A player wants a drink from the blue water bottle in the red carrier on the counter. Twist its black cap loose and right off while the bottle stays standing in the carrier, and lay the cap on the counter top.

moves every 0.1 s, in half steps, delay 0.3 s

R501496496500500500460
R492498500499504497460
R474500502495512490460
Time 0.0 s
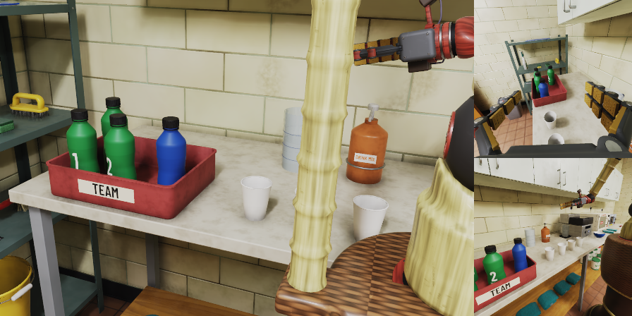C521 R554530478417524551553504585132e584432383

R453502504491520482500
R436502505488528477500
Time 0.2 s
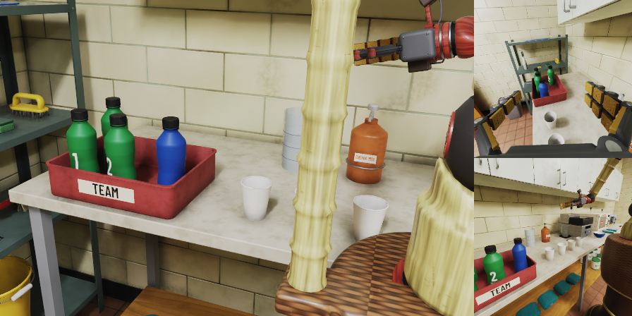C521 R553530478418525552554504584132e583431382

R429502505484532476460
R429502507482534478460
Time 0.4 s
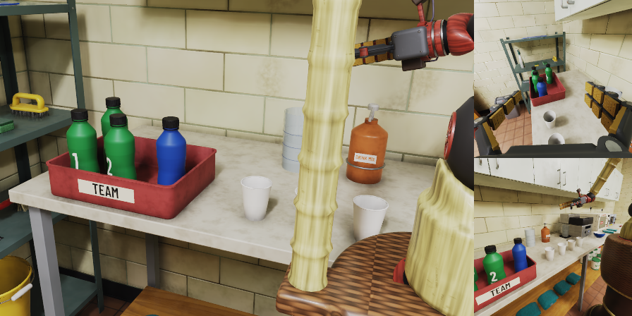C521 R549531479423531556560504580129e579430376

R431502508483534480460
R429502507484534483460
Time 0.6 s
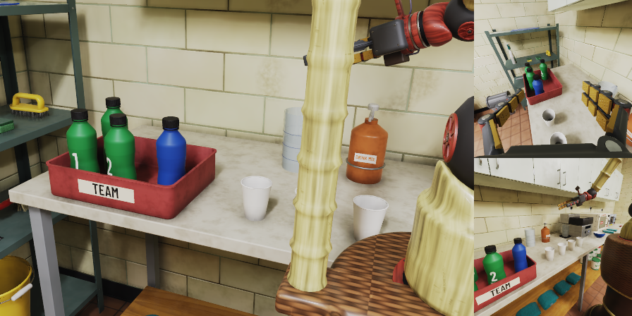C521 R543532480430538561566503575119e576429371

R427502507485534487463
R430502503486530490500
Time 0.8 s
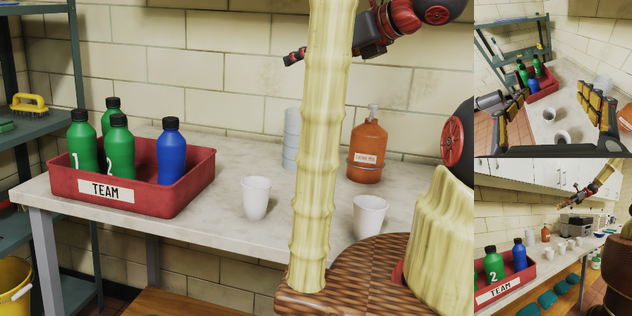C521 R535532481441547566575502566101e574428362

R446500500492522493500
R461500496495514496500
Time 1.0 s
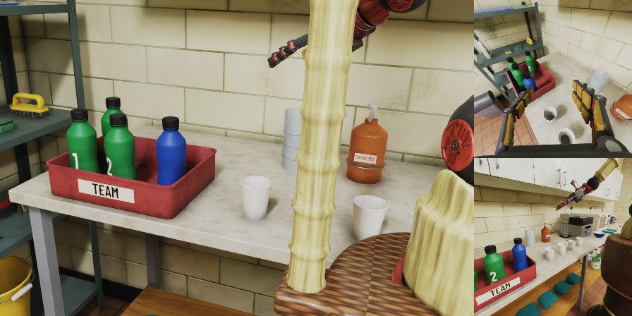C521 R527533482452554570583501556083e574428356

R472498496498512499500
R474498496498512499500
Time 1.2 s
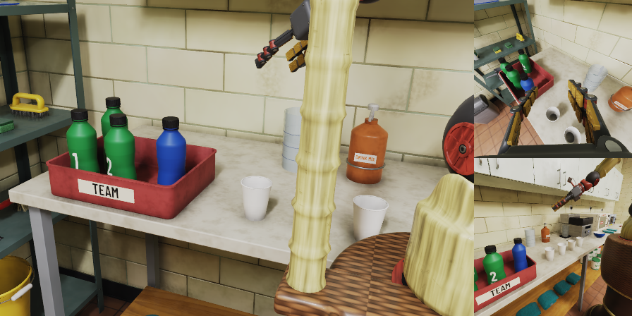C521 R520533483462558572588500547064e575429355

R471500497498512499500
R471500499498512499500
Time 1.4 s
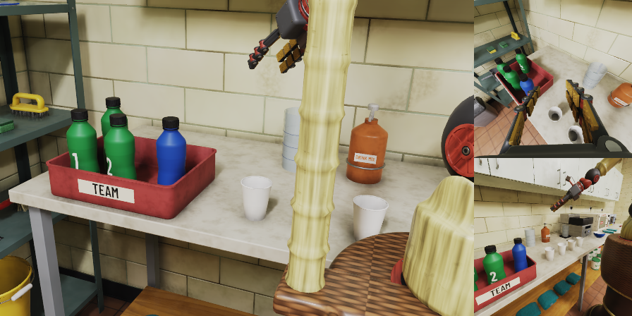C521 R517534483466560572590500543060e577435353

R472502502498512499500e499530516
R463502503498516499500
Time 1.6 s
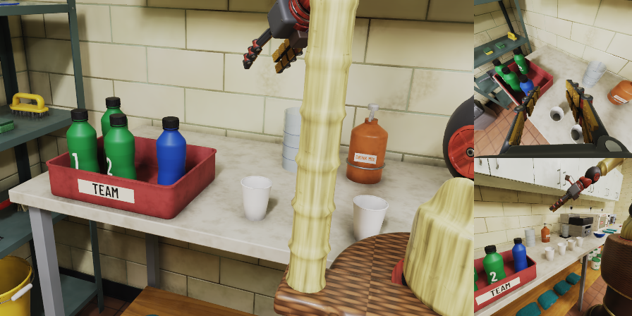C521 R514534483469560573592500539060e579444349

R434504505496530499500
R406504505496542499500
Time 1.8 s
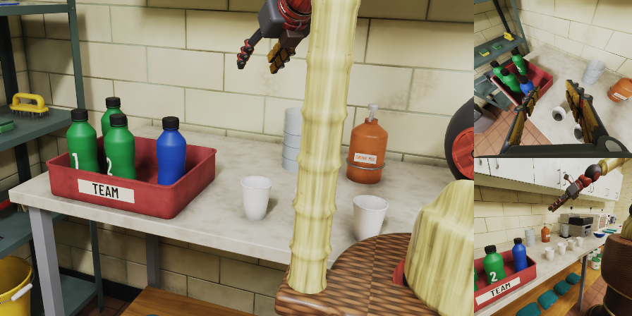C521 R511534483473561574594500535060e580452349

R398504504496544499500
R404508506496542501500
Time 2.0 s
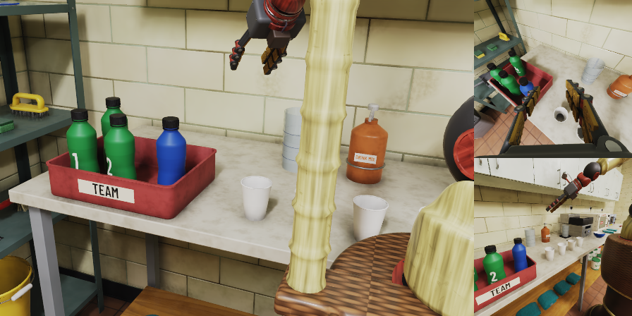C521 R507535484478562575596500528060e580454352

R417508506497538501500
R425508504499534502500
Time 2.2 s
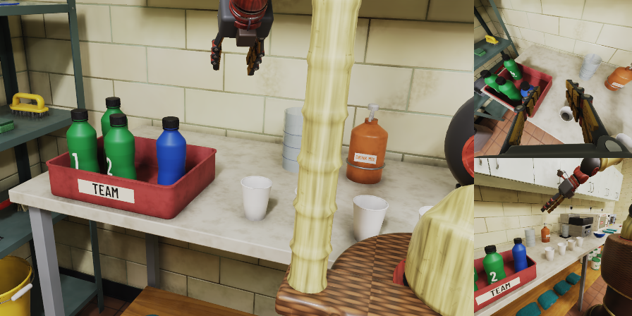C521 R496536485491564576599500512060e575459359

R428506503499534502500
R430510503497532501500
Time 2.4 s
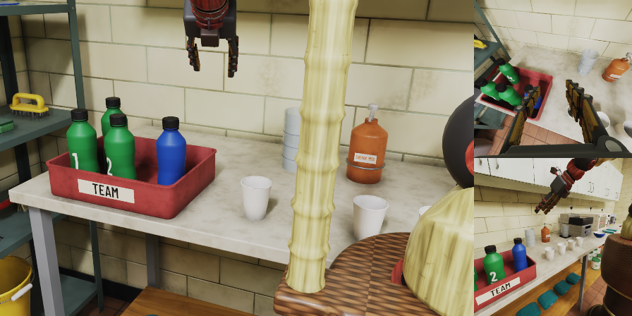C521 R486537486503566575600499497060e564461368

R429514505497532501500
R433516508499530502500
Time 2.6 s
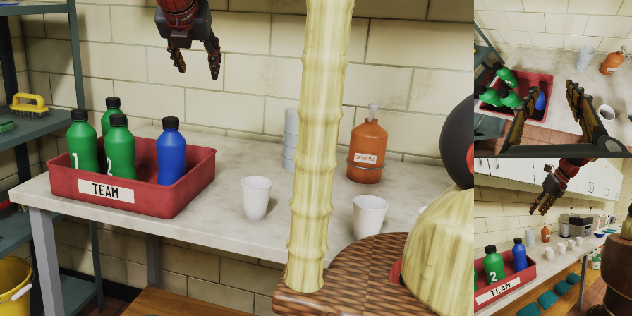C521 R478538487512566574599499484060e554462375

R436520510499530502500
R443524510501528503500
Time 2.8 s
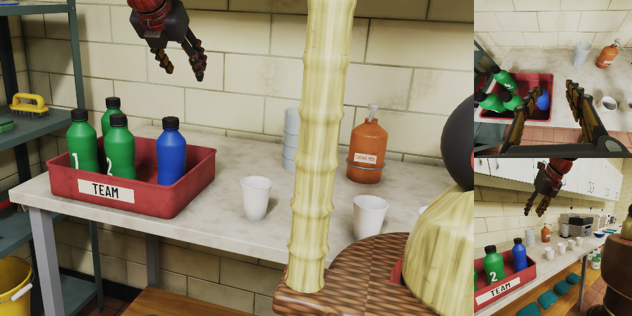C521 R470540487521567571596499472060e543465381

R446526511502528501500
R454532515500528500500
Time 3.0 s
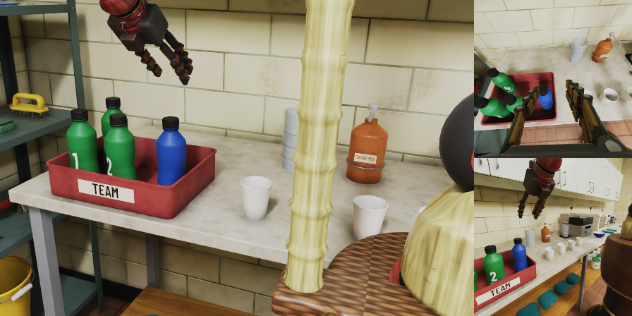C521 R461543489531568567591499459060e527470388

R462544520499530502500
R478552523501530503500
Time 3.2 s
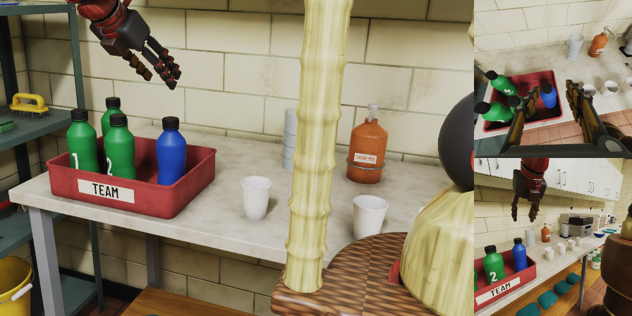C521 R457545490536568564588500452060e523473391

R497546522502524501500
R510530514502516501500
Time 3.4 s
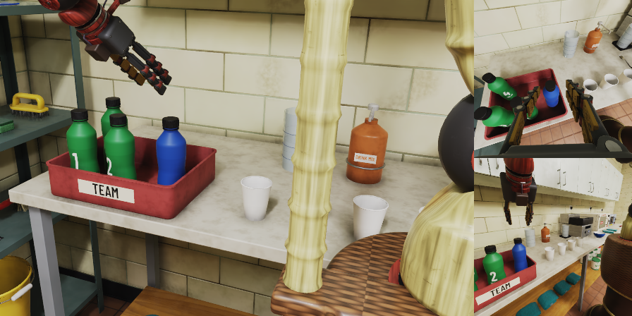C521 R452549492543568559582499442060e513479396

R511510504
hold
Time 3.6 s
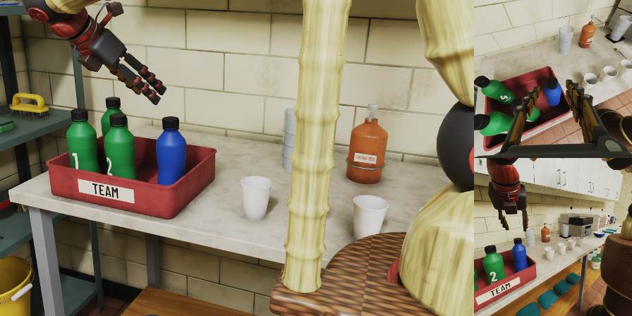C521 R449555495549568554575499434060e506486401

hold
R501498498500500500500
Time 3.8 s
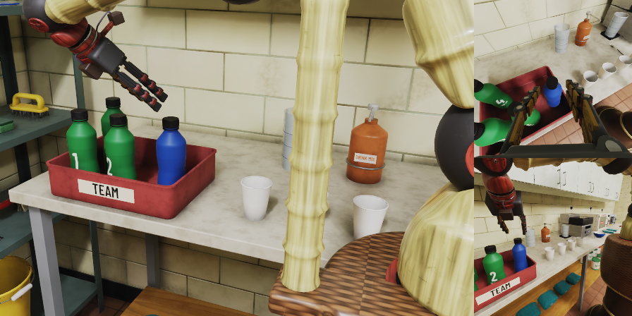C521 R451558496552568552571499430060e503490404

hold
hold
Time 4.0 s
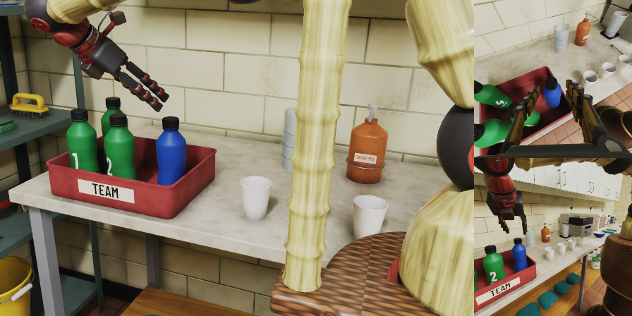C521 R451558496551568552571500430060e503490404

hold
hold
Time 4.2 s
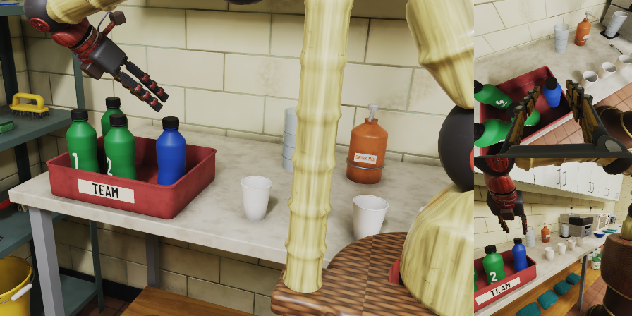C521 R451558496551568552571500430060e503490404

R504492493
R505492491
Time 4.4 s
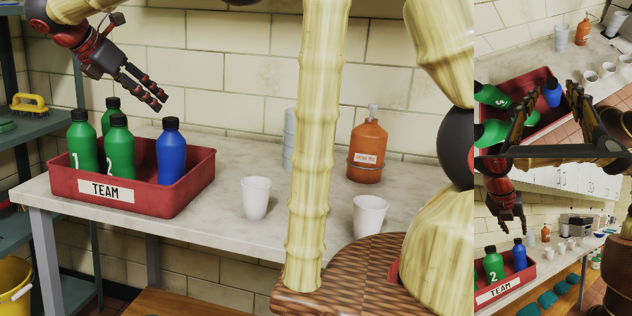C521 R451558497551568552571500430060e503491404

R504492493
hold
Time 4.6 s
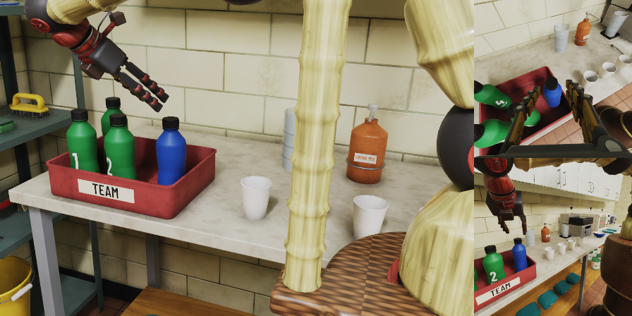C521 R451558496551568552571500430060e503490404

hold
hold
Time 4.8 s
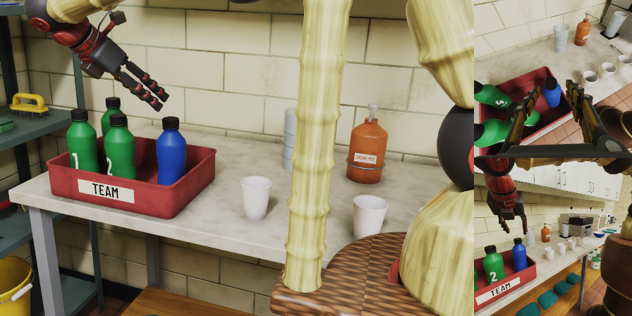C521 R451558496551568552571500430060e503490404

R508508507
R516522517
R521532527
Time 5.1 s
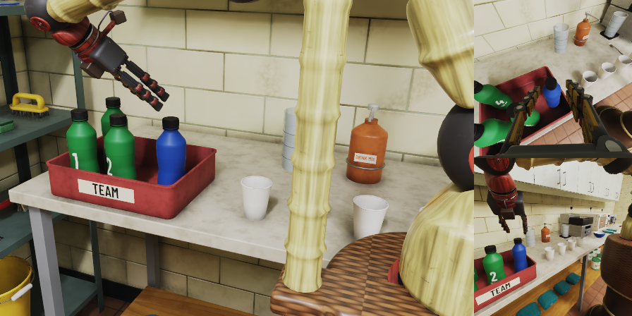C521 R451558496551568552571500430060e503490404

R524534530
R527536529
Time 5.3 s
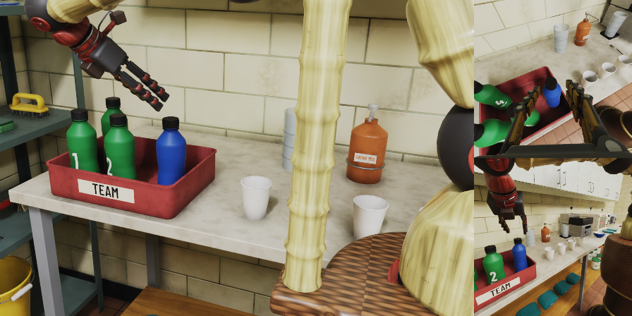C521 R451558496551568552571500430060e504490404

R528534525
R526528518
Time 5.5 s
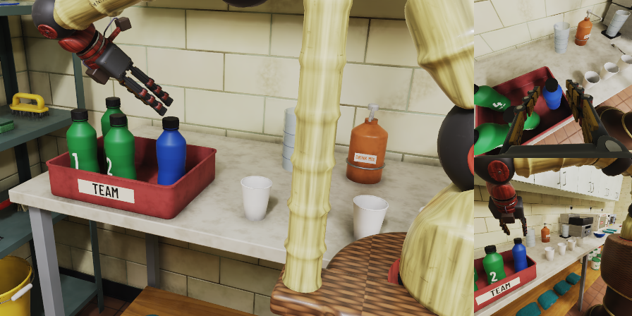C521 R453562499551568552571500430060e504492406

R521520515
R514512509
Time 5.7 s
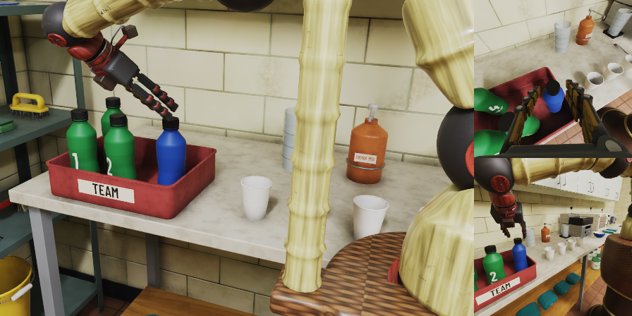C521 R456566503551568552571500430060e504493408

R509508505
R506502502
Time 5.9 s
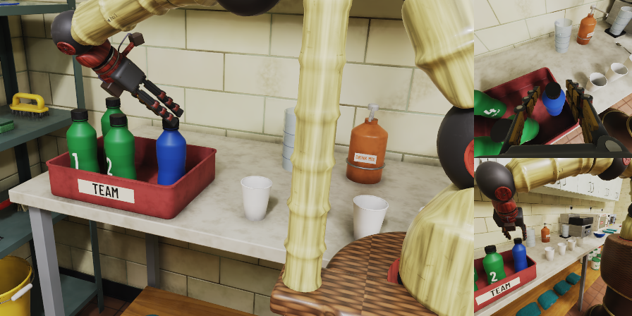C521 R458570506551568552571500430060e505494409

R504498499
hold
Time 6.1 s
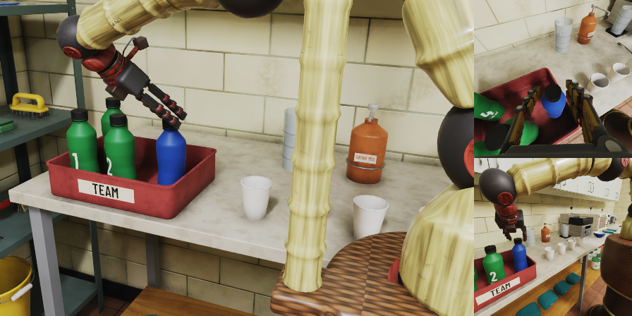C521 R460572507551568552571500430060e506495410

R503496497500500500465
hold
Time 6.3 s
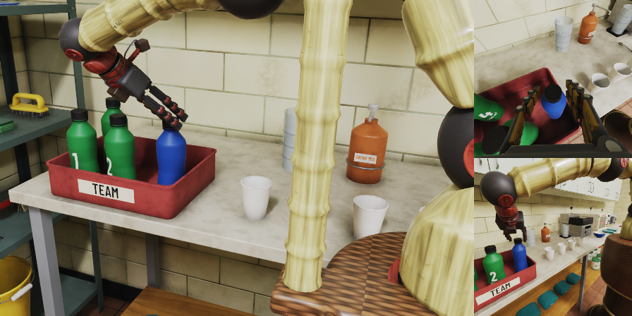C521 R460572508551568552571500430060e506495410

hold
hold
hold
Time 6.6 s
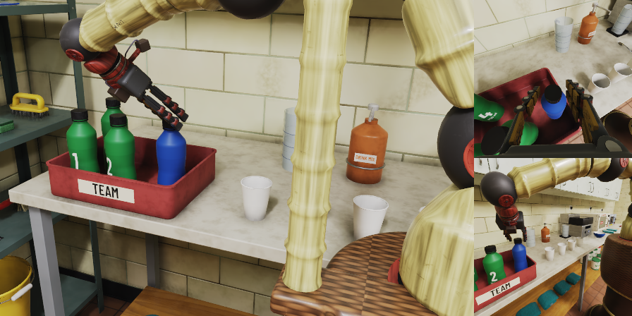C521 R460572508551568552571500430060e506495410

hold
hold
hold
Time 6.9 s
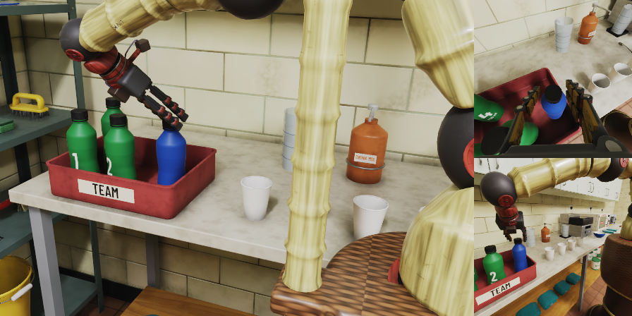C521 R460573508551568552571500430055e506495410

hold
hold
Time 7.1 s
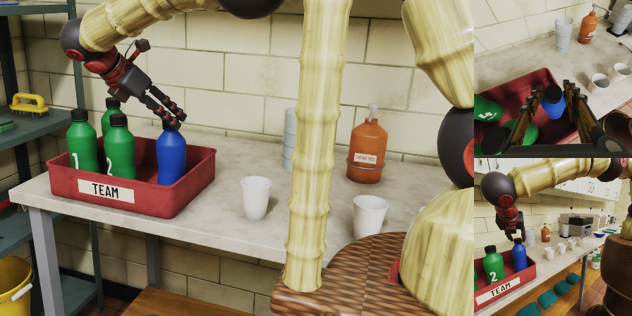C521 R460572508551568552571500430043e506495410

hold
hold
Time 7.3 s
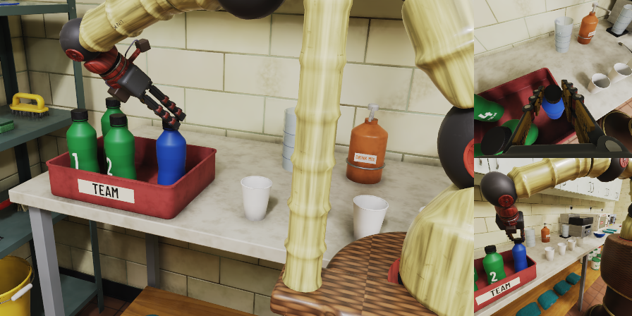C521 R460572508551568552571500430039e506495410

R506494495
R511494493501500498500
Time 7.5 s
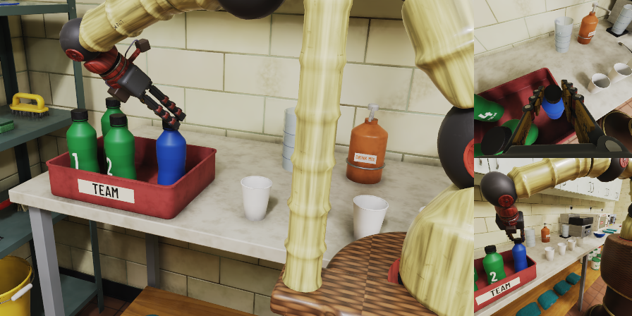C521 R460572508551568552571500430038e506495410

R515494492
R518494491
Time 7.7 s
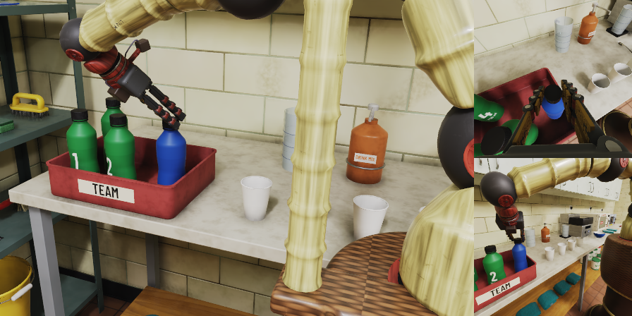C521 R460572508551568552571500430038e506495410

R515500492
R510512495
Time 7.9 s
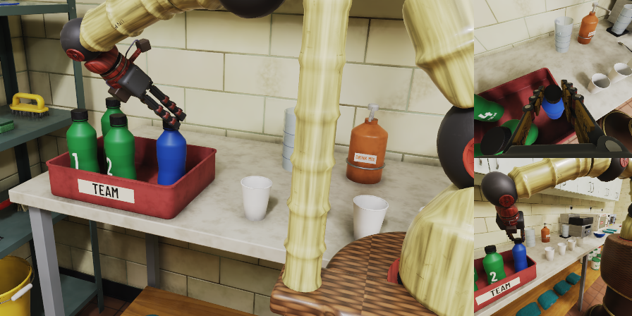C521 R461572508551568552571500430038e507495410

R508522494
R513534493
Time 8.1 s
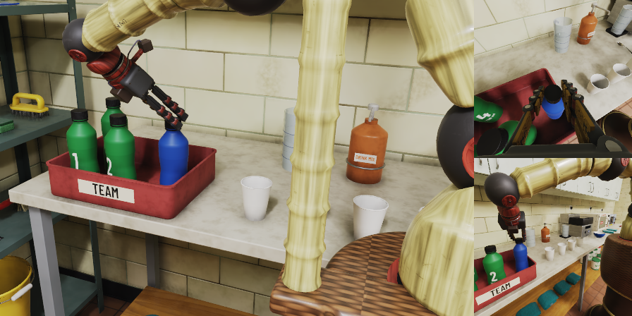C521 R462572507551568552571500430038e508494409

R514540494497496497500
R514540494497490497500
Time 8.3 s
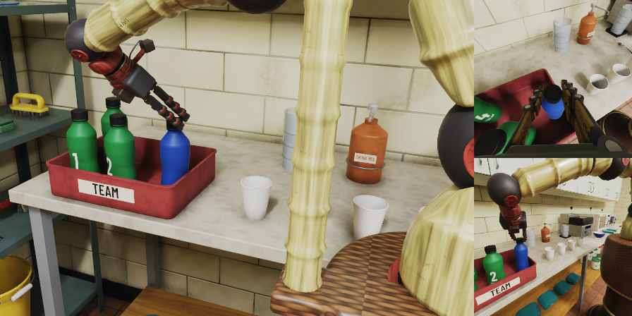C521 R463572507551568552571500430038e508493409

R514540494496484499500
R514540494494478498500
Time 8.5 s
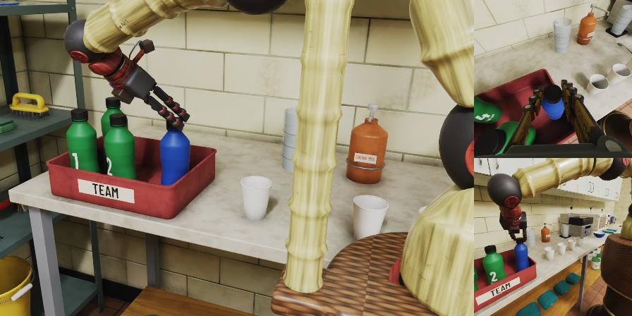C521 R463573507551567553571501430038e508494409

R516540496494472498500
R516540496494470498500
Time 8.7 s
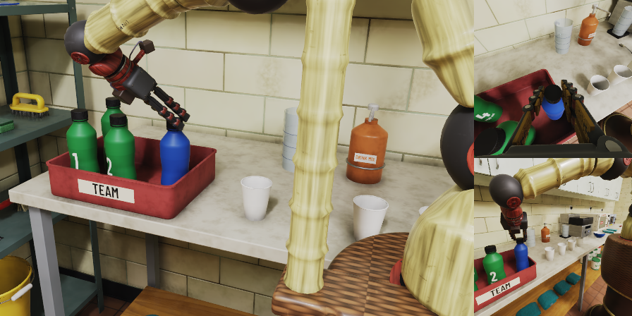C521 R463573507550567555573501432038e508493409

R517540499494466498500
R517540499494466498500
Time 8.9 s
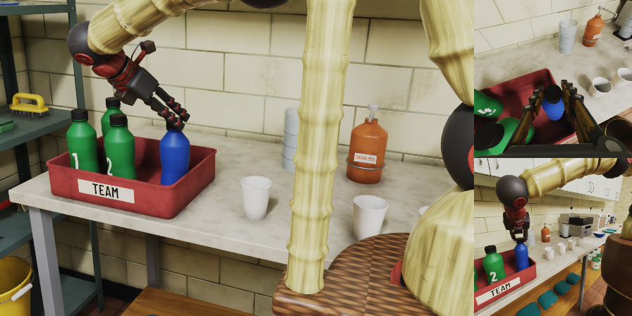C521 R463573506546567558578501438038e510491407

R517540499494466498500
R516540501495466496500
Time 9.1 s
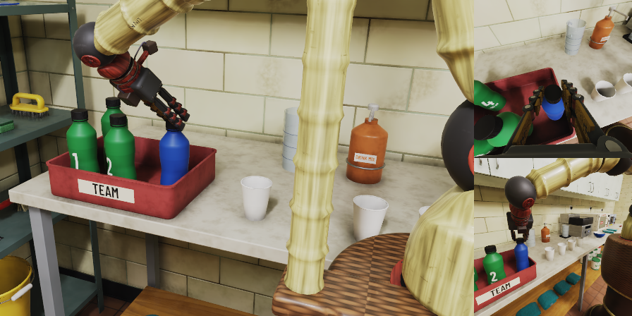C521 R463573506540567563584501446038e514488404

R516540501495466496500
R515540498495464496500
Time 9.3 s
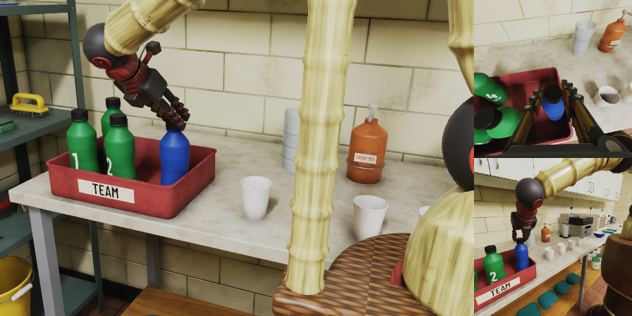C521 R463573506532567567590501456038e518485402

R515540498493464496500
R516540501493466496500
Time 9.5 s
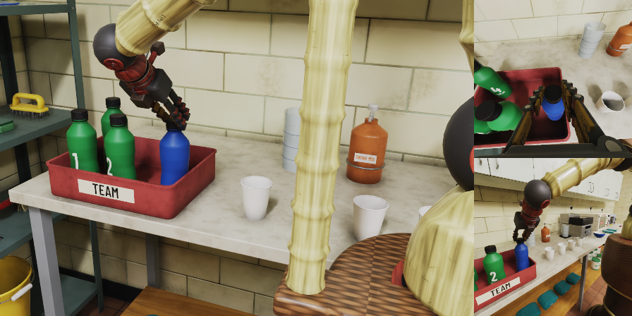C521 R463573506524567570594501467038e522483400

R516540501493466496500
R515540498493466496500
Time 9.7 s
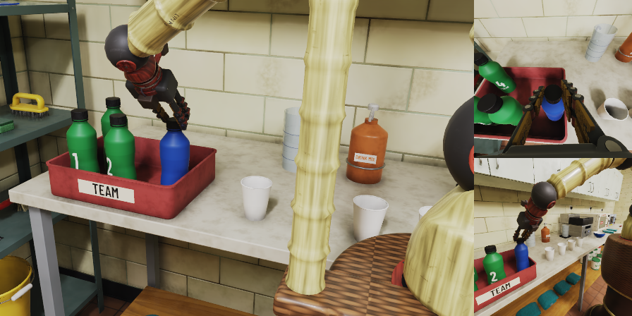C521 R464573506516566573598501478038e526480398

R515540498495466496500
R515540498493468496500e527502502
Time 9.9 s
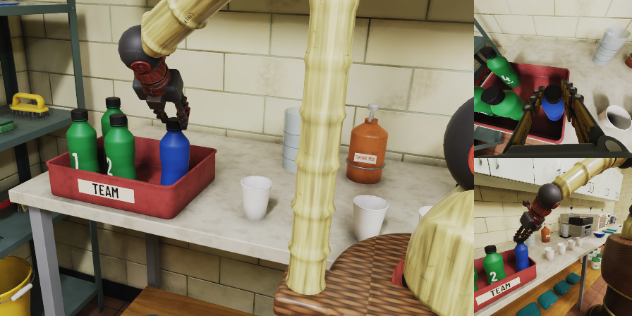C521 R464572506507567574600501490038e530478396

R515540498494474494500
hold
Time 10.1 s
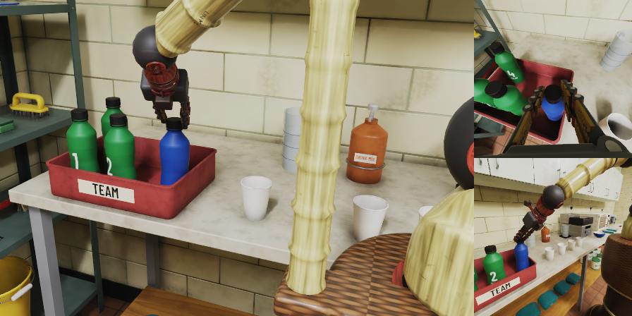C521 R464572506498567575600501502038e534476394

hold
hold
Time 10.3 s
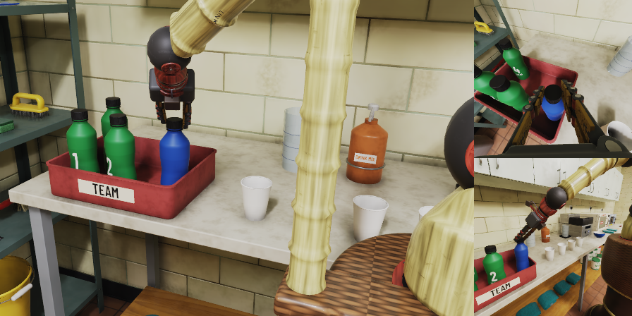C521 R464572506489566574599501514038e538475393

R513542498494488494500
R515542498493476496500
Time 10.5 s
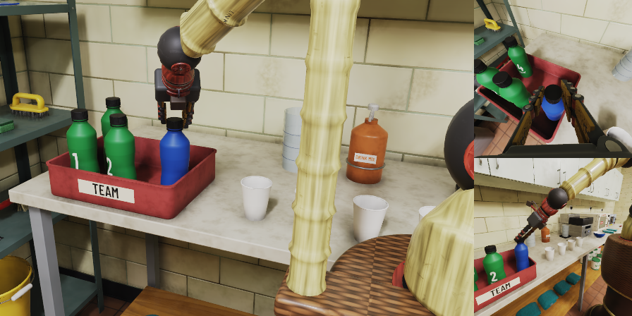C521 R464572506485566573598501520038e540475393

R517542499493466496500
R516542501494458494500
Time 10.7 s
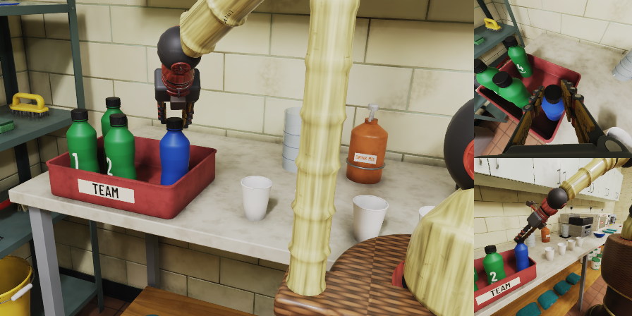C521 R464572506485566573598500520038e540475393

R515542500494450494500
R515542500494444494500
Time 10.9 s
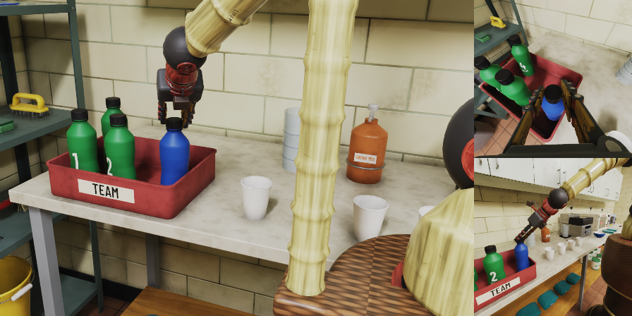C521 R464572506479566572596500528038e542474392

R512540502494442492500
R508536500494442492500
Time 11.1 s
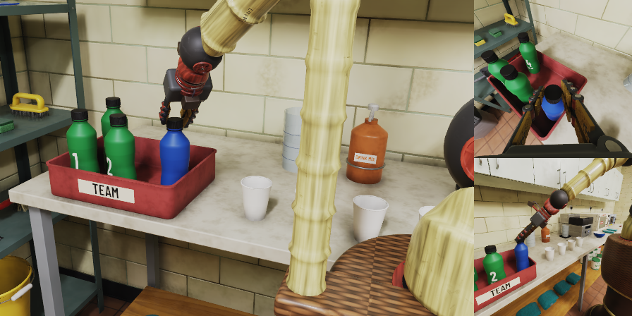C521 R464572506469566568591500542038e545471393

R506534500496444492500
R505532497496442492500
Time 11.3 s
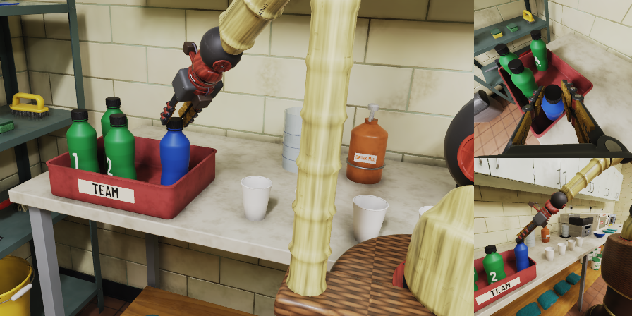C521 R465572506456566561581500559038e546466397

R504530495498442493500
R501526496497442495500
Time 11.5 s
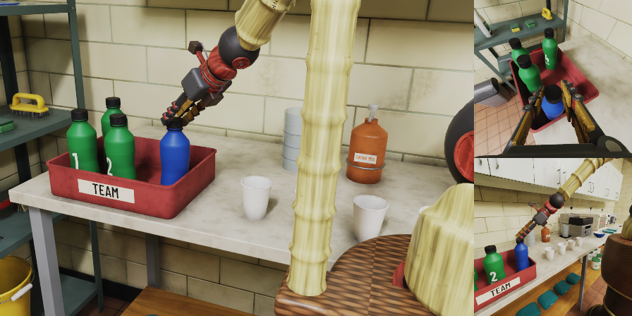C521 R465572507442567547563500577038e545457408

R499524496499442496500
R499522497499440496500
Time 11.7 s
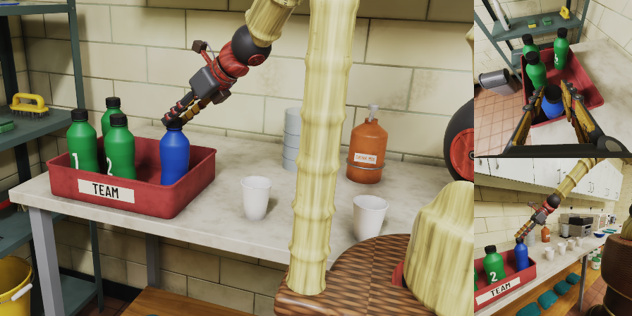C521 R465572507436567538551500586038e546457412

R499522496499440496500
R499522496499442496500
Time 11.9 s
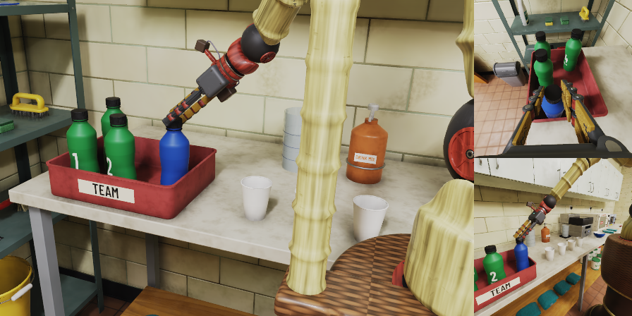C521 R465572507430567524532500595038e546458418

R499522496501442496500
R499522496501444496500
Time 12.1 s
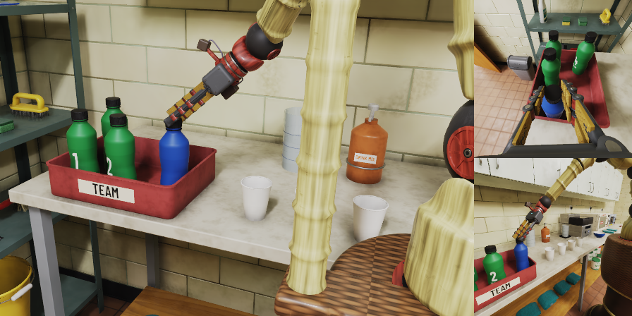C521 R464572507426567509512500599038e546461425

R501522496501452496500
R502522494501460496500
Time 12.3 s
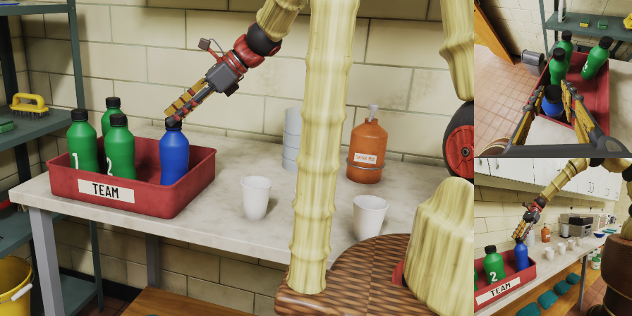C521 R464572507426567493491500600038e546465432

R500512494501472496500
R500500494501484496520
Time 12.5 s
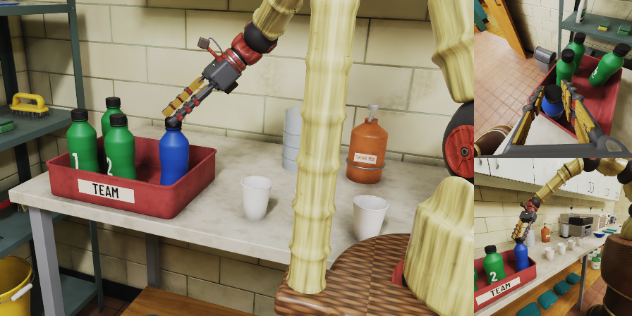C521 R464572508429567479471500596038e544471438

R500498494
R502498492
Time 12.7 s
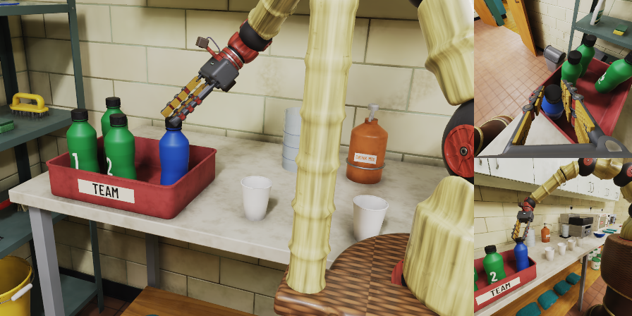C521 R465572508434567467455500589038e542477444

R505498491503498499500
R504498493
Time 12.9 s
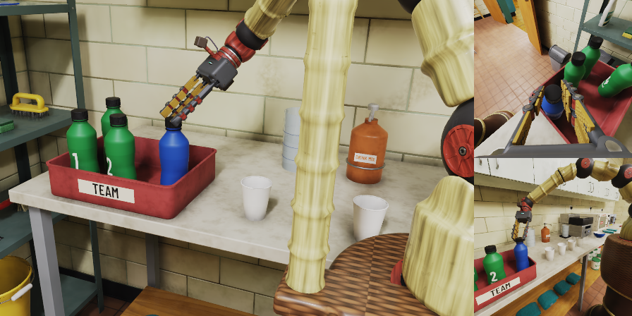C521 R464572508435567464452500588038e542478444

hold
hold
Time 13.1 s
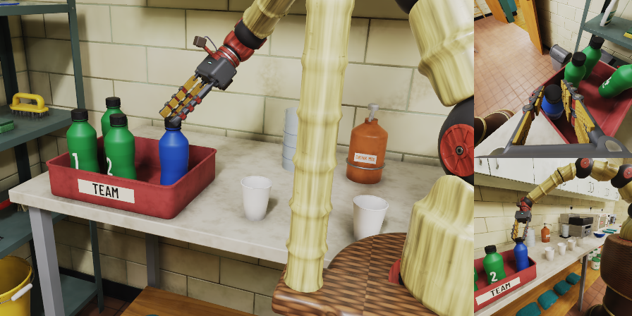C521 R464572508436567464451500587038e542477444

hold
hold
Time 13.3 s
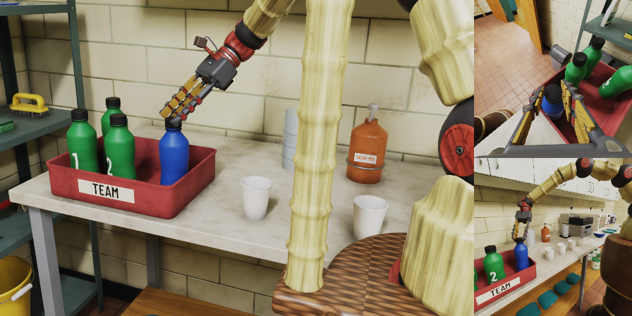C521 R464572507435567464451499587038e542477444

hold
R501496496500504500500
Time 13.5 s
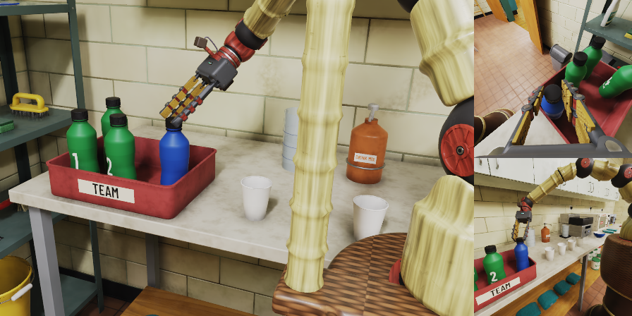C521 R465572507436568464451500587043e542477444

R501496496500516500500
R502496494500532500500
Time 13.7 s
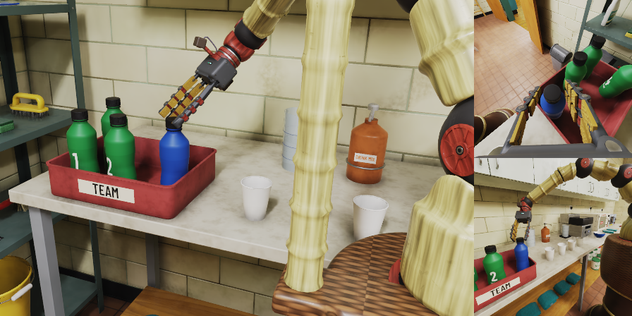C521 R464572507436568464451500587058e542477444

R502494492500550500500
R502494492500564500500
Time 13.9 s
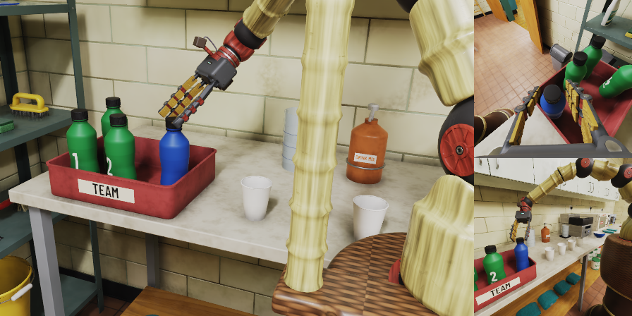C521 R464572508435568465453500588058e542475442

R502494492500572500500
R502496494501572498500
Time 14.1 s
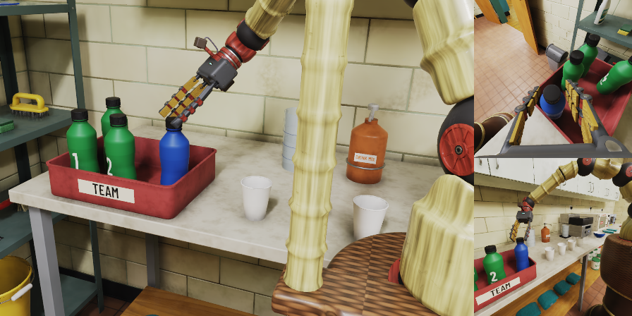C521 R464572508432568471461500592058e543473440

R501498496501572498500
R499498496501572498500
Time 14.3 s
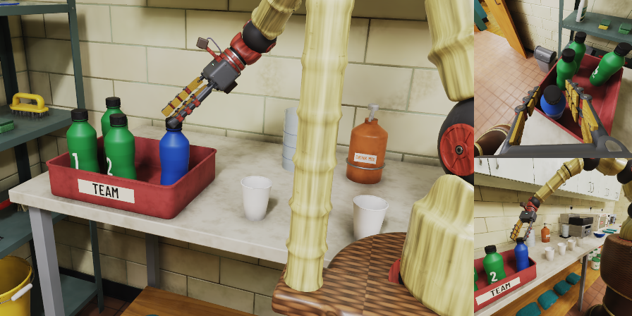C521 R464572507428568487482500598058e545466433

R499498496502572501500
R499496496502572501500
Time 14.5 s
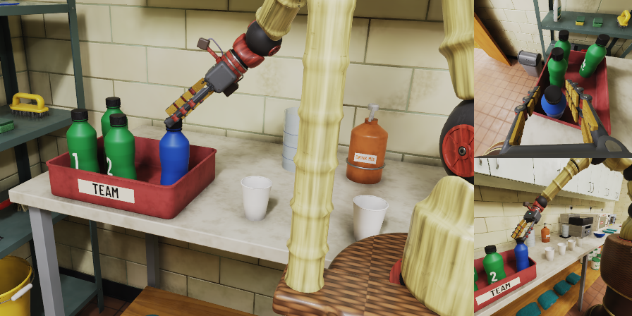C521 R464572506427568506508501600058e547460425

R500496494501572498500
R500494494501572498500
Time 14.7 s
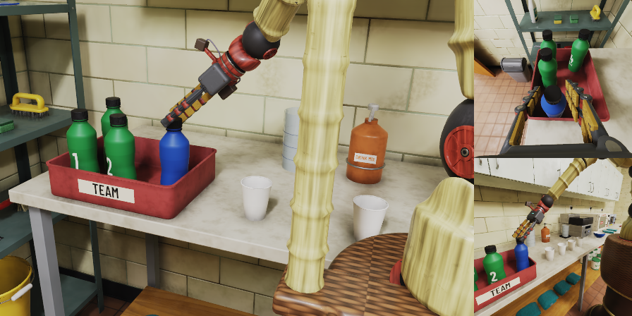C521 R464572507431568524534501594058e546456417

R498496493500572500500
R497498491500572500500
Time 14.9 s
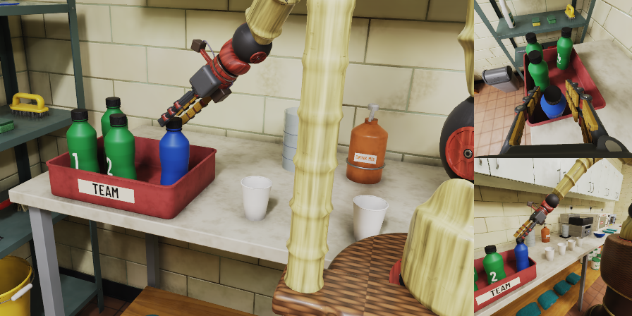C521 R464572507439568542557500582058e545455409

R495496494500572500500e461562477
R494494498502572501500
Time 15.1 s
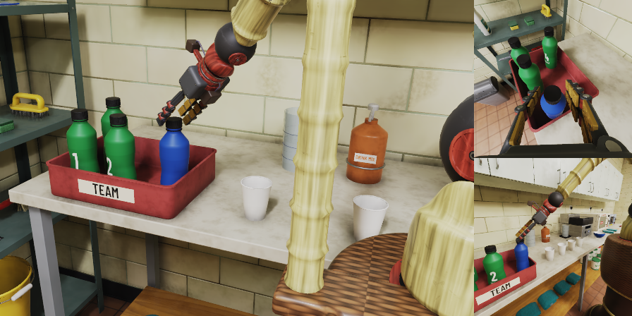C521 R464572507452568555576500565058e545459401

R493494502504572499500
R494496498503572499500
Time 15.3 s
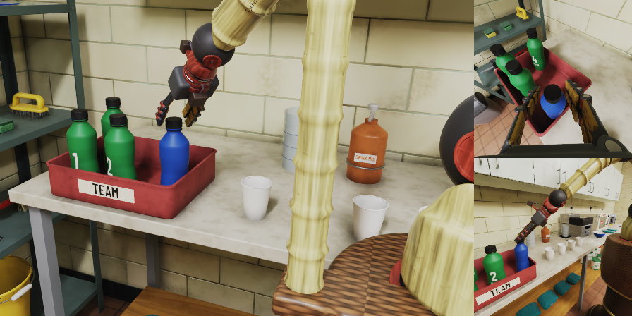C521 R464572506468569565590500544058e545468393

R494492498502572501500
R494492498502572501500
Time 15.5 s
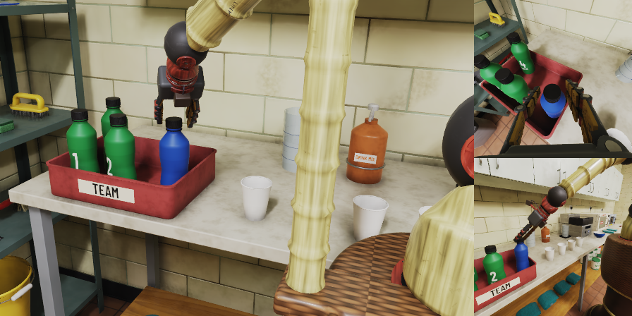C521 R464572506490569572599500513058e536474394

R496494499502572501500
R494496498502568501500
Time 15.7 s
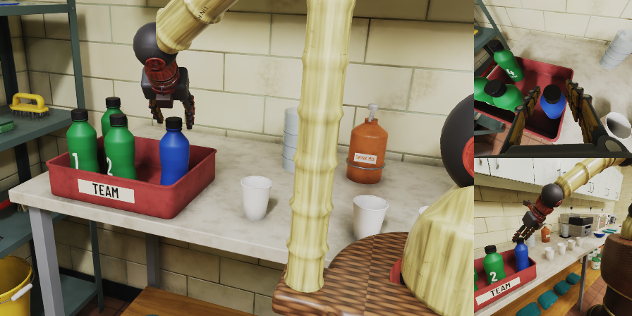C521 R464572506505569573600500494058e532476395

R496496499503556499500
R499496497503542499500
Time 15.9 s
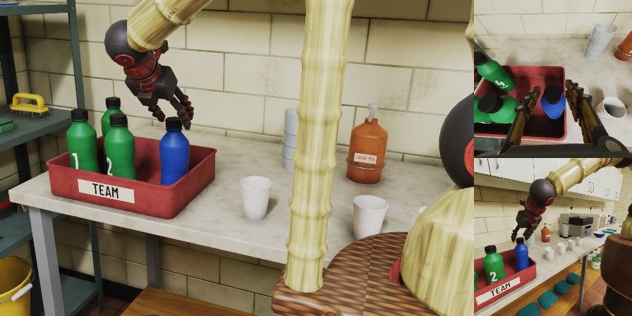C521 R464572506523569569595500468058e523480399

R501494498502524501500
R503494497
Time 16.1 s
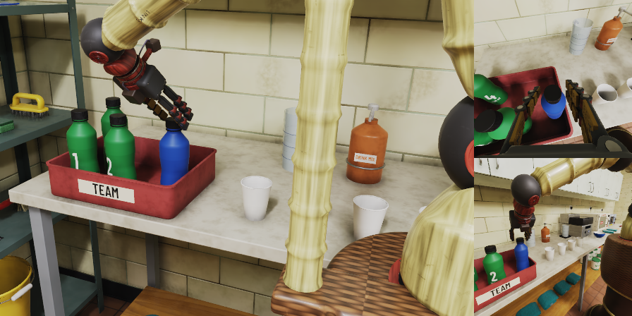C521 R463572506540569561584500446058e514486404

Re489528507
Re490528505
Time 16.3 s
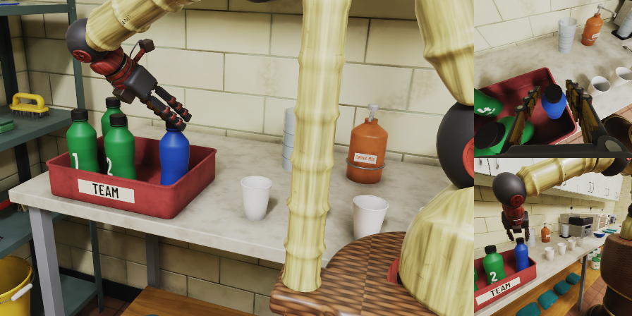C521 R462572506549568554574499433058e509490408

hold
hold
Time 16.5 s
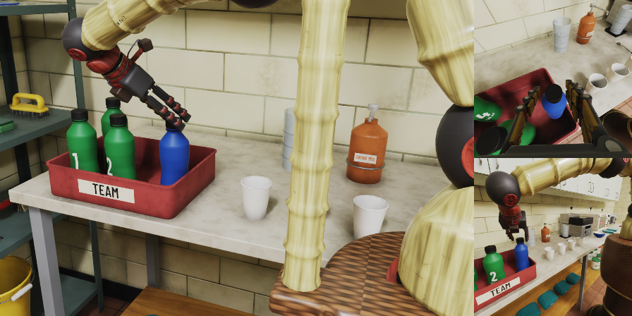C521 R462572506551568552571500430058e508491409

hold
hold
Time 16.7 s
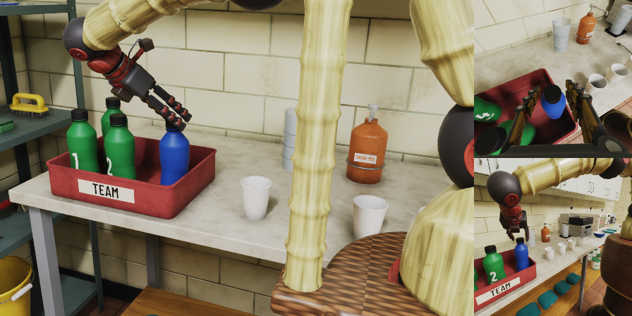C521 R463572506551568552571500430058e508492409

R503496497
hold
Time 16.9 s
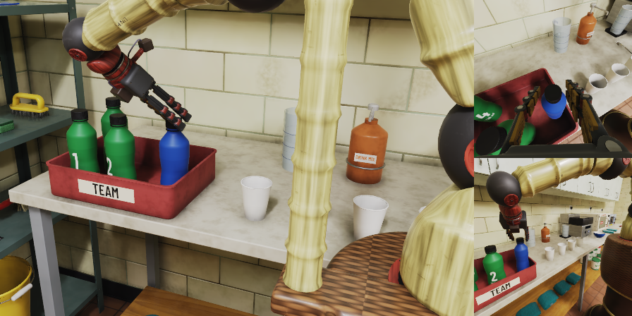C521 R462572506551568552571500430058e508493409

hold
R501496498
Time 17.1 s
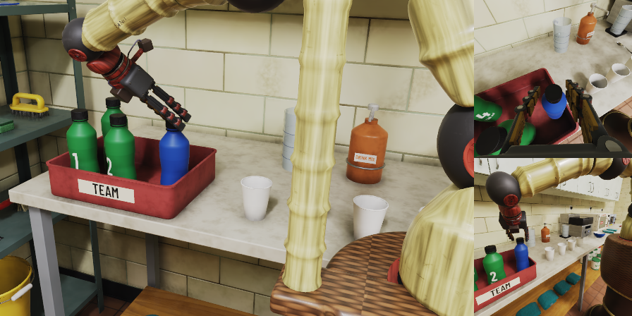C521 R462572506551568552571500430058e508493409

hold
hold
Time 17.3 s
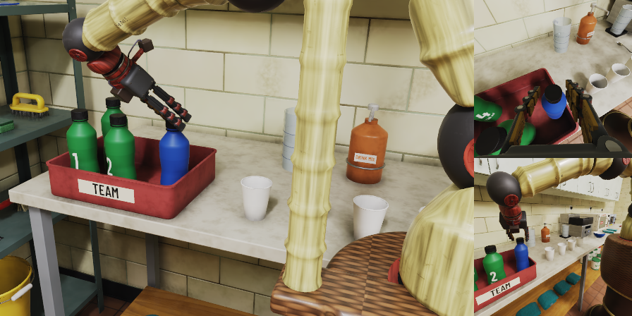C521 R463572506551568552571500430058e508493409

R503494497
R505492497500500500467
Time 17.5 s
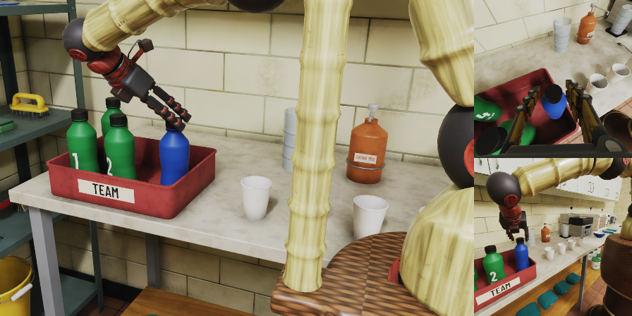C521 R462572506551568552571500430058e508493409

hold
hold
hold
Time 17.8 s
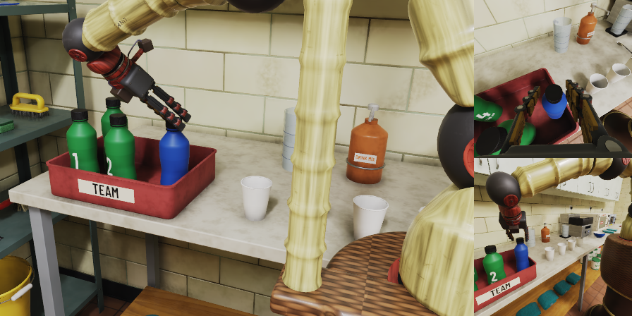C521 R462572506551568552571500430058e508493409

hold
hold
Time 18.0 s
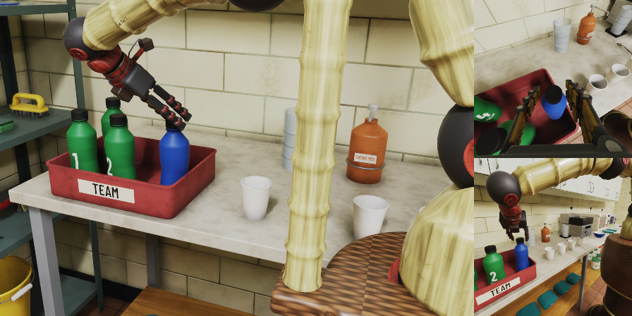C521 R463572506551568552571500430058e508493409

hold
hold
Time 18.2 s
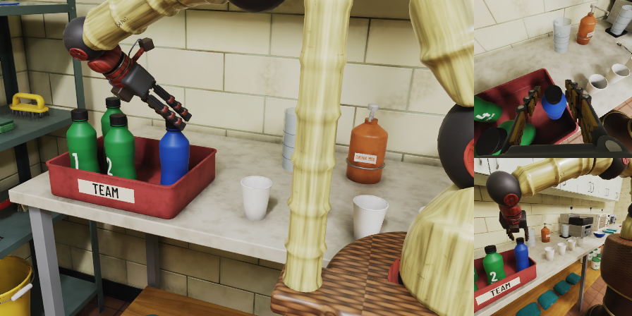C521 R463572506551568552571500430054e508493409

hold
hold
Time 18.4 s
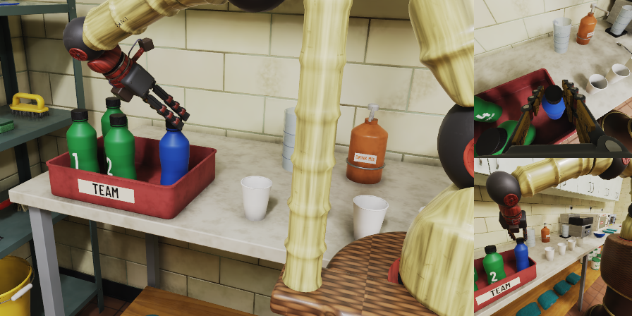C521 R463572506551568552571500430039e508493409

R501498496
R501506496500498500500
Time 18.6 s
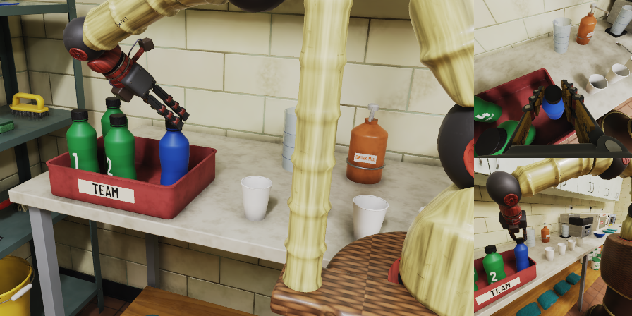C521 R463572506551568552571500430038e508493409

R503516497500492500500
R503518497500482500500
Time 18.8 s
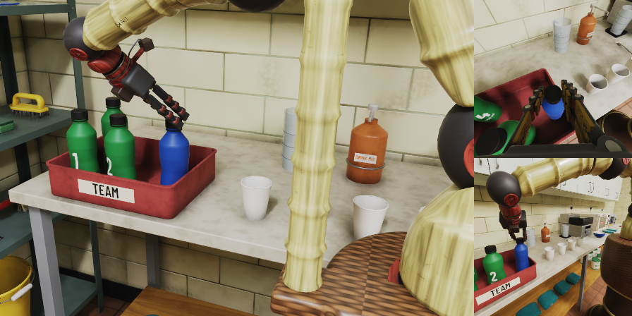C521 R463572506551568552571500430038e508493409

R503518497500470500500
R505518497500458500500
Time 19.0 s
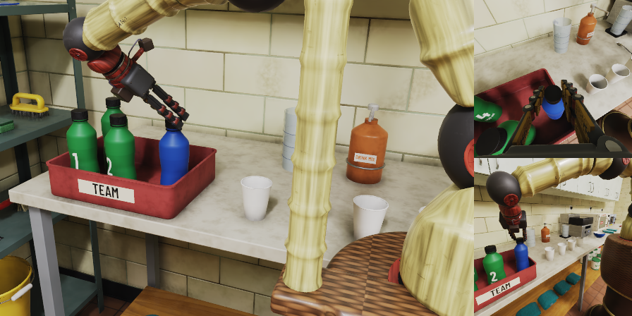C521 R463572506551568552572500430038e508493409

R505518497498448499500e555470465
R506518495497444501500e563470465
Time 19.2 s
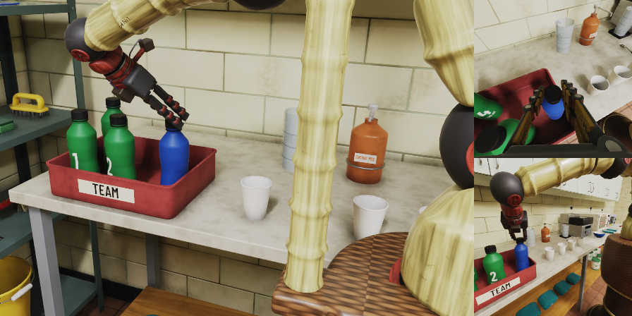C521 R463572506547568557577500436038e511490407

R506518495497444501500e564472468
R508518496497444501500e564472469
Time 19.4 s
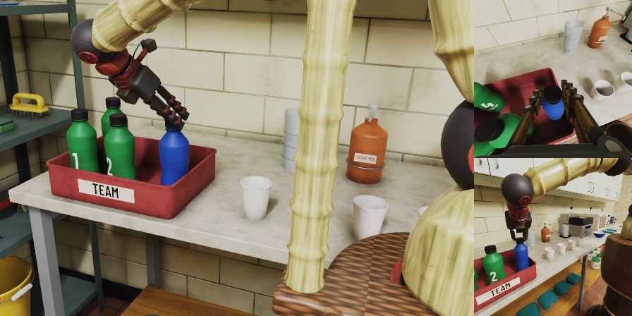C521 R463572506540567562584500445038e513488405

R505518497498444499500e562476475
R505518497498444499500e563482480
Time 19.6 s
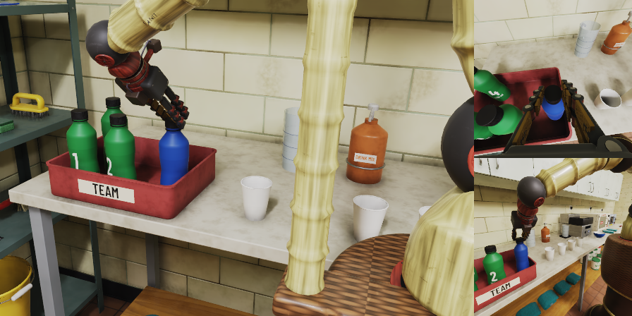C521 R463572506528567568593500463038e520484400

R506520495498444499500
R508520496498444499500
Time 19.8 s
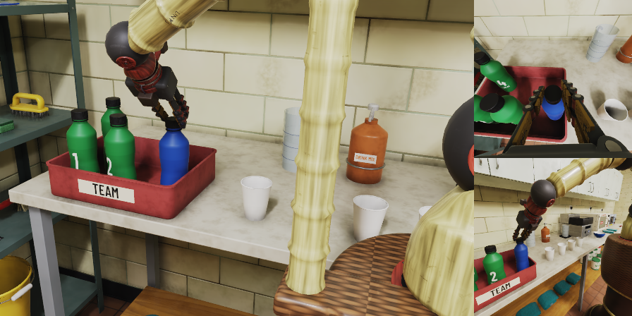C521 R463572506514568572598500481038e527480397

R508520496498442499500
R507520498496442499500
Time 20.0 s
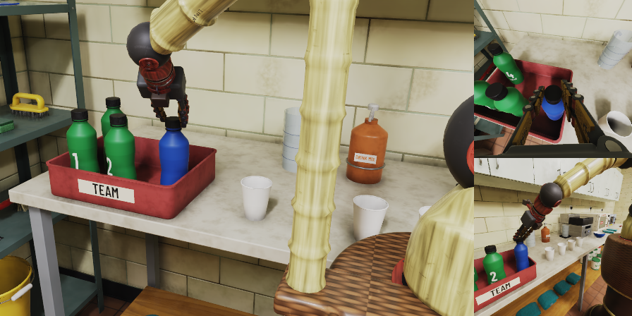C521 R463572506499567574600500501038e534477394

R507522498496444499500
R505520497499444497500
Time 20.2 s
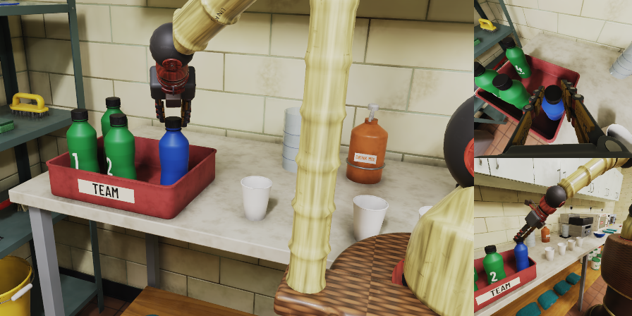C521 R463572506485567572598500521038e540475393

R505520497499444497500
R506520500499444497500
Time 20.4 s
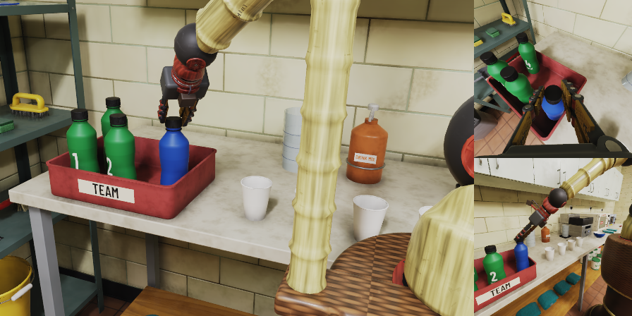C521 R464571506470567568592500540038e544471393

R504520499499444497500
R505522497499444497500
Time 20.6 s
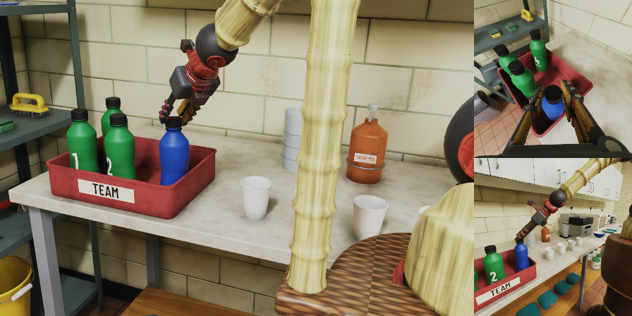C521 R464571506458567561582500557038e545465397

R505522497499444497500
R506522495499444496500
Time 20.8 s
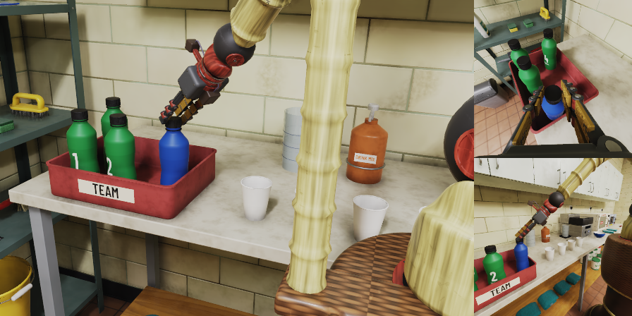C521 R464571507446567551569500572038e544457404

R503522497499444496500
R503522497499444496500
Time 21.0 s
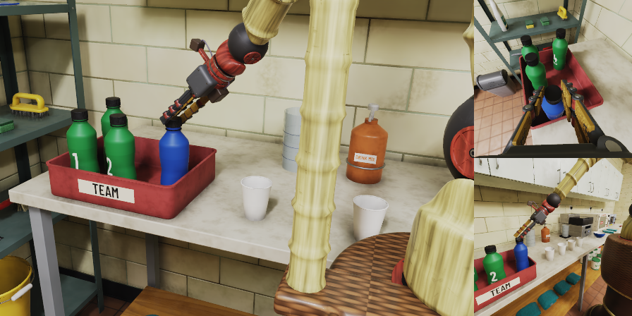C521 R464571507437567540554500584038e545455411

R503522497501444496500
R501522496501444496500
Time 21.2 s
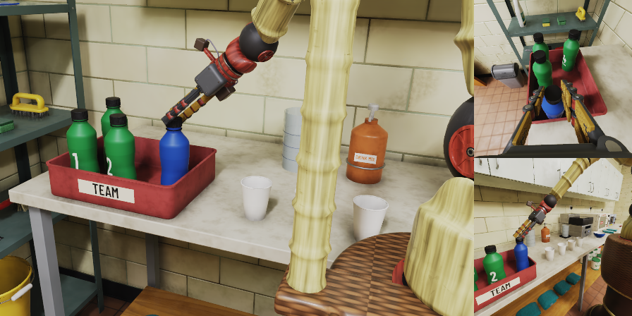C521 R464571507430567527536500593038e546456418

R501522496501444496500
R501522496501452496500
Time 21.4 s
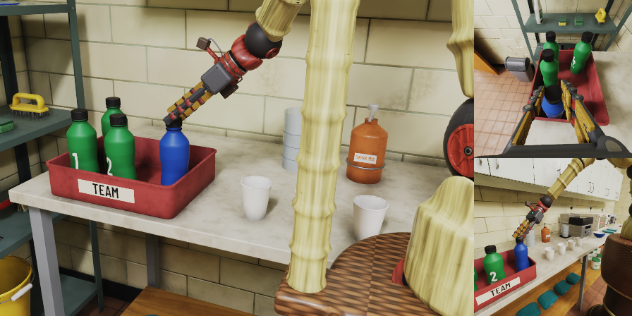C521 R464571507427567512517500599038e546458424

R501522496501462496500
R502512494501474496500
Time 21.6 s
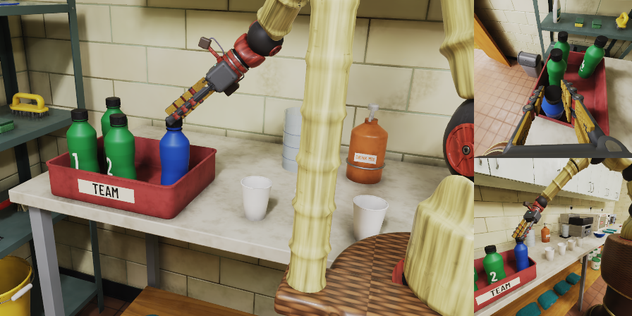C521 R465571507426567498497500600038e546462431

R502500494503484497500
R502492492
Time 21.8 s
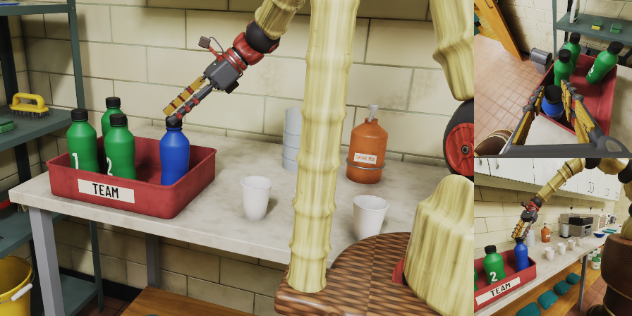C521 R465571508427567484479500598038e545467436

R502486492
hold
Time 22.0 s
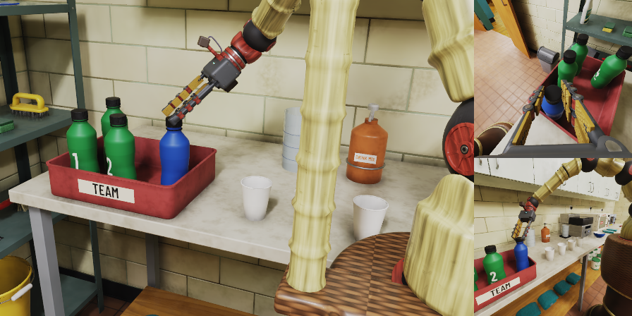C521 R465571508429567477469500595038e544470440

hold
R503494497500500500500
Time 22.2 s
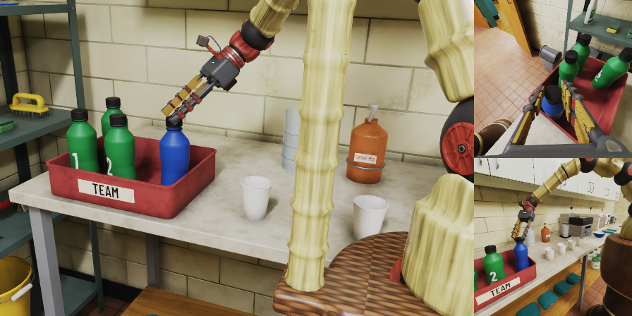C521 R465571508431568475467500594038e544470439

hold
R501494498
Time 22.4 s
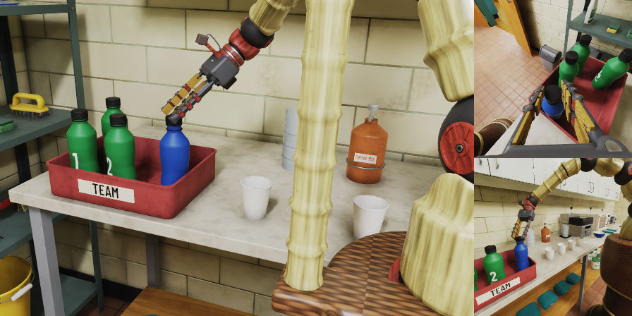C521 R465570507431568476467500594038e544469438

R501480496
R503464497500502500500
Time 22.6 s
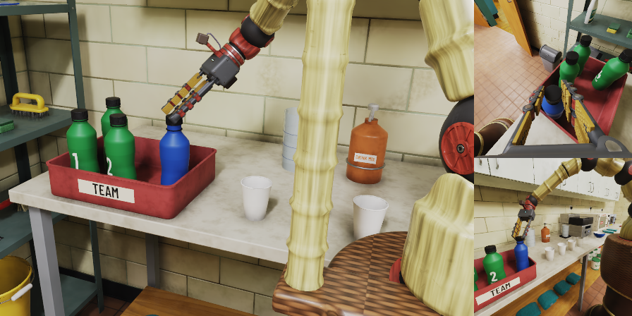C521 R465570507431568476467500594038e544469438

R516460503500512500500
R532468512500522500500
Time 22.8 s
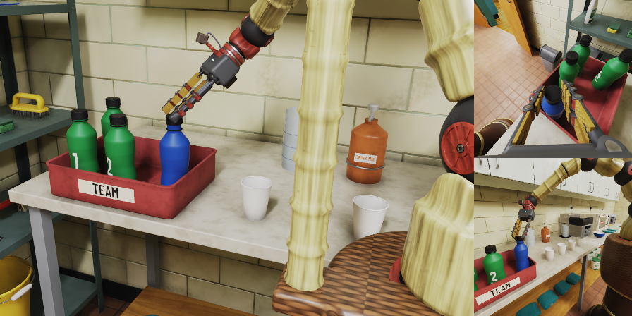C521 R465570508431568475467500594038e544469439

R552480522500530500500
R567488533500534500500
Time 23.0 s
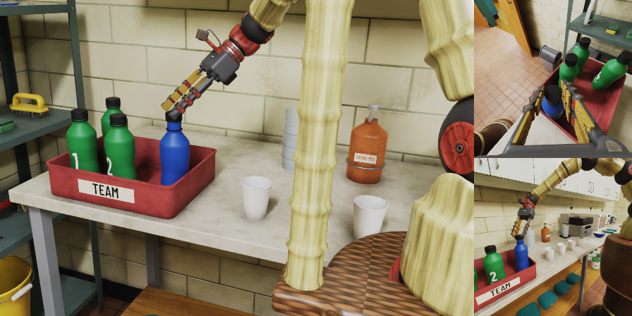C521 R465567508431568476467500594038e545467437

R583504542500538500500
R595518546501536498500
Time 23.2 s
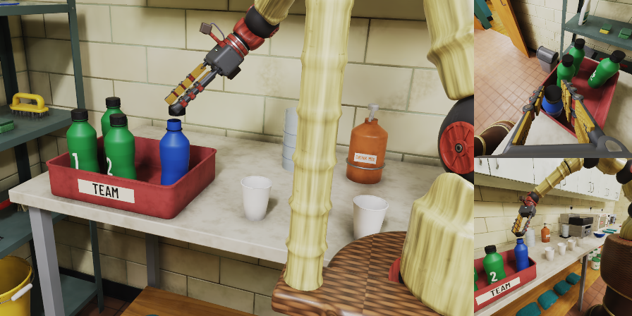C521 R467563509429568481474500597038e547464435

R595538544501532498500
R586556541500524500500
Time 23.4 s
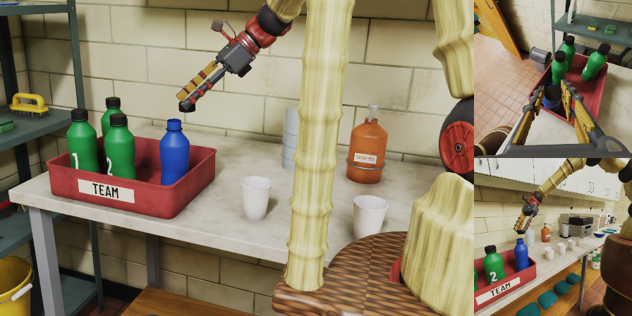C521 R474562512427568490486500599038e551461433

R570580532500514500500
R555592525
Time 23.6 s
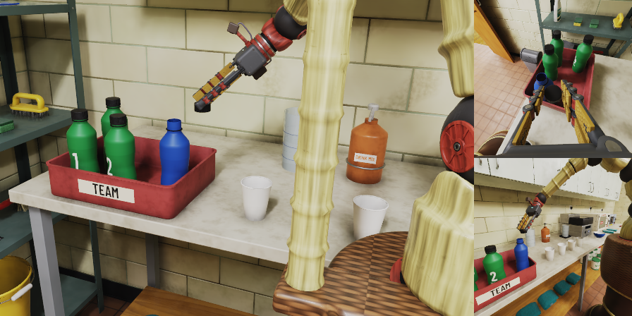C521 R484564518427568499500500600038e556459432

R537604516
R525608508
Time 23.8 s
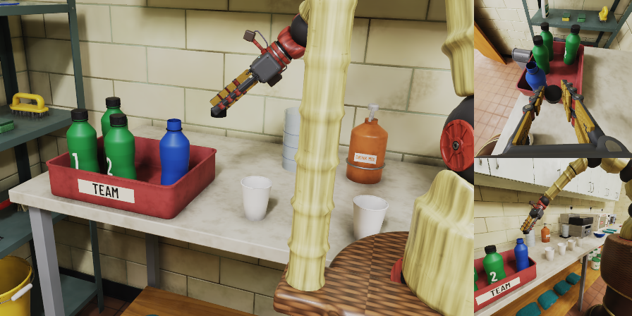C521 R493570522427568506509501600038e559461434

R516610503
R511608499
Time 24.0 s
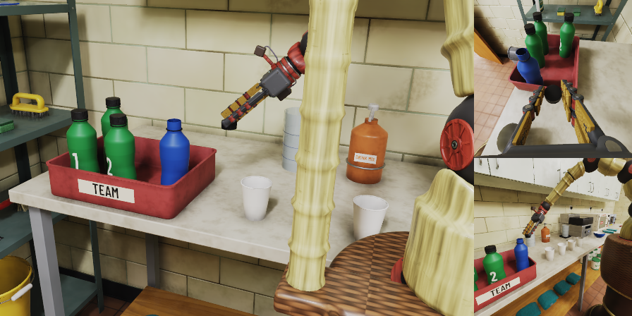C521 R499580526427568508511501599038e561467439

R505598497
R503582497
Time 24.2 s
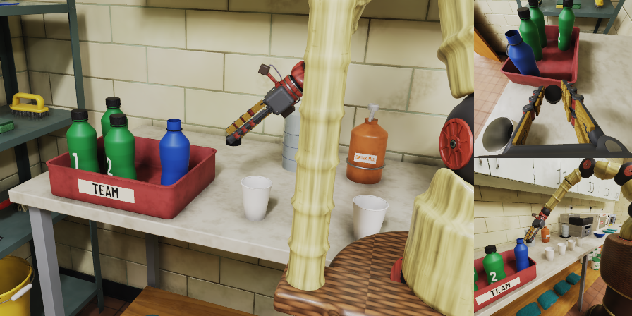C521 R501591527427568507511501599038e562474444

R501562496
R501546496
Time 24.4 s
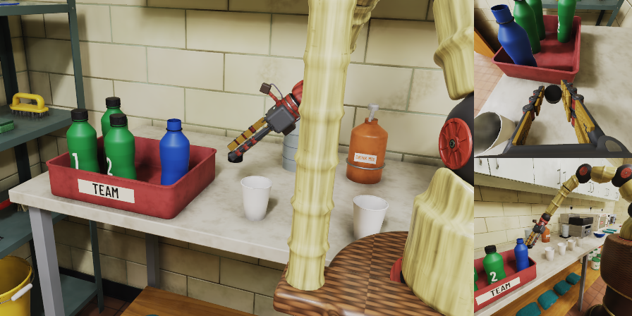C521 R502603527427568507511501599038e562481448

R501532496
R501522496
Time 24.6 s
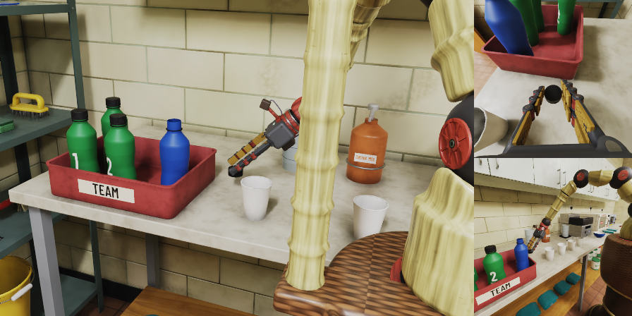C521 R503613528427568507511501599038e562487451

R501512496
R501508496
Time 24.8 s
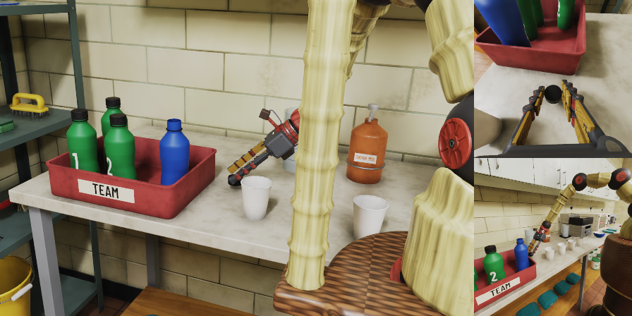C521 R503618527427568508511500599038e562491453

hold
hold
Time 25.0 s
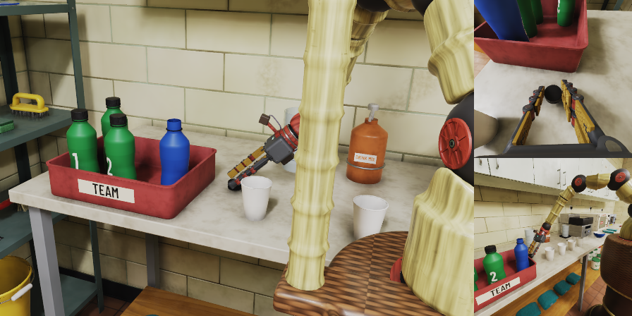C521 R503621527427568508511500599038e561493454

R501504498498500499526
hold
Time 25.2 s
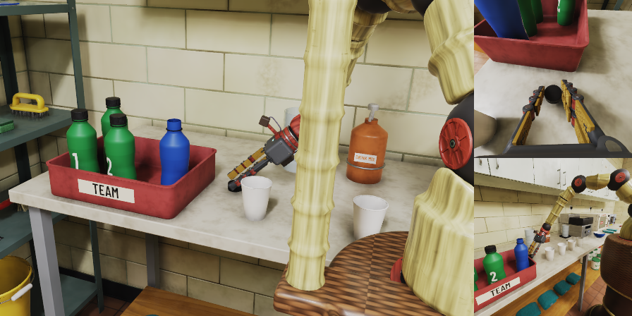C521 R503621527427568508511500599038e561494454

hold
hold
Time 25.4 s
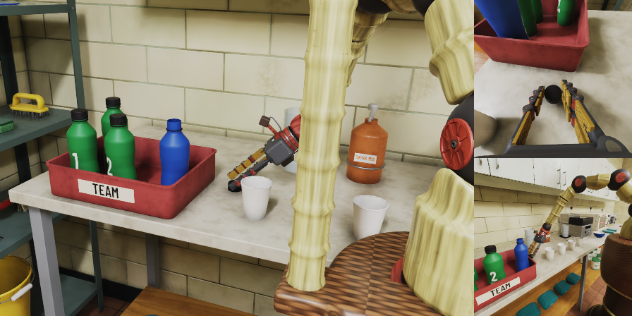C521 R503621527427568508511499599038e561494454

R499504496
hold
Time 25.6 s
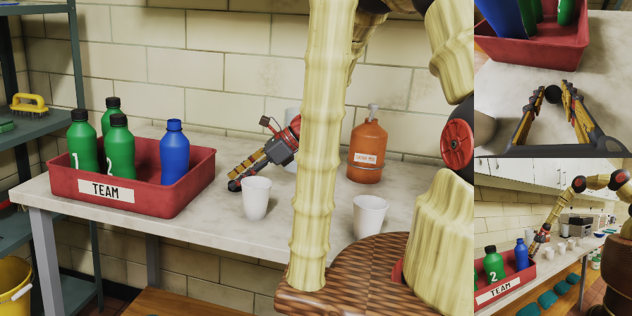C521 R503621527427568508511500599038e561494454

hold
hold
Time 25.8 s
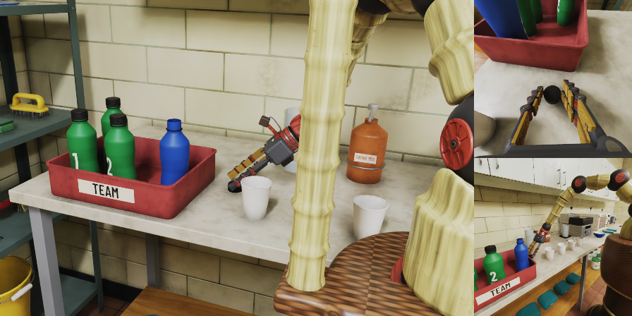C521 R503622528427568508511500599048e561494454

R508488494
R517470493
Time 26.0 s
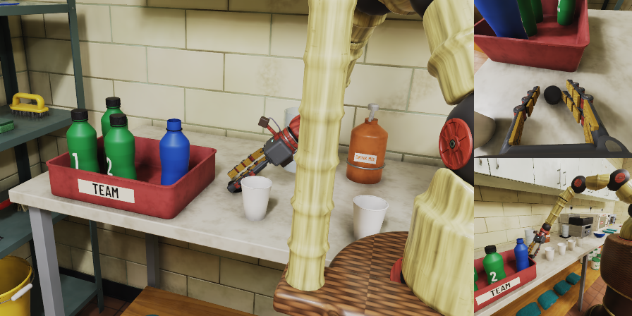C521 R502622528427568508511500599062e561495454

R525446495
R531424495
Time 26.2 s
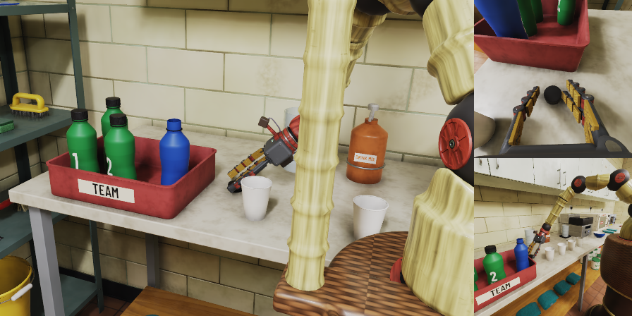C521 R503622527427568508511500599062e561494454

R535408494
R536396492
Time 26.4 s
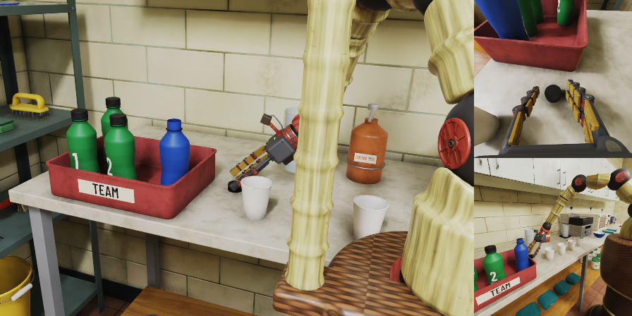C521 R504619527427568508511500599064e562493453

R531396493
R526406496
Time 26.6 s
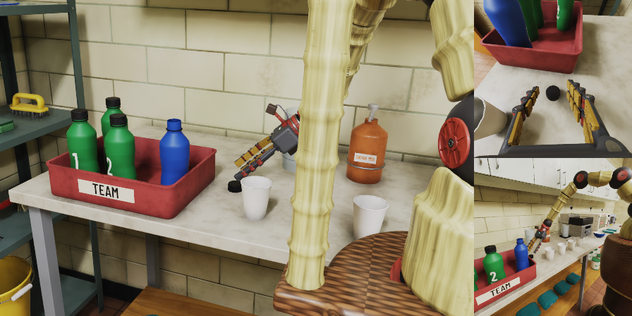C521 R508611527427568508511500599064e564487451

R520424496
R514444496
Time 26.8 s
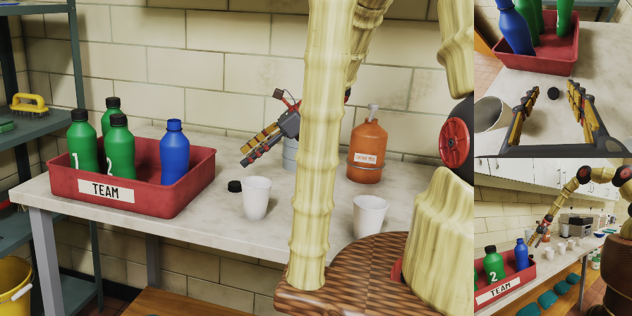C521 R511600526427568509511500599064e566480447

R509462497
R505480497
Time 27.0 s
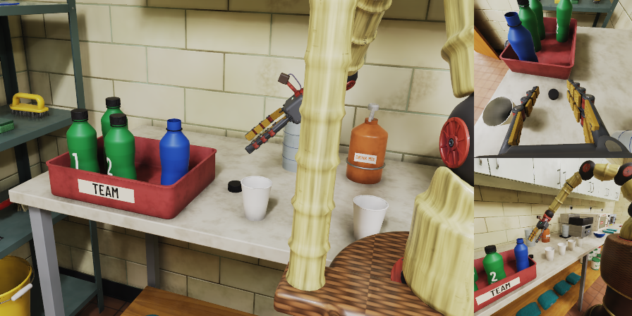C521 R514592526427568508511500599064e568473444

R503492497500500500500
hold
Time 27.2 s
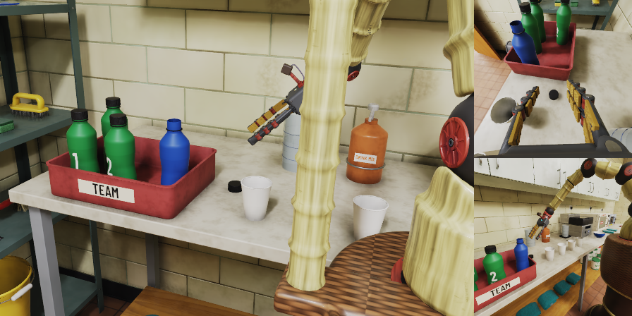C521 R515587526427568508511500599064e569470442

hold
hold
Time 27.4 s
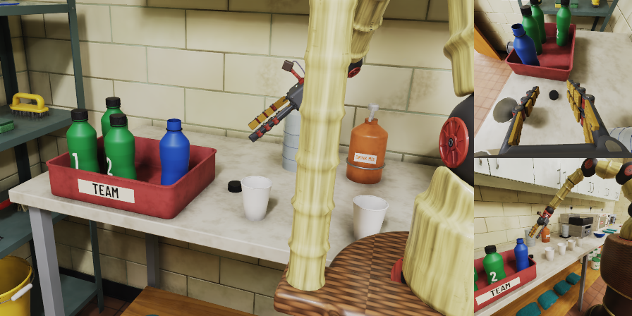C521 R515585526427568508511500599064e569469441

hold
R501498496
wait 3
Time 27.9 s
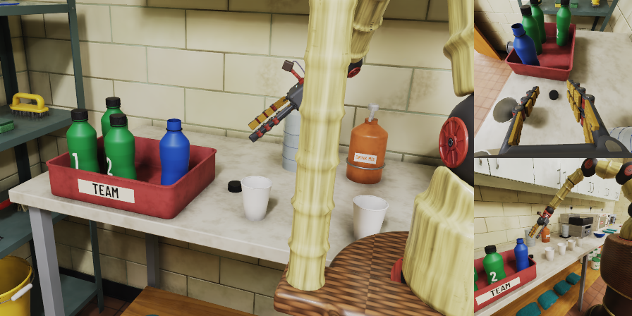C521 R515585526427568508511500599064e569469441

hold
hold
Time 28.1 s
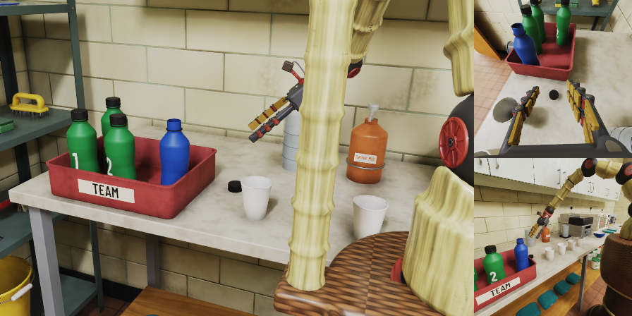C521 R515586526427568508511500599064e569469441

hold
hold
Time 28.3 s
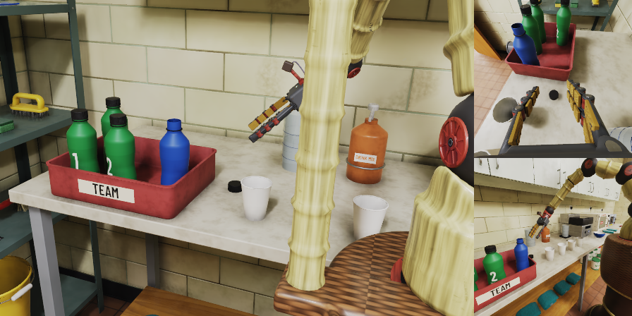C521 R515586526427568508511500599064e569469441

hold
hold
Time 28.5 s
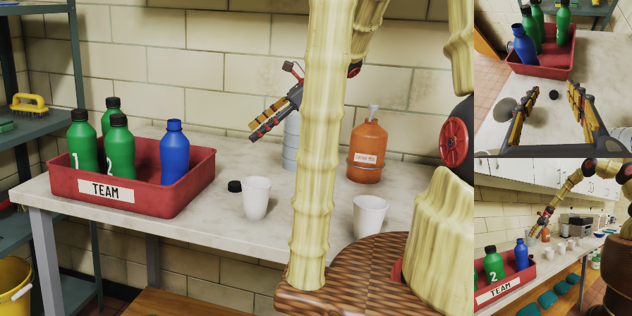C521 R515586526427568508511500599064e569469441

hold
hold
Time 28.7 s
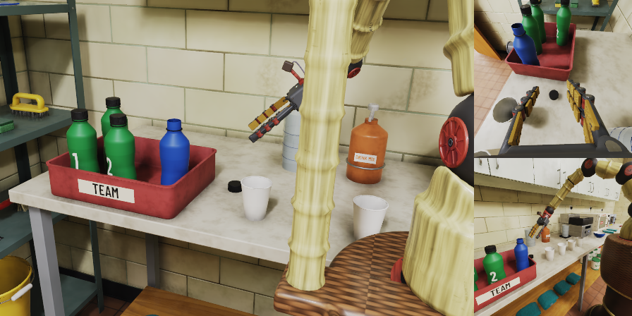C521 R515586526427568508511500599064e569469441

done
